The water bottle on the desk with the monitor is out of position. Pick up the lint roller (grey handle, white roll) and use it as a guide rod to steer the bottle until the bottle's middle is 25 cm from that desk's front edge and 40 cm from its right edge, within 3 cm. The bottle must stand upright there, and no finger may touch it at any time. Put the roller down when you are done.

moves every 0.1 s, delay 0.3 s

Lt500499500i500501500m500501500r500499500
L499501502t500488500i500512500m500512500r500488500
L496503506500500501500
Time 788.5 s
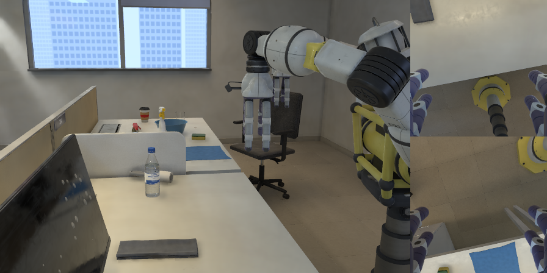C513 R614581824500600500491500400202t529383735i529616735m471616735r471384735e729514807 L546581587500600500507500600202t529617735i529383735m471383735r471617735e609518490

L492506512501501503500t500490500i500511500m500511500r500489500
L489509517501501505500t500494500i500511500m500511500r500489500
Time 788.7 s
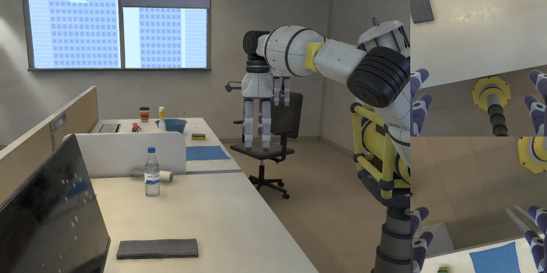C513 R614581824500600500491500400202t529383735i529616735m471616735r471384735e729514807 L546581587500600500507500600202t529616735i529384735m471384735r471616735e609518490

L485511523501502506500t500495500i500511500m500511500r500489500
L481513529502502507500t500494500i500511500m500511500r500489500
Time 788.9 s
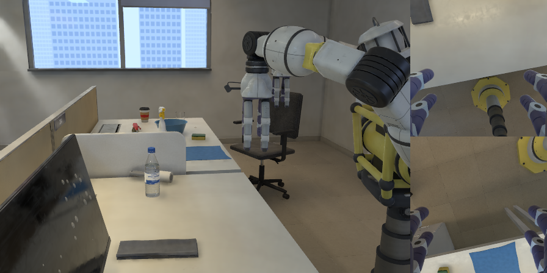C513 R614581824500600500491500400202t529383735i529616735m471616735r471384735e729514807 L545582589499600500507500600185t529605735i529395735m471395735r471605735e609518491

L478516533502502508500t500493500i500511500m500511500r500489500e492500518
L477517534503502509500t500492500i500511500m500511500r500489500e493499518
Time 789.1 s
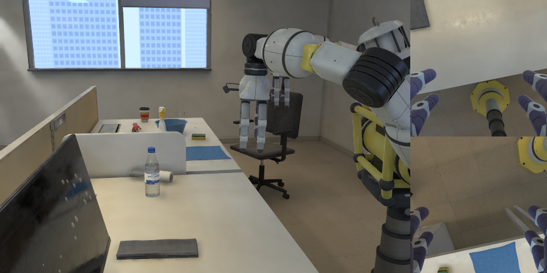C513 R614581824500600500491500400202t529383735i529616735m471616735r471384735e729514807 L542584593495600501508499600175t529602735i529401735m471401735r471599735e607519493

L477516535503502510500t500492500i500511500m500511500r500489500
L478516534503502510500t500492500i500511500m500511500r500489500
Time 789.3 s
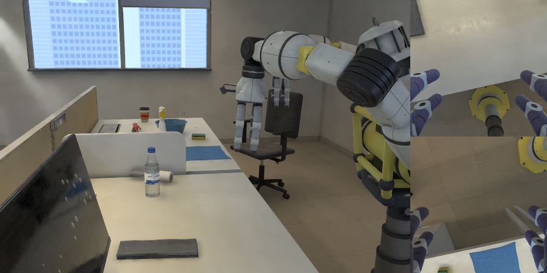C513 R614581824500600500491500400202t529383735i529616735m471616735r471384735e729514807 L536588602489599502510499599162t529597735i529409735m471409735r471591735e604519499

L478517534504502510500t500492500i500511500m500511500r500489500
L477516534504503510500t500491500i500511500m500511500r500489500
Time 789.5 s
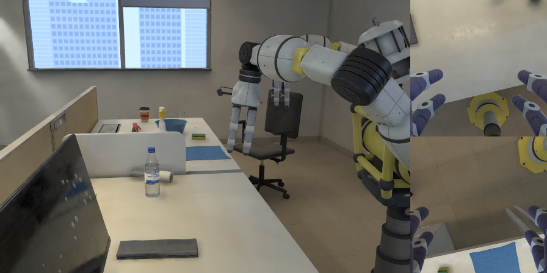C513 R614581824500600500491500400202t529383735i529616735m471616735r471384735e729513807 L530591609484599503512499599149t529591735i529416735m471416735r471584735e602519504

L477516534504503510500t500491500i500511500m500511500r500488500
L478516534504502510500t500490500i500505500m500505500r500495500e494503515
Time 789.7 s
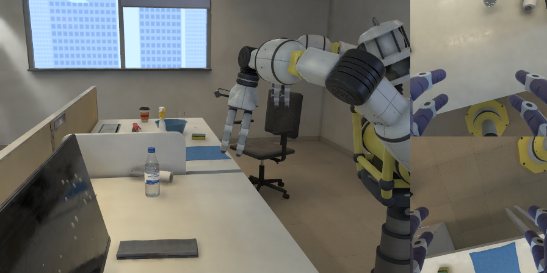C513 R614581824500600500491500400202t529383735i529616735m471616735r471384735e729513807 L527594615479598504513498599141t529587735i529421735m471421735r471579735e600520507

L477517535505502510500t500490500i500505500m500505500r500495500e494503516
L477517535504502510500t500490500
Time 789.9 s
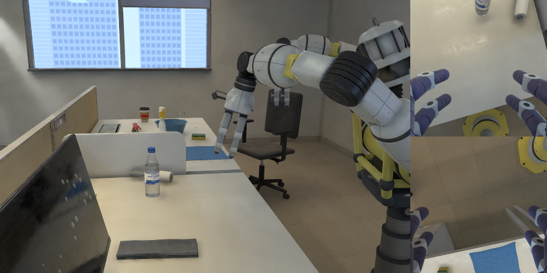C513 R614581824500600500491500400202t529383735i529616735m471616735r471384735e729514807 L521598622473596506515498599128t529582735i529428735m471428735r471572735e598521511

L476517533504502510500t500502500i500501500m500501500r500499500
L476517532505503510500t500494500i500514499m500514499r500486499
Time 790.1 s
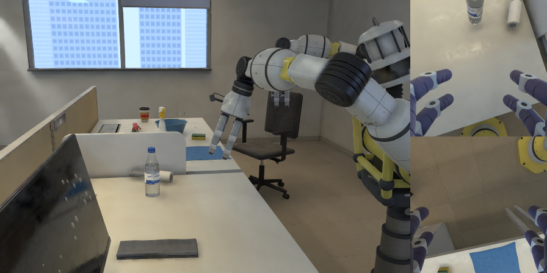C513 R614581824500600500491500400202t529383735i529616735m471616735r471384735e729514807 L516601630468594509516497599118t529575735i529432735m471432735r471568735e596522516

L476517532505503510500t500496500i500501500m500501500r500499500
L475518532505502510500t500488499i500514499m500514499r500486499
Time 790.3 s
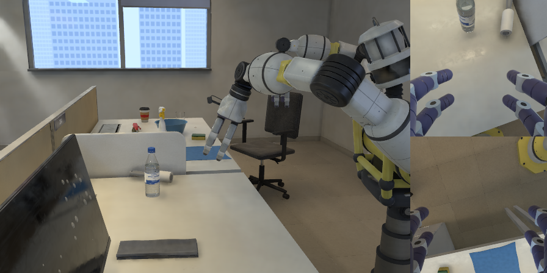C513 R614581824500600500491500400202t529383735i529616735m471616735r471384735e729513807 L510605638462592511518496598110t529569735i529434735m471434735r471566735e594523522

L474520532504502510500t500498499i500494500m500494500r500506500
L474520529504502510500e494508519
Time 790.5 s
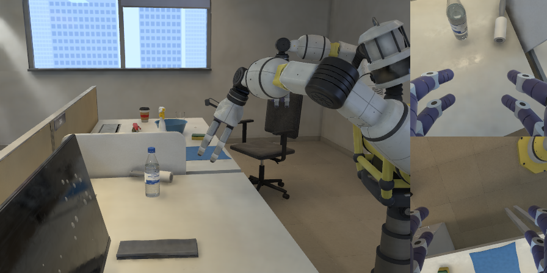C513 R614581824500600500491500400202t529383735i529616735m471616735r471384735e729513807 L505609645457589514520495598104t529569735i529439734m471439734r471560734e592525526

L473520528505502510500t500503500
L472519527505502511500r500504500
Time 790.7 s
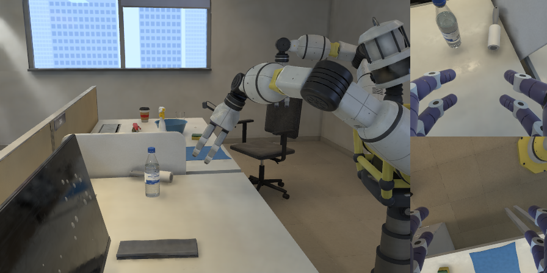C513 R614581824500600500491500400202t529383735i529616735m471616735r471384735e729513807 L499613652452586516521494598095t529563735i529443734m471443734r471557734e589528531

L471521525505502510500
L471522524505502510500
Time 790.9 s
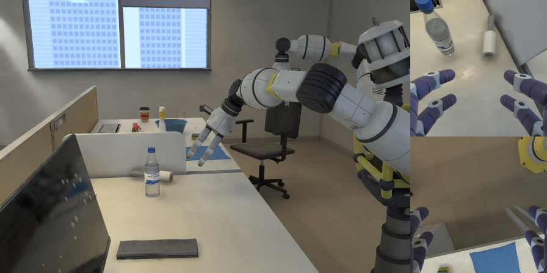C513 R614581824500600500491500400202t529383735i529616735m471616735r471384735e729513807 L493617658447583518522493597102t529564734i529437734m471437734r471563734e588530536

L471521519504502509500
L473519515504502508500
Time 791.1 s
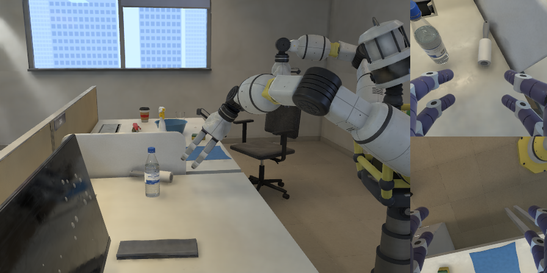C513 R614581824500600500491500400202t529383735i529616735m471616735r471384735e729513807 L486621664442579521524492597104t529565734i529435734m471435734r471565734e586533541

L476517510504501508500
L480515507503501506500e496510507
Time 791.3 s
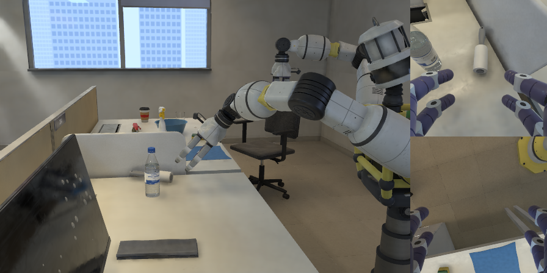C513 R614581824500600500491500400202t529383735i529616735m471616735r471384735e729513807 L480626669438575523526491596104t529565734i529435734m471435734r471565734e583538546

L485511505502501505500
L490506502
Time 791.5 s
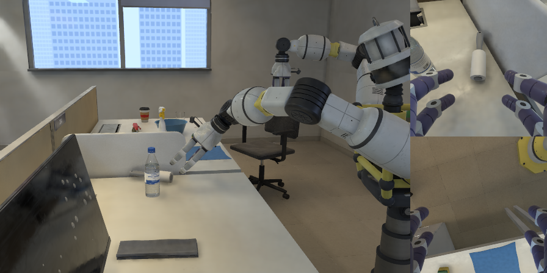C513 R614581824500600500491500400202t529383735i529616735m471616735r471384735e729513807 L474630672435571525527490596104t529565734i529435734m471435734r471565734e581542549

L495503501501500502500
hold
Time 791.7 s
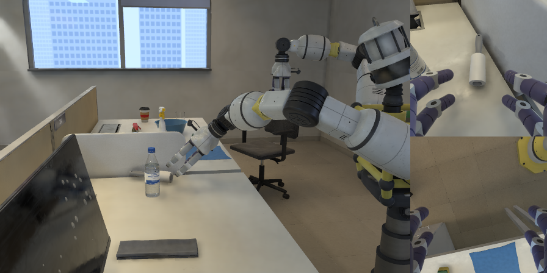C513 R614581824500600500491500400202t529383735i529616735m471616735r471384735e729514807 L469633674433569527528490596104t529565734i529435734m471435734r471565734e580544551

hold
hold
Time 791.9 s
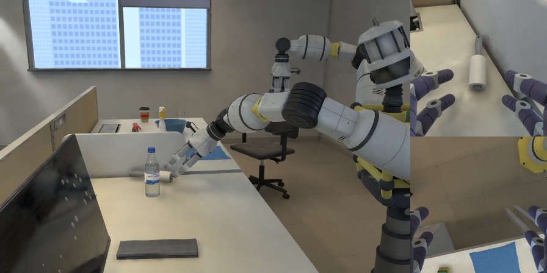C513 R614581824500600500491500400202t529383735i529616735m471616735r471384735e729514807 L468634674431567527528490595104t529565734i529435734m471435734r471565734e580546552

L499500499t500499500i500501500m500501500r500499500
L497503500t500488500i500512500m500512500r500488500
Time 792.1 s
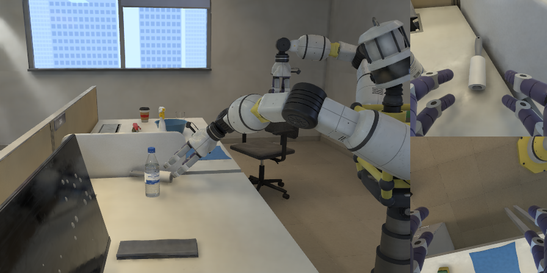C513 R614581824500600500491500400202t529383735i529616735m471616735r471384735e729514807 L467634675431567527528490595104t529565734i529435734m471435734r471565734e580546552

L494506502
L489511504500501501500t500488500i500512500m500512500r500488500
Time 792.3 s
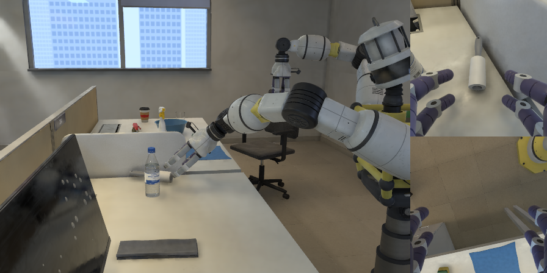C513 R614581824500600500491500400202t529383735i529616735m471616735r471384735e729514807 L467634674431567528528490595104t529565734i529435734m471435734r471565734e580546552

L484513505t500495500i500505500m500505500r500495500
L481515505t500493499i500511498m500511498r500489498
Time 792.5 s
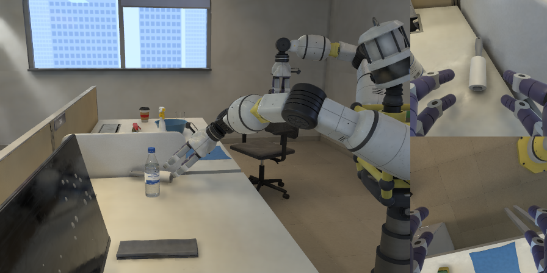C513 R614581824500600500491500400202t529383735i529616735m471616735r471384735e729514807 L466636675431567528528490595087t529556734i529443734m471443734r471557734e579547552

L481514505t500496500i500504500m500504500r500496500
L483512505501500501500t500496500i500504500m500504500r500496500
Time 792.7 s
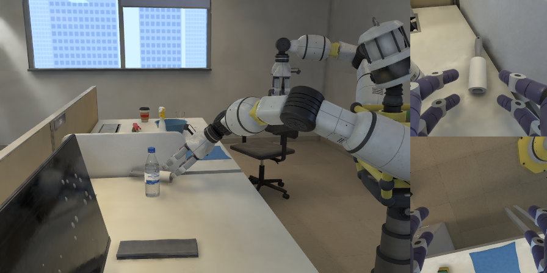C513 R614581824500600500491500400202t529383735i529616735m471616735r471384735e729514807 L464638676431567528529490595079t529552734i529447734m471447734r471553734e579549553

L485510505t500492499i500511499m500511499r500489499
L488506504t500481495i500527493m500527493r500473493
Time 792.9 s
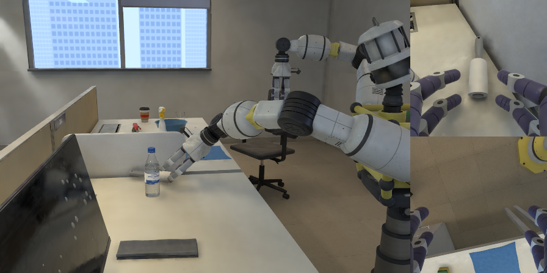C513 R614581824500600500491500400202t529383735i529616735m471616735r471384735e729514807 L460641677431567528529490595071t529549734i529452734m471452734r471548734e577553556

L490504502t500496500i500505500m500505500r500495500
L493502502t500490498i500512497m500513497r500487497
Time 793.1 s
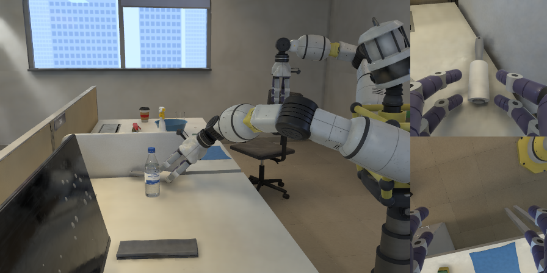C513 R614581824500600500491500400202t529383735i529616735m471616735r471384735e729514807 L456644678431567528529490595068t529547734i529453734m471453734r471547734e576557558

L496502502t500485496i500520494m500527492r500472492
L498502501t500475492i500534487m500538486r500462486
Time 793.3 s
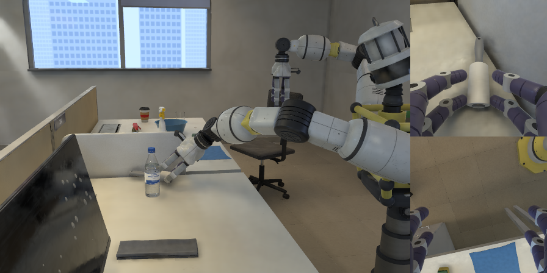C513 R614581824500600500491500400202t529383735i529616735m471616735r471384735e729514807 L453645679431567528529490595039t529535731i529470730m471464732r471536732e575560560

Lt500483494i500525490m500537486
Lt500497499i500506498m500531489r500469489
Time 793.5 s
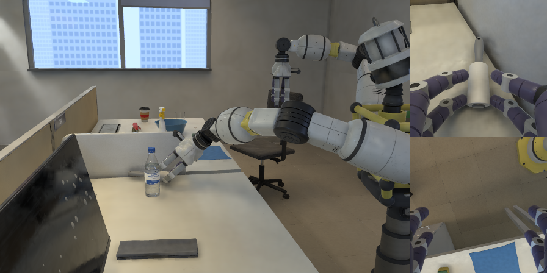C513 R614581824500600500491500400202t529383735i529616735m471616735r471384735e729514807 L452645679431567528529490595038t529533732i529470731m471464732r471536732e575561561

Lt500519508i500471512m500500502r500500502
Lm500500503r500500503
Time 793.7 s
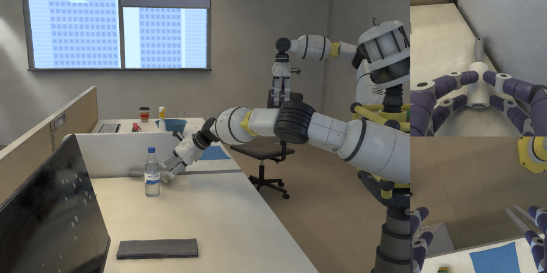C513 R614581824500600500491500400202t529383735i529616735m471616735r471384735e729514807 L452645679431566528529490595000t529516726i529494722m471465732r471535732e575562561

hold
Lm500502502
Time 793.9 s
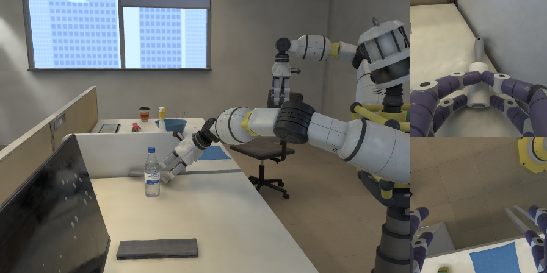C513 R614581824500600500491500400202t529383735i529616735m471616735r471384735e729514807 L452645679431566529529490595005t529520728i529489726m471465733r471536733e575562561

Lt500501501r500497501
L503498500m500503500r500496500
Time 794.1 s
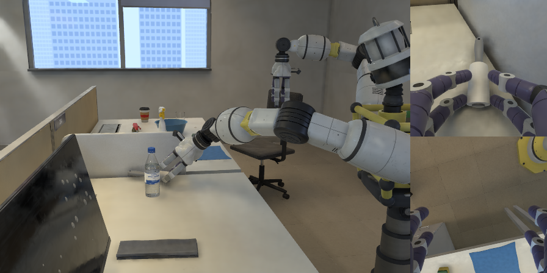C513 R614581824500600500491500400202t529383735i529616735m471616735r471384735e729514807 L452645679431566528529490595037t529533734i529470733m471463735r471537735e575562561

L506496498m500504499
L512496496500499500500r500495499
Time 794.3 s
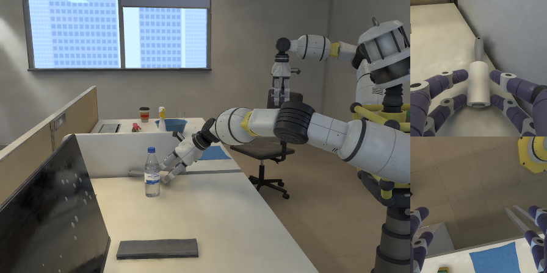C513 R614581824500600500491500400202t529383735i529616735m471616735r471384735e729514807 L452645679431566528529490595043t529534734i529466734m471463736r471538736e575562561

L518498494500498500500m500505498r500495498e505483493
L525499492500497500500e507478491
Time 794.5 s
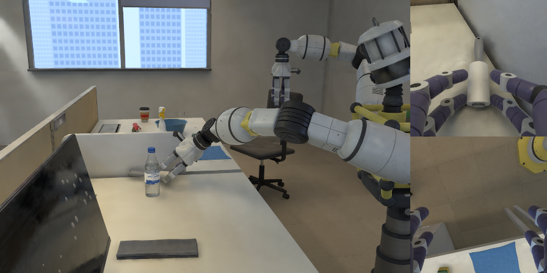C513 R614581824500600500491500400202t529383735i529616735m471616735r471384735e729514807 L453645679431566528529490595043t529535735i529466734m471463736r471537736e575561561

L531499490500497499500m500505498r500494498e507477489
L536499488499495499500m500506498r500494498
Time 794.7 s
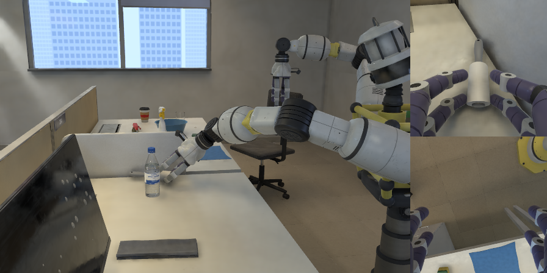C513 R614581824500600500491500400202t529383735i529616735m471616735r471384735e729514807 L457644678430566528528489595043t529535735i529466734m471463736r471537736e576557558

L541500487499494499500
L543501486499493499500m500506497r500494497
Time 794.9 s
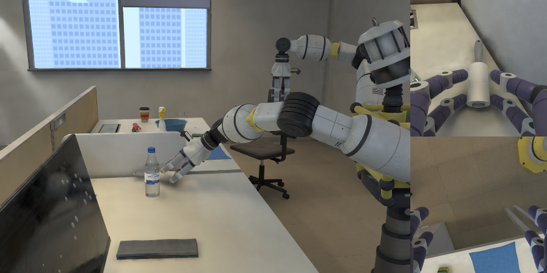C513 R614581824500600500491500400202t529383735i529616735m471616735r471384735e729514807 L461644676429565527526489596043t529535735i529466734m471463736r471537736e577554557

L541500485499492498500m500507497
L543500485499491498500r500493497e511479501
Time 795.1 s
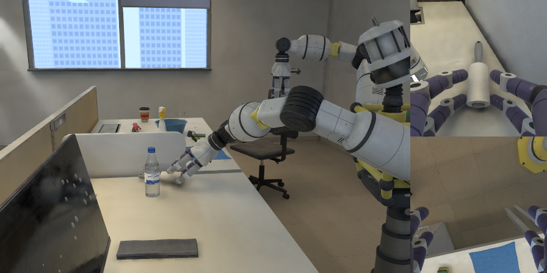C513 R614581824500600500491500400202t529383735i529616735m471616735r471384735e729514807 L470644673428565524523489597043t529535735i529466734m471463736r471536736e579549554

L543500486498491498500r500493498e512479505
L543500485498490498500m500508498e512481508
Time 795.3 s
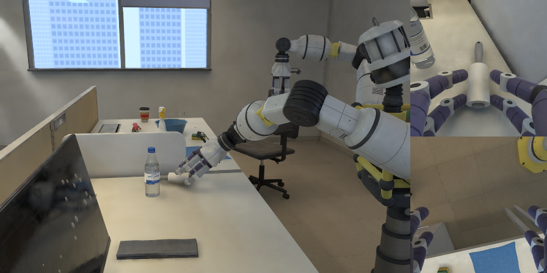C513 R614581824500600500491500400202t529383735i529616735m471616735r471384735e729514807 L481644669426565520516488598043t529535735i529466734m471463735r471536735e582542551

L541501485498489498500e511484510
L541501485498488498500r500492499e511485513
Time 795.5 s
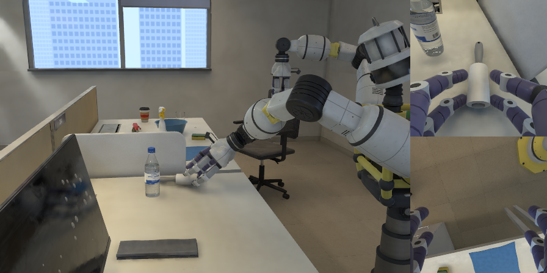C513 R614581824500600500491500400202t529383735i529616735m471616735r471384735e729514807 L489644666425564517512488599043t529535735i529466734m471463734r471536734e583540551

L540500485498488498500m500509498e512485515
L539500484498487498500
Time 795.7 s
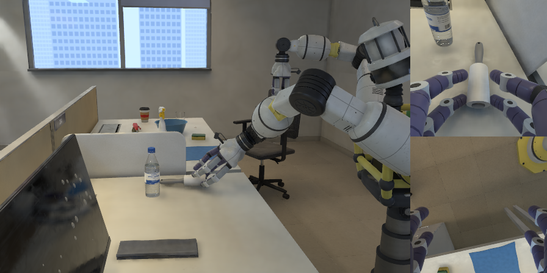C513 R614581824500600500491500400202t529383735i529616735m471616735r471384735e729514807 L500644662425565510503488599043t529535735i529466734m471463734r471536734e586534552

L536500485498487498500
L530501488498489498500m500510498r500491498
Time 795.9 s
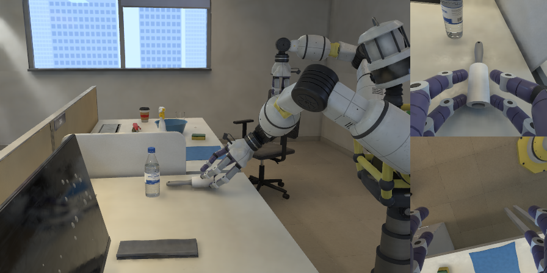C513 R614581824500600500491500400202t529383735i529616735m471616735r471384735e729514807 L507644659424565506497488599043t529535735i529466734m471463734r471536735e588532553

L524500491498491499500
L516500493498493499500
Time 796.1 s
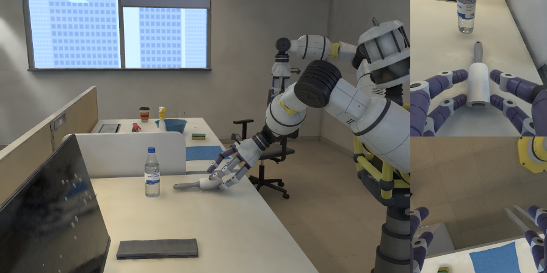C513 R614581824500600500491500400202t529383735i529616735m471616735r471384735e729514807 L515644655424565499488488598043t529535735i529466734m471464734r471536735e590529555

L510500496498495499500m500510498r500490498
L505501498499497499500
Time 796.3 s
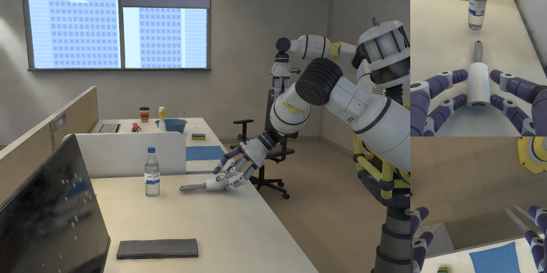C513 R614581824500600500491500400202t529383735i529616735m471616735r471384735e729514807 L522644653425566494481488597043t529535735i529466734m471464735r471536735e592527557

Lm500511497r500489497
Lm500511497
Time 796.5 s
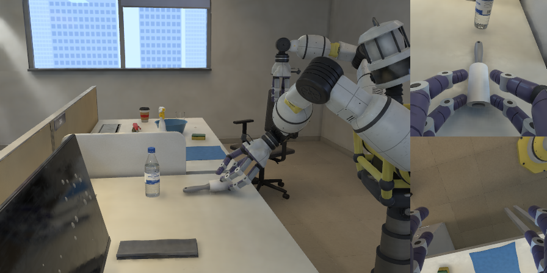C513 R614581824500600500491500400202t529383735i529616735m471616735r471384735e729514807 L525644651425566490477489597043t529535735i529466734m471464735r471536735e593526559

hold
L500500501t500506500i500494500m500506497r500495497
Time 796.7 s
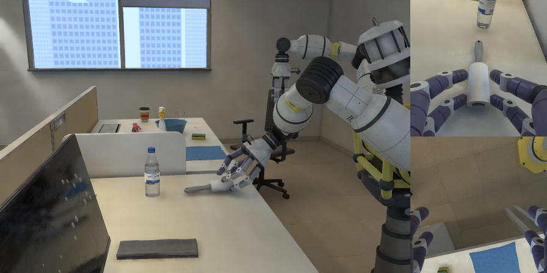C513 R614581824500600500491500400202t529383735i529616735m471616735r471384735e729514807 L526644651426566489476489596043t529535735i529466734m471464735r471536735e593526560

Lt500510499i500490500m500500497r500501497
L500501500t500509500m500498498r500502498
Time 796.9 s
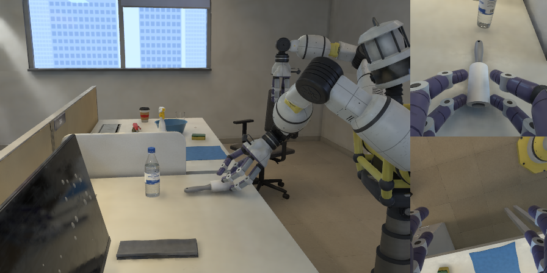C513 R614581824500600500491500400202t529383735i529616735m471616735r471384735e729514807 L525644651426566489476489596043t529535735i529466734m471464735r471536735e593526560

L500502500m500497499r500503499
L500502500m500496500r500504500
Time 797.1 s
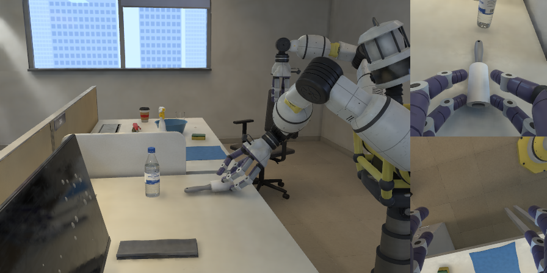C513 R614581824500600500491500400202t529383735i529616735m471616735r471384735e729514807 L525644651426566488475489596049t529538735i529463734m471464734r471537734e593526561

L498498500500500498500i500499500m500495501r500505501e501498498
L496494499500500496500m500495501r500505501
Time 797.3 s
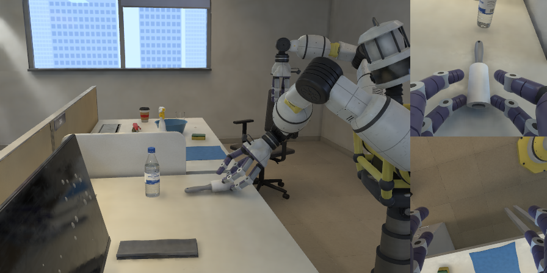C513 R614581824500600500491500400202t529383735i529616735m471616735r471384735e729514807 L525645651426566488475489596062t529544734i529457734m471462733r471538733e593527561

L492489498501501492500m500496501r500503501
L488486497502501489500r500502501
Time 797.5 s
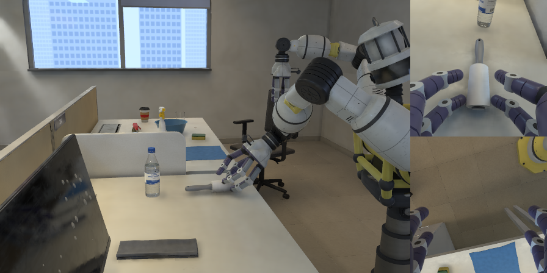C513 R614581824500600500491500400202t529383735i529616735m471616735r471384735e729514807 L525645651426566488475490596063t529545735i529456734m471460733r471541733e593527561

L481485495502501486500m500499501
L478487495502501484500
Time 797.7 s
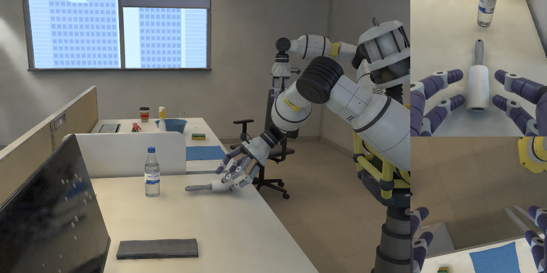C513 R614581824500600500491500400202t529383735i529616735m471616735r471384735e729514807 L525643651429569488475490596064t529545735i529455734m471457734r471543734e593526560

L473489494503501483500
L473492494503501483500
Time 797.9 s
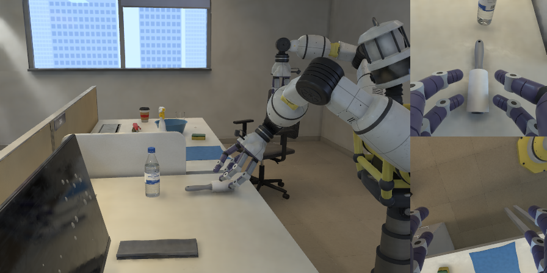C513 R614581824500600500491500400202t529383735i529616735m471616735r471384735e729514807 L522640650435575490475492596064t529545735i529455734m471456734r471545734e591527554

L471494493503501483500
L471497494503501484500
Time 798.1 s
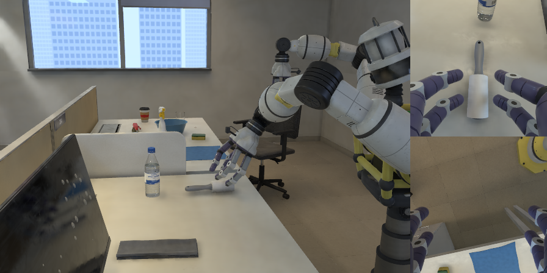C513 R614581824500600500491500400202t529383735i529616735m471616735r471384735e729514807 L516638649448585492475494597064t529545735i529455734m471455735r471545734e587532546

L470499494503501485500
L470501494502500485500
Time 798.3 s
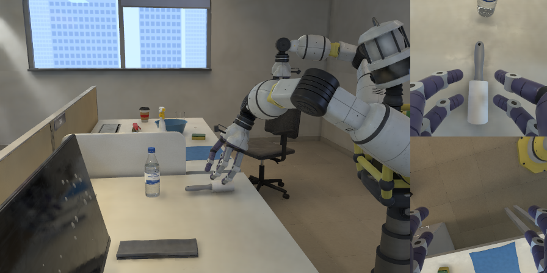C513 R614581824500600500491500400202t529383735i529616735m471616735r471384735e729514807 L512636648458590493475496597064t529545735i529455734m471455735r471545734e585534545

L471501494502500486500
L473503495502500488500t500496500i500504500m500504500r500496500
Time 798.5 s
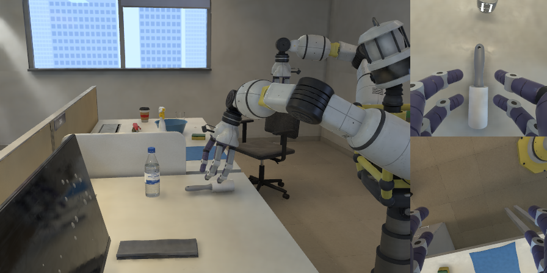C513 R614581824500600500491500400202t529383735i529616735m471616735r471384735e729514807 L505636646473596496476497597064t529545735i529455734m471455735r471545734e580544544

L477502495501499490500t500493498i500509498m500510498r500491498
L483502497500499493500t500497500i500503500m500503500r500496500
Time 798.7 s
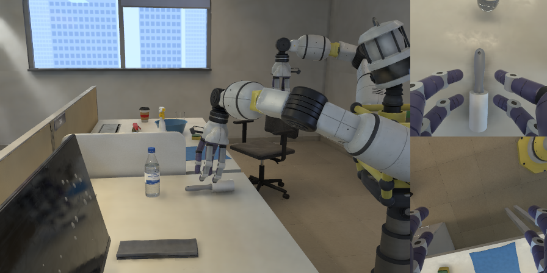C513 R614581824500600500491500400202t529383735i529616735m471616735r471384735e729514807 L500636645483599497476498597064t529545735i529455734m471455735r471545734e578548546

L488502499499500496500t500492498i500510498m500511497r500489498
L493501499499500499500t500501501i500498501m500497501r500502501
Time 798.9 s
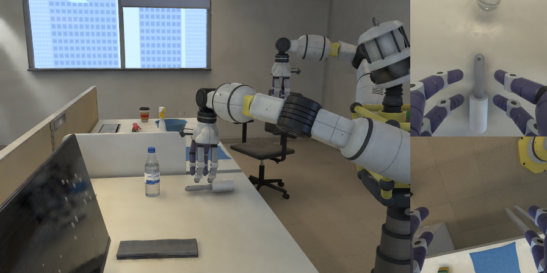C513 R614581824500600500491500400202t529383735i529616735m471616735r471384735e729514807 L495637644494600500476499597060t529543735i529457734m471457735r471543734e576555552

L497501500
hold
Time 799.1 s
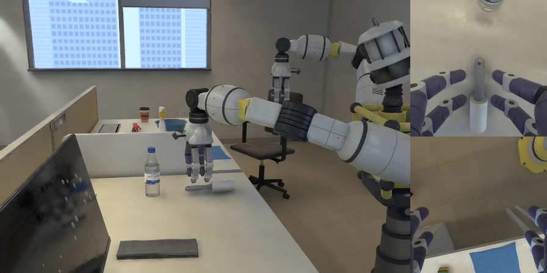C513 R614581824500600500491500400202t529383735i529616735m471616735r471384735e729514807 L492637643500600501476499597053t529540734i529461734m471462734r471539734e575560558

Lt500502500
hold
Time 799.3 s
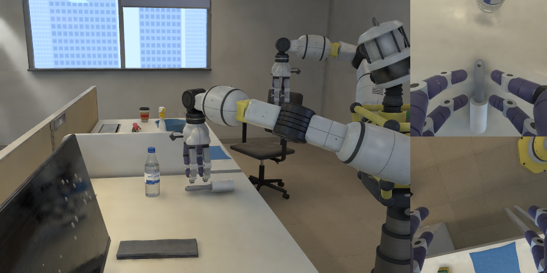C513 R614581824500600500491500400202t529383735i529616735m471616735r471384735e729514807 L491637643502600501476500597052t529539734i529462734m471462734r471538734e575562561

Lt500499500m500501500r500499500
L501505501t500495499i500505499m500506499r500494499
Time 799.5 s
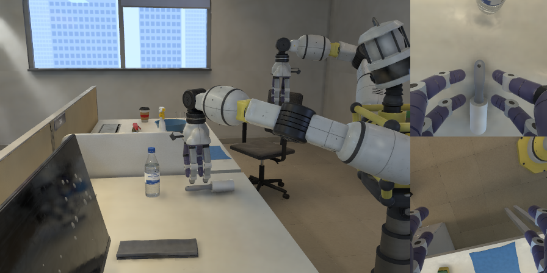C513 R614581824500600500491500400202t529383735i529616735m471616735r471384735e729514807 L491637643501600500476500597055t529540735i529460734m471460735r471540734e575562561

L501511501t500499500i500500501m500501500r500499500
L501519501t500495499i500509498m500509498r500492498
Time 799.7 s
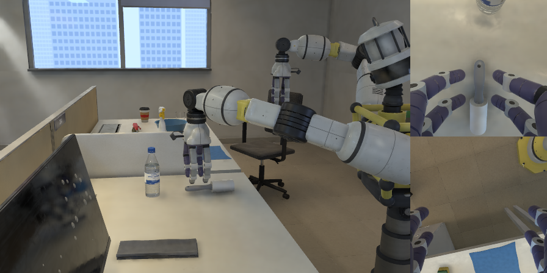C513 R614581824500600500491500400202t529383735i529616735m471616735r471384735e729514807 L491637643500600500476500597055t529540734i529460734m471459735r471540734e575562561

L501523501500500501500t500501501i500499501m500499501r500502501e497504495
L501522501
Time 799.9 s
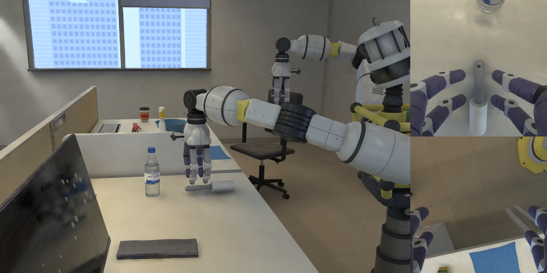C513 R614581824500600500491500400202t529383735i529616735m471616735r471384735e729514807 L491639643500600500476500597050t529538734i529462734m471463734r471537734e575562561

L501516500t500497501i500503501m500503501r500498501
L500511499t500495500
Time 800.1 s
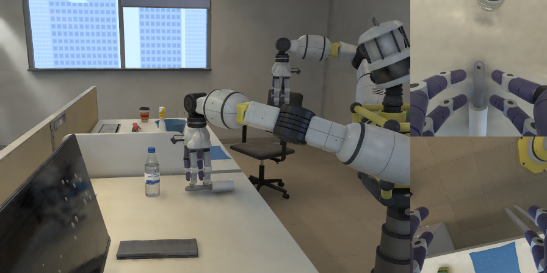C513 R614581824500600500491500400202t529383735i529616735m471616735r471384735e729514807 L491643643500600499475501597047t529537734i529464734m471465734r471535733e574563560

L500507500t500494500m500506500r500495500
Lt500494500i500505500m500506500r500495500
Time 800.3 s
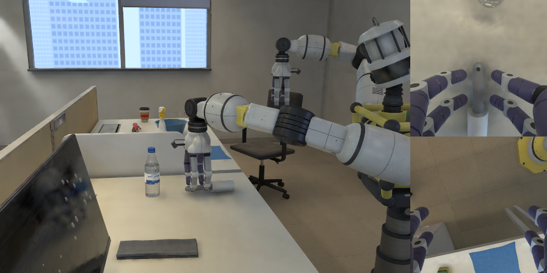C513 R614581824500600500491500400202t529383735i529616735m471616735r471384735e729514807 L492648644499600499476501597050t529538735i529462735m471463735r471538735e574564559

L500500500t500495500i500505500m500505500r500495500
Lt500495500i500505500m500506500r500495500
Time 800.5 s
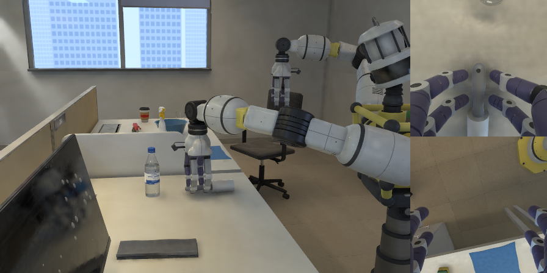C513 R614581824500600500491500400202t529383735i529616735m471616735r471384735e729514807 L492650643499600499475501597041t529533735i529467735m471467735r471534734e573565559

L500500500t500495500i500505500m500506500r500495500
Lt500495500i500505500m500506500r500495500
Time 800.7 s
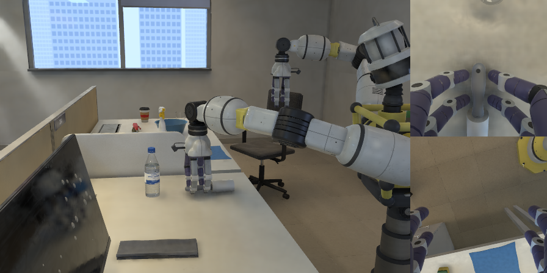C513 R614581824500600500491500400202t529383735i529616735m471616735r471384735e729514807 L492650644499600499475500597035t529530735i529469735m471470735r471531735e573566558

Lt500499500i500505500m500506500r500495500
Li500500499m500501500r500495500
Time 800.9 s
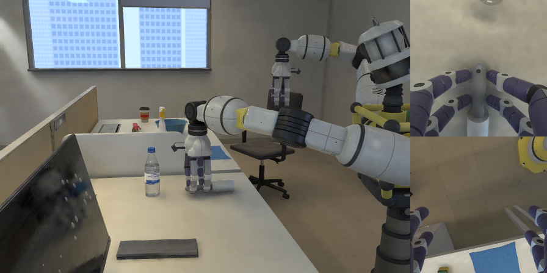C513 R614581824500600500491500400202t529383735i529616735m471616735r471384735e729514807 L492650643499600500475500597029t529527735i529472734m471474735r471528734e573566558

Li500499499r500495500
Lt500487495i500516494m500516493r500486494
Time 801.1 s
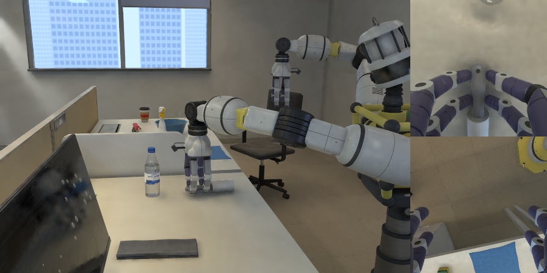C513 R614581824500600500491500400202t529383735i529616735m471616735r471384735e729514807 L492650643499600500476500597026t529525735i529474735m471476735r471525734e573566558

Lt500476490i500533487m500533485r500471487
Lt500468486i500545479m500545477r500458478
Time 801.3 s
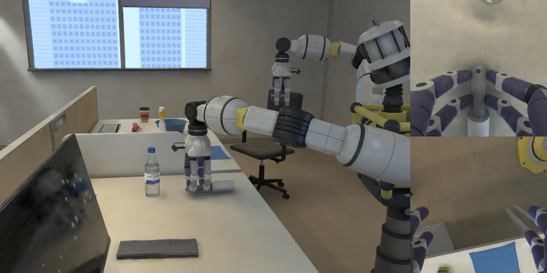C513 R614581824500600500491500400202t529383735i529616735m471616735r471384735e729514807 L492650643499600500476500597027t529526735i529474735m471477735r471524735e573566558

Lt500469486
L500499500i500542480m500542479
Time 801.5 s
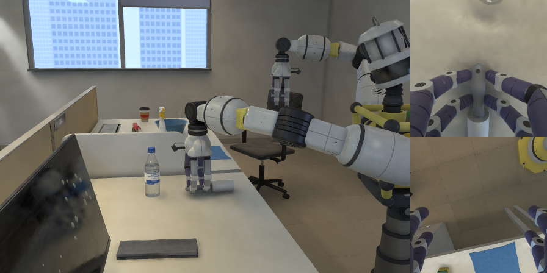C513 R614581824500600500491500400202t529383735i529616735m471616735r471384735e729514807 L492650643499600500475500597024t529524734i529475734m471478734r471522734e573566558

L500494500
L500488500m500541479
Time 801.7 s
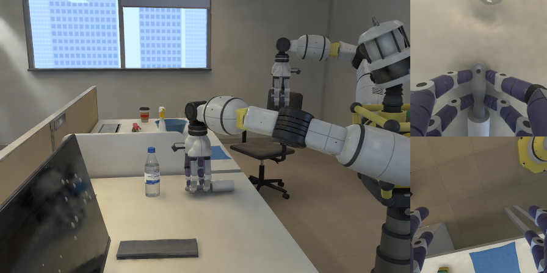C513 R614581824500600500491500400202t529383735i529616735m471616735r471384735e729514807 L492650643499600500475500597022t530524734i529476733m471480734r471522734e573566558

L500480500500501499500
L500475500
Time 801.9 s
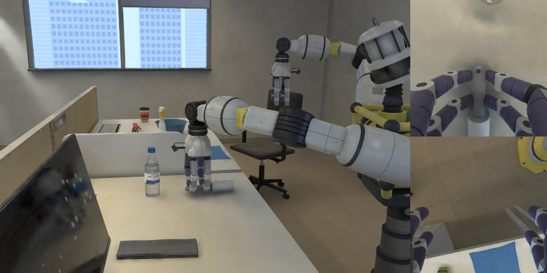C513 R614581824500600500491500400202t529383735i529616735m471616735r471384735e729514807 L492650643499600499475500597022t530524734i529476733m471480734r471522734e573565558

L500479500500500499500
L501487500
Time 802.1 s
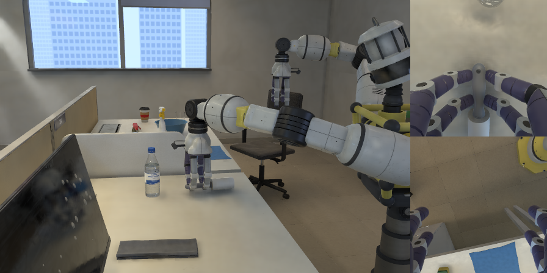C513 R614581824500600500491500400202t529383735i529616735m471616735r471384735e729514807 L492647643499600500476500597022t530524734i529476733m471480734r471522734e574564558

L500494500500500499500
hold
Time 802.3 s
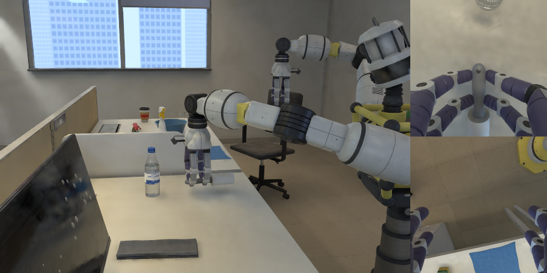C513 R614581824500600500491500400202t529383735i529616735m471616735r471384735e729514807 L492641643500600500476500597022t530524734i529476733m471480734r471522734e574563559

hold
hold
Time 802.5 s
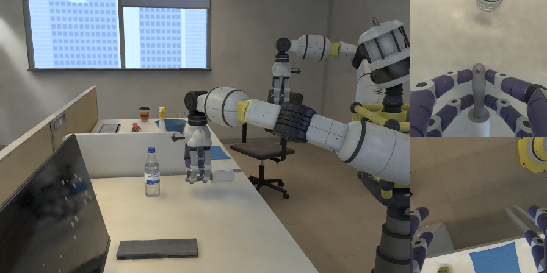C513 R614581824500600500491500400202t529383735i529616735m471616735r471384735e729514807 L492639643500600500476500597022t530524734i529476733m471480734r471522734e575562560

L497500493501498500500
L494500485502497500500
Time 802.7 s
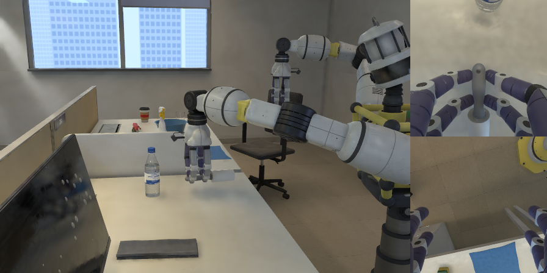C513 R614581824500600500491500400202t529383735i529616735m471616735r471384735e729514807 L492639643500600500476500597022t530524734i529476733m471480734r471522734e575562561

L489499473505494500500
L484499464507491501500
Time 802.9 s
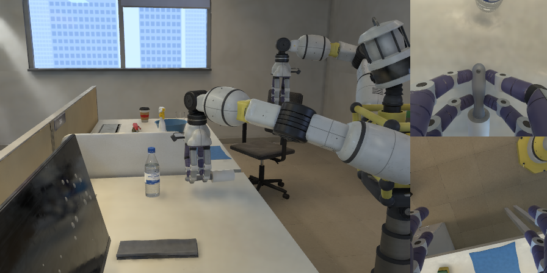C513 R614581824500600500491500400202t529383735i529616735m471616735r471384735e729514807 L491639643500600500475500597022t530524734i529476733m471480734r471522734e575561559

L479498454508488502500
L476498451509487502500e499499443
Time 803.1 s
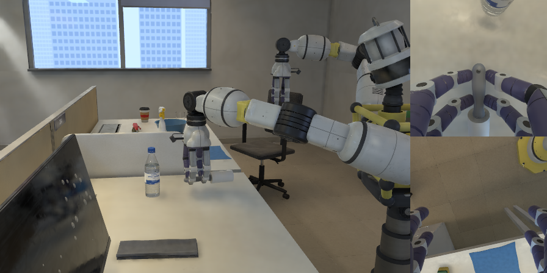C513 R614581824500600500491500400202t529383735i529616735m471616735r471384735e729514807 L489639638499600502472497596022t530524734i529476733m471480734r471522734e574561553

L474498449509486502500e502498446
L473499450508486503500e503502450
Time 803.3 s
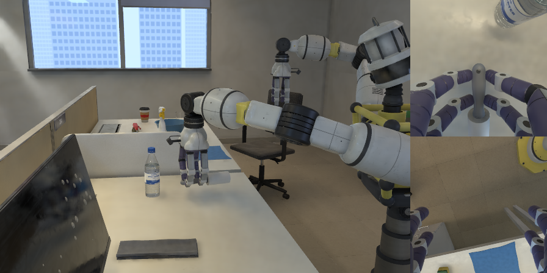C513 R614581824500600500491500400202t529383735i529616735m471616735r471384735e730514807 L486639631497600506466493594022t530524734i529476733m471480734r471522734e573561547

L471498451507485504500e504504454
L470498452507484504500e505505458
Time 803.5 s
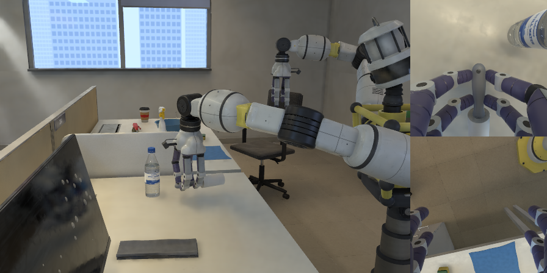C513 R614581824500600500491500400202t529383735i529616735m471616735r471384735e730514807 L480638620494599512456487589022t530524734i529476733m471480734r471522734e573560535

L468498455507484504500e507503464
L467499457506483505500
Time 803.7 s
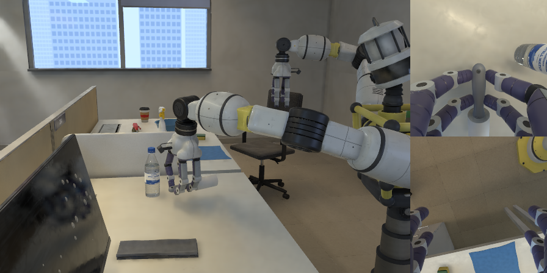C513 R614581824500600500491500400202t529383735i529616735m471616735r471384735e730514807 L474638610490598516447481583022t530524734i529476733m471480734r471522734e574560524

L467499462505483506500
L466498466504482506500
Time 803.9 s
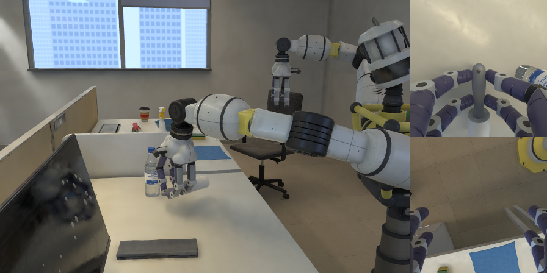C513 R614581824500600500491500400202t529383735i529616735m471616735r471384735e730514807 L467638600484597520438475574022t530524734i529476733m471480734r471522734e575561515

L465498470504482506500
L464499475503482506500
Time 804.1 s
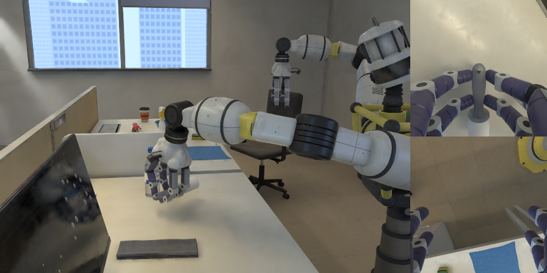C513 R614581824500600500491500400202t529383735i529616735m471616735r471384735e730514807 L460637590478595521430470565022t530524734i529476733m471480734r471522734e576562509

L464500480502482507500
L464500486501482507500
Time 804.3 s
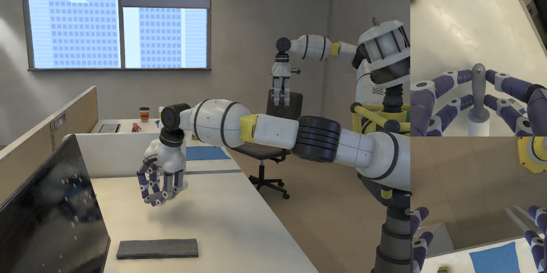C513 R614581824500600500491500400202t529383735i529616735m471616735r471384735e730514807 L452637583472594521423465553022t530524734i529476733m471480734r471522734e577563506

L463501494501481507500
L463503503500481507500
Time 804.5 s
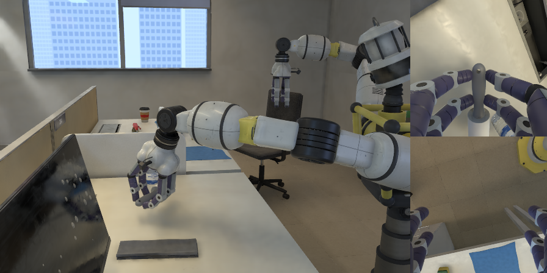C513 R614581824500600500491500400202t529383735i529616735m471616735r471384735e729514807 L442637577464592519417460539022t530524734i529476733m471480734r471522734e576564506

L465507519500482507500
L469510534499484507500m500540480
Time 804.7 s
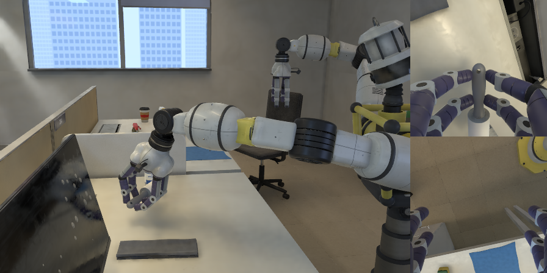C513 R614581824500600500491500400202t529383735i529616735m471616735r471384735e729513807 L434637574459590514414456526022t530524734i529477733m471480734r471522734e575565511

L480512545498488507500
L490514552498493506500
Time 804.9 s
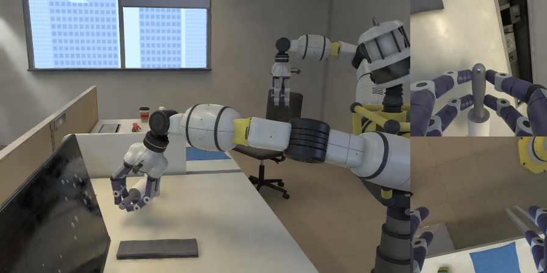C513 R614581824500600500491500400202t529383735i529616735m471616735r471384735e729513807 L427638575455589510413454517022t530524734i529477733m471480734r471522734e573566516

L499513549499497505500
L504512542499500504500
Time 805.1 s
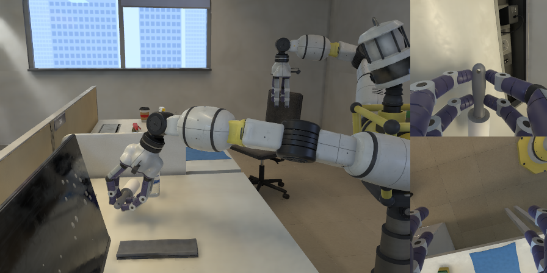C513 R614581824500600500491500400202t529383735i529616735m471616735r471384735e729513807 L421641583452587506413452507022t530524734i529477733m471480734r471522734e571570528

L506509533500502504500e501494508
L506507528e501496504
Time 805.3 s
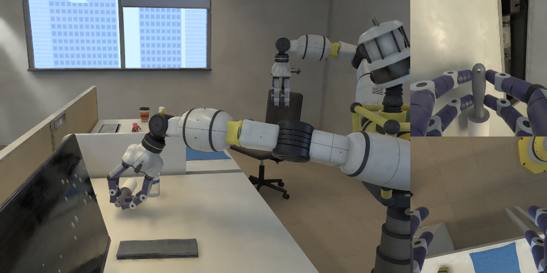C513 R614581824500600500491500400202t529383735i529616735m471616735r471384735e729513807 L420644594449586503414449504022t530524734i529477733m471480734r471522734e570573540

L505505518500502501500e501498502
L503503512501502500500e501498501
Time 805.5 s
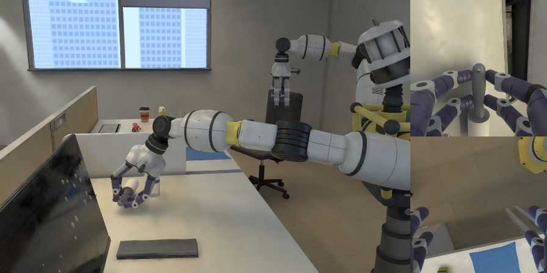C513 R614581824500600500491500400202t529383735i529616735m471616735r471384735e729513807 L421646602447585503415447504022t530524734i529476733m471480734r471522734e570574545

L503502505e500501499
L501503502501501500500
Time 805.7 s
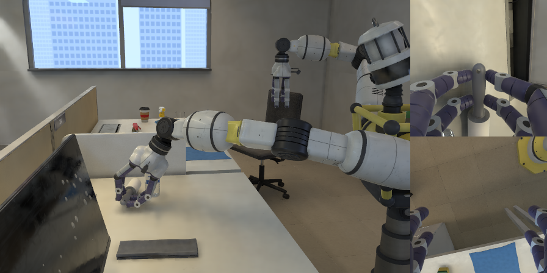C513 R614581824500600500491500400202t529383735i529616735m471616735r471384735e729513807 L422648608446584503416446506022t530524734i529477733m471480734r471522734e570572547

L500500500
hold
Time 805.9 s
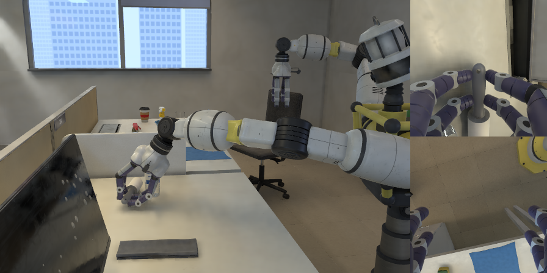C513 R614581824500600500491500400202t529383735i529616735m471616735r471384735e729513807 L423648609446584504416446506022t530524734i529476733m471480734r471522734e570572548

L501498500
L504500500
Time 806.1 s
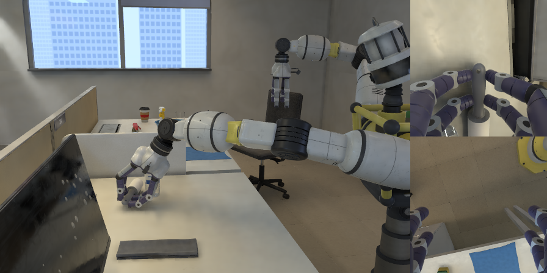C513 R614581824500600500491500400202t529383735i529616735m471616735r471384735e729514807 L423649609446584504416446507022t530524734i529476733m471480734r471522734e570573547

L509498499501500500500
L513496499
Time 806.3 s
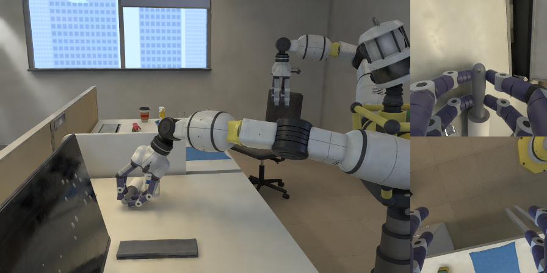C513 R614581824500600500491500400202t529383735i529616735m471616735r471384735e729514807 L423648609446584504416446507022t530524734i529476733m471480734r471522734e570572546

L514497499
L514500500501502499500
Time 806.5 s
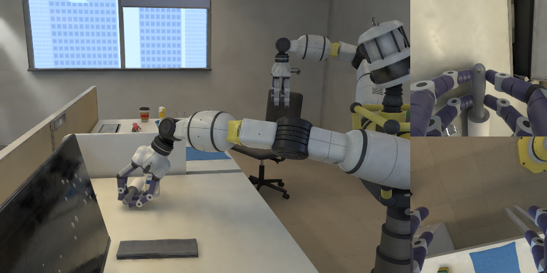C513 R614581824500600500491500400202t529383735i529616735m471616735r471384735e729514807 L424649609446584504416445507022t530524734i529477733m471480734r471522734e570572546

L514500500501504499500
L516499500501506499500
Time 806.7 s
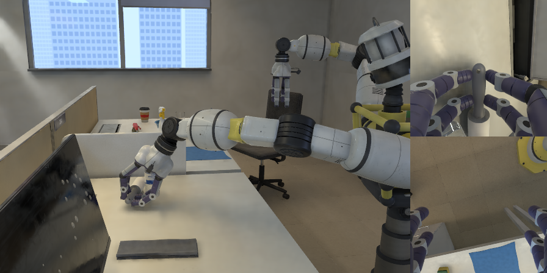C513 R614581824500600500491500400202t529383735i529616735m471616735r471384735e729514807 L427648609445583504417445506022t530524734i529477733m471480734r471522734e571568541

L518499500501508499500
L521499499500509498500
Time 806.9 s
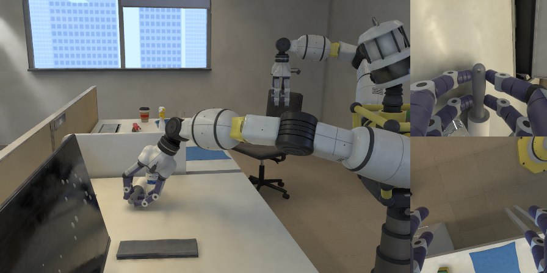C513 R614581824500600500491500400202t529383735i529616735m471616735r471384735e730514807 L430648609445583505417445507022t530524734i529476733m471480734r471522734e572566538

L523499498501510498500
L525500498501512498500
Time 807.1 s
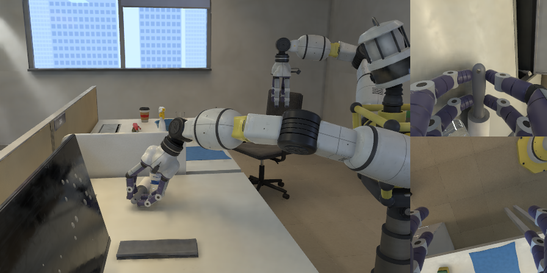C513 R614581824500600500491500400202t529383735i529616735m471616735r471384735e729514807 L434648609445583509418444513022t530524734i529476733m471480734r471522734e573563530

L527500496501513498500
L527499495501513498500
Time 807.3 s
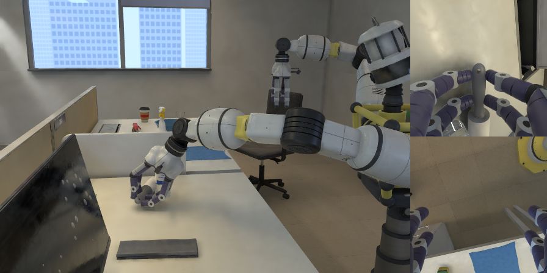C513 R614581824500600500491500400202t529383735i529616735m471616735r471384735e730514807 L438648609446583511419445517022t530524734i529476733m471480734r471522734e573561527

L527499493501513498500e508497466
L525500492501513498500e508499468
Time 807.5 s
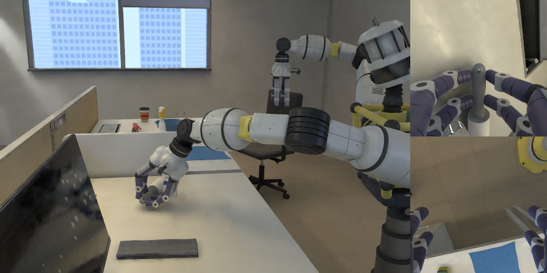C513 R614581824500600500491500400202t529383735i529616735m471616735r471384735e730514807 L444648609447583516420445524022t530524734i529476733m471480734r471522734e575560520

L526500491501513498500e508504466
L525500490501513498500
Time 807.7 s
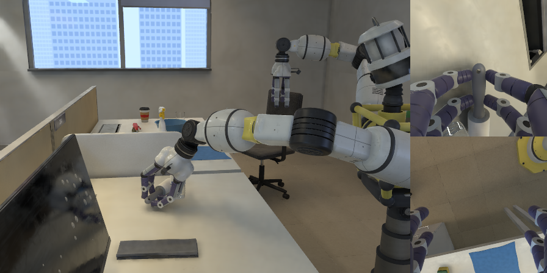C513 R614581824500600500491500400202t529383735i529616735m471616735r471384735e730514807 L451648608449583522424444533022t530524734i529476733m471480734r471522734e578558509

L524500489501512498500t500469485m500539481
L522500488501511498500
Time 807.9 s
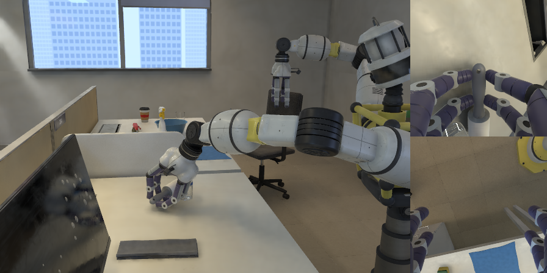C513 R614581824500600500491500400202t529383735i529616735m471616735r471384735e730514807 L456648607450583525426444539022t530524734i529476733m471480734r471522734e579557505

L520500489501511498500
L516500490500509498500
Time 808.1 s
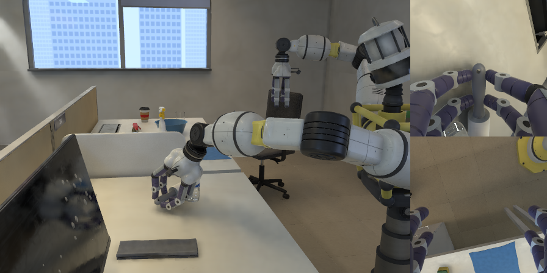C513 R614581824500600500491500400202t529383735i529616735m471616735r471384735e730514807 L461648605453583530430444545022t530524734i529476733m471480734r471522734e581558498

L514500490500507498500
L511499492501506498500
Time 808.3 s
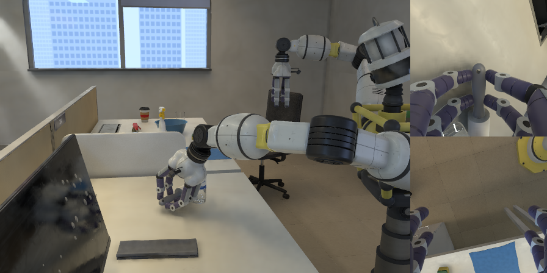C513 R614581824500600500491500400202t529383735i529616735m471616735r471384735e730514807 L466648603455583533434444550022t530524734i529476733m471480734r471522734e583560491

L509500493501505499500
L506501495500503499500
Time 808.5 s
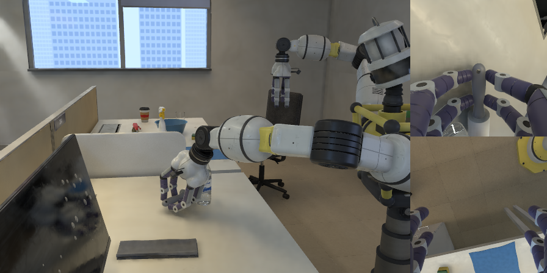C513 R614581824500600500491500400202t529383735i529616735m471616735r471384735e730514807 L471648600458583536437445555022t530524734i529476733m471480734r471522734e585561485

L504501497500502499500
hold
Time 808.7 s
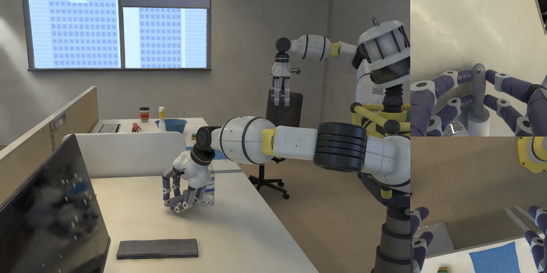C513 R614581824500600500491500400202t529383735i529616735m471616735r471384735e730514807 L472647599460583538439445557022t530524734i529476733m471480734r471522734e586562483

hold
L500499500500501499500
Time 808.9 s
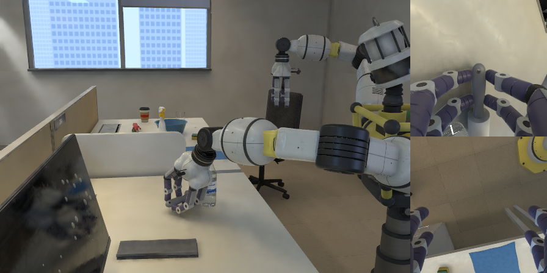C513 R614581824500600500491500400202t529383735i529616735m471616735r471384735e729514807 L473648598460583538440445558022t530524734i529476733m471480734r471522734e587563481

hold
hold
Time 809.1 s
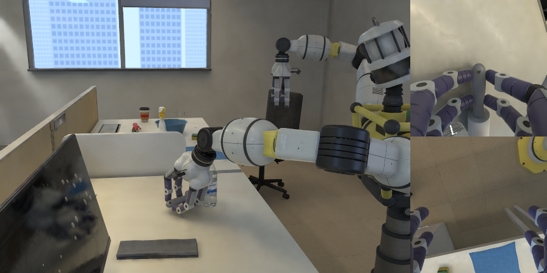C513 R614581824500600500491500400202t529383735i529616735m471616735r471384735e729514807 L474648598461583538440445558022t530524734i529476733m471480734r471522734e587563480

L498500501499500498500
L496500503497500496500
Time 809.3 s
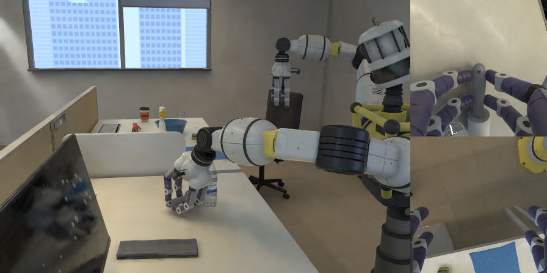C513 R614581824500600500491500400202t529383735i529616735m471616735r471384735e729514807 L474648598461584538440445558022t530524734i529476733m471480734r471522734e587563481

L493499506494500494500
L491498510492500492500
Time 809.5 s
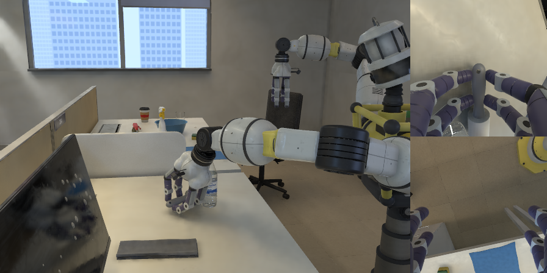C513 R614581824500600500491500400202t529383735i529616735m471616735r471384735e729514807 L474648598461584538440446559022t530524734i529476733m471480734r471522734e587563481

L489498512490500490500
L488499513488500489500
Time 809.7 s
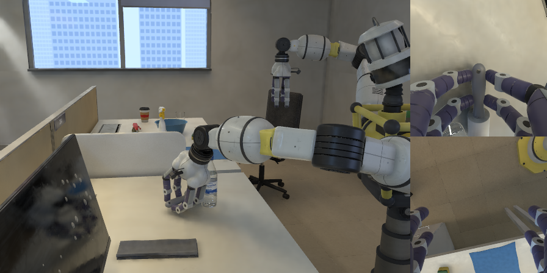C513 R614581824500600500491500400202t529383735i529616735m471616735r471384735e729514807 L473648599465586536438450560022t530524734i529476733m471479734r471522734e585563484

L488499513488500490500
L489499512490499492500
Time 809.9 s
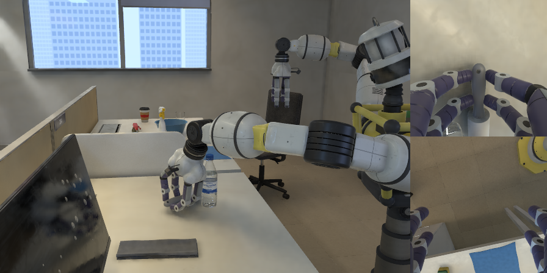C513 R614581824500600500491500400202t529383735i529616735m471616735r471384735e729513807 L471648601471590531435457563022t530524734i529476733m471480734r471522734e582562491

L490500510491499494500
L492501508492499495500
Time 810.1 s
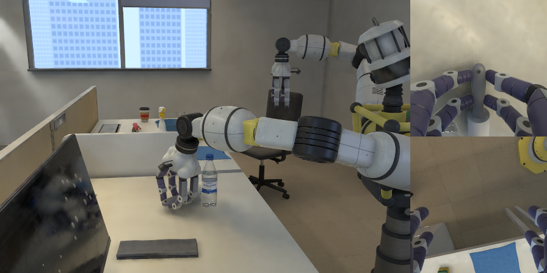C513 R614581824500600501491501400202t529383735i529616735m471616735r471384735e729513807 L469648603479595523432469567022t530524734i529476733m471480734r471522734e577562504

L493503508493499496500
L494505507494500497500
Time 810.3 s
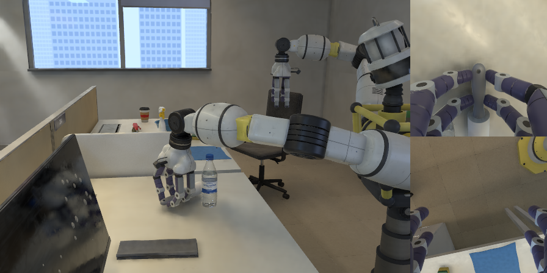C513 R614581824500600500491501400202t529383735i529616735m471616735r471384735e729513807 L467648605486597518430477568022t530524734i529476733m471480734r471522734e574564517

L496506505496500499500
L497505502
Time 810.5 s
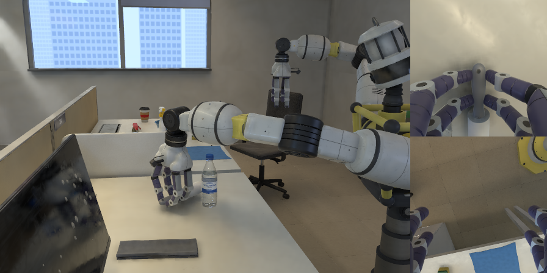C513 R614581824500600500491500400202t529383735i529616735m471616735r471384735e729513807 L465648606490599513429484569022t530524734i529476733m471480734r471522734e572565528

L499503500
hold
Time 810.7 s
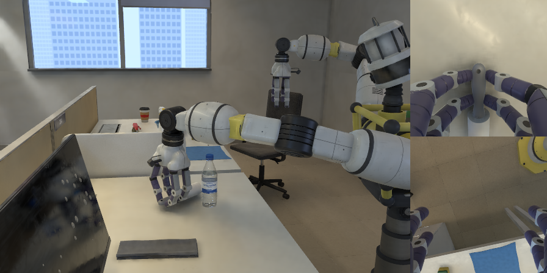C513 R614581824500600500491500400202t529383735i529616735m471616735r471384735e729513807 L464649608493599510429488570022t530524734i529476733m471480734r471522734e571568537

hold
hold
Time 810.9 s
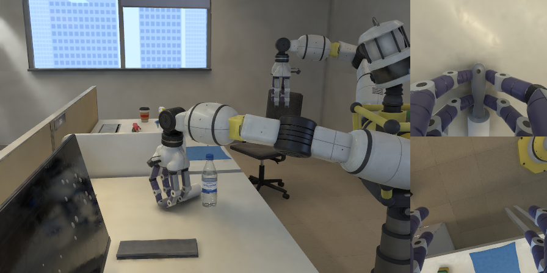C513 R614581824500600500491500400202t529383735i529616735m471616735r471384735e729514807 L464650608492599509429489569022t530524734i529476733m471480734r471522734e571569539

Lt500476490i500533486m500530488r500468485
Lt500492497i500512496m500511497r500489496
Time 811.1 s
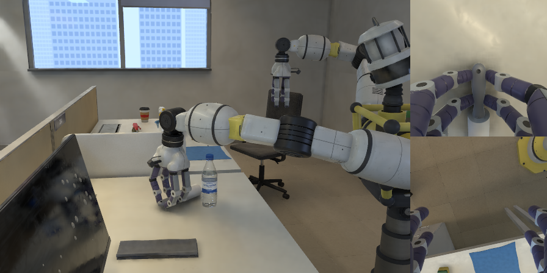C513 R614581824500600500491500400202t529383735i529616735m471616735r471384735e729514807 L464650608492599508429488569022t530524734i529476733m471480734r471522734e571569539

Lt500501500i500499500m500499500r500501500
Lt500503500i500497500m500497500r500503500
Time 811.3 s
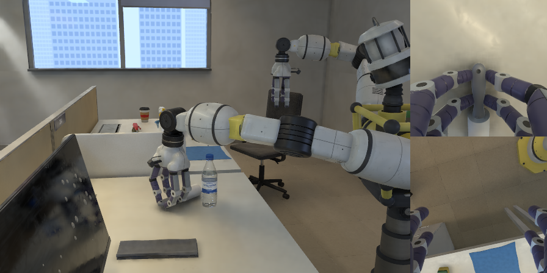C513 R614581824500600500491500400202t529383735i529616735m471616735r471384735e729514807 L464651608492599508429488569022t530524734i529476733m471480734r471522734e571568539

Lt500504500i500495500m500495500r500504500
Lt500510499i500490500m500487499r500511499
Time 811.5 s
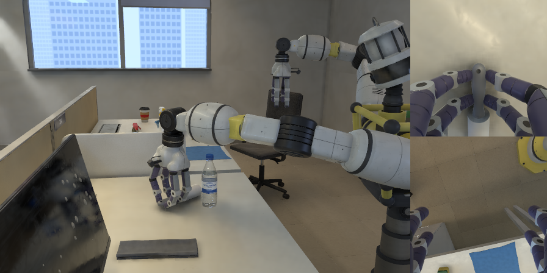C513 R614581824500600500491500400202t529383735i529616735m471616735r471384735e729514807 L464650608492599508429488569023t530525734i529476734m471479735r471523734e571568538

Lt500509500m500488500r500510500
Lt500505500i500495500m500492500r500507500
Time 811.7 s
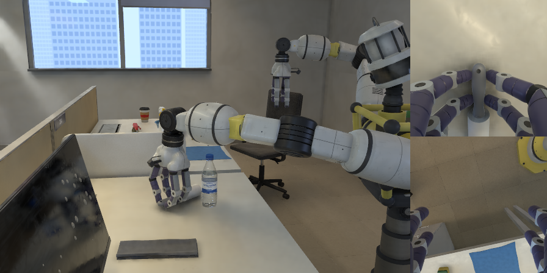C513 R614581824500600500491500400202t529383735i529616735m471616735r471384735e729514807 L464650608492599508429488569029t530527734i529473734m471476734r471525734e571568538

L500499500t500505501i500494501m500493501r500507501
L500495500t500516500i500484500m500483500r500517500
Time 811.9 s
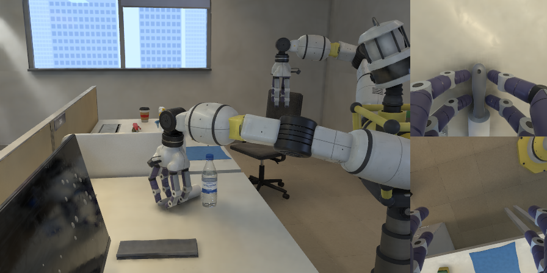C513 R614581824500600500491500400202t529383735i529616735m471616735r471384735e729514807 L464650608492599508429488569042t530534734i529467734m471468734r471532734e571568538

L500489500t500519500i500480500m500480500r500520500
L500479500
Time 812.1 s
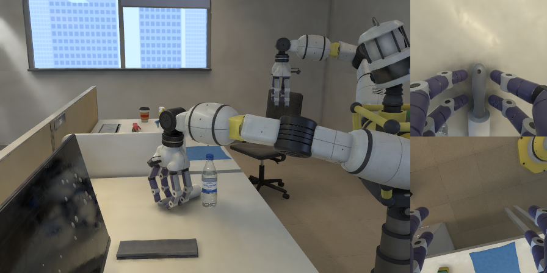C513 R614581824500600500491500400202t529383735i529616735m471616735r471384735e729514807 L464650608492599508429488569046t530536734i529465734m471465734r471535734e571568538

L500470499t500506500i500492500
L501460495
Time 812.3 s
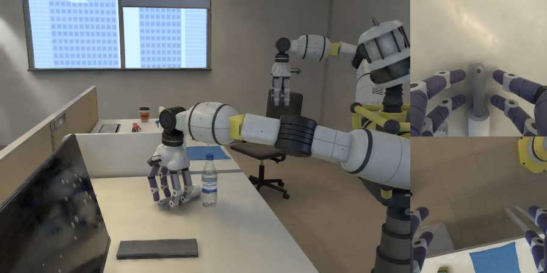C513 R614581824500600500491500400202t529383735i529616735m471616735r471384735e729514807 L464649608492599509429488569063t530545735i529456734m471456735r471544735e571568539

L501455490499499500500
L502457486
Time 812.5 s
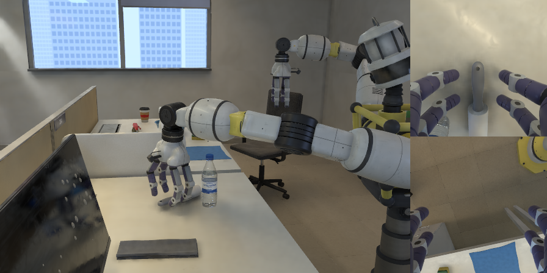C513 R614581824500600500491500400202t529383735i529616735m471616735r471384735e729514807 L464644608492599509429488569083t530554734i529446734m471446734r471554734e571567539

L502462485e507481500
L502471485
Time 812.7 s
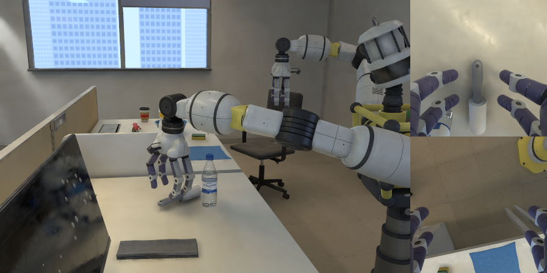C513 R614581824500600500491500400202t529383735i529616735m471616735r471384735e729514807 L464634606491599509429488569084t530555734i529445734m471445734r471555734e572563540

L502476487
L502485490
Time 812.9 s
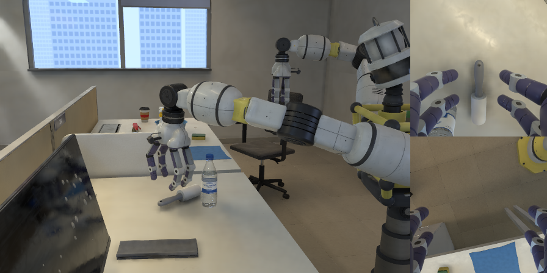C513 R614581824500600500491500400202t529383735i529616735m471616735r471384735e729514807 L464625603491599508429488569084t530555735i529445734m471445734r471555734e574559540

L501491494
hold
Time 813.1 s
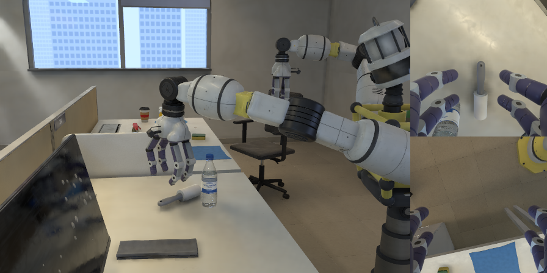C513 R614581824500600500491500400202t529383735i529616735m471616735r471384735e729514807 L465619600491599508429488569084t530555734i529445734m471445734r471555734e575555539

L500499500
hold
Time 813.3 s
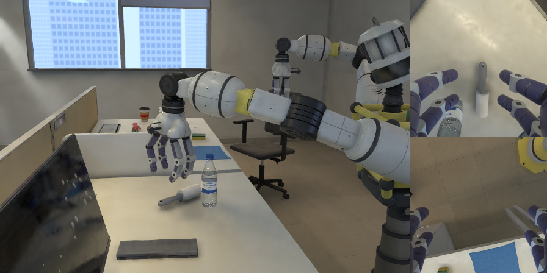C513 R614581824500600500491500400202t529383735i529616735m471616735r471384735e729514807 L465616598491599508429488569084t530555735i529445734m471445734r471555734e576553538

hold
hold
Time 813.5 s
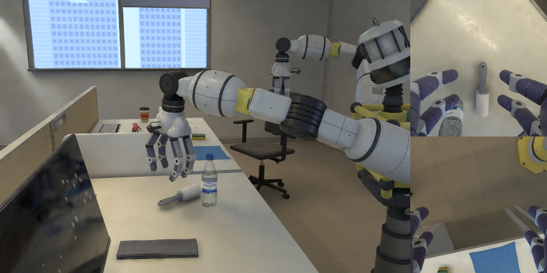C513 R614581824500600500491500400202t529383735i529616735m471616735r471384735e729514807 L465615598491599508429488569084t530555735i529445734m471445734r471555734e576553538

hold
hold
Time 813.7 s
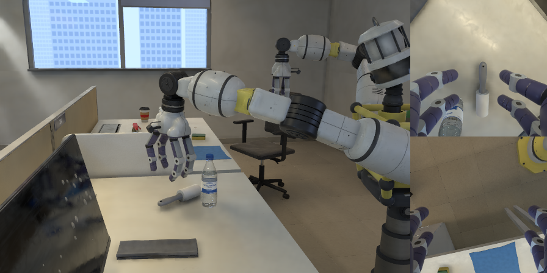C513 R614581824500600500491500400202t529383735i529616735m471616735r471384735e729514807 L465615598492599508429488569084t530555735i529445734m471445734r471555734e576553539

hold
hold
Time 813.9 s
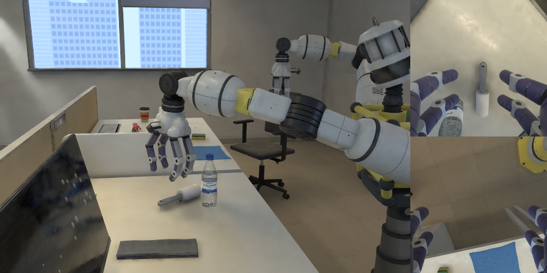C513 R614581824500600500491500400202t529383735i529616735m471616735r471384735e729514807 L465615598492599508428489569084t530555735i529445734m471445734r471555734e576553539

hold
hold
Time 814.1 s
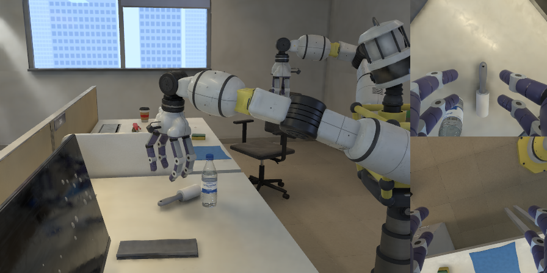C513 R614581824500600500491500400202t529383735i529616735m471616735r471384735e729514807 L465615598492599508428489569084t530555735i529445734m471445734r471555734e576553539

hold
hold
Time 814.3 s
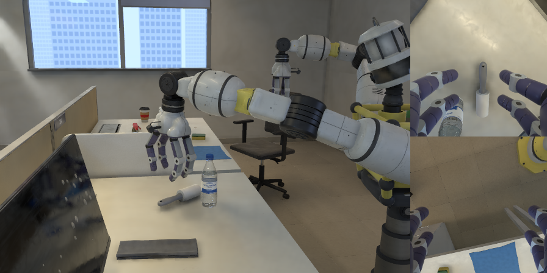C513 R614581824500600500491500400202t529383735i529616735m471616735r471384735e729514807 L465615598492599508428489569084t530555735i529445734m471445734r471555734e576553539

done
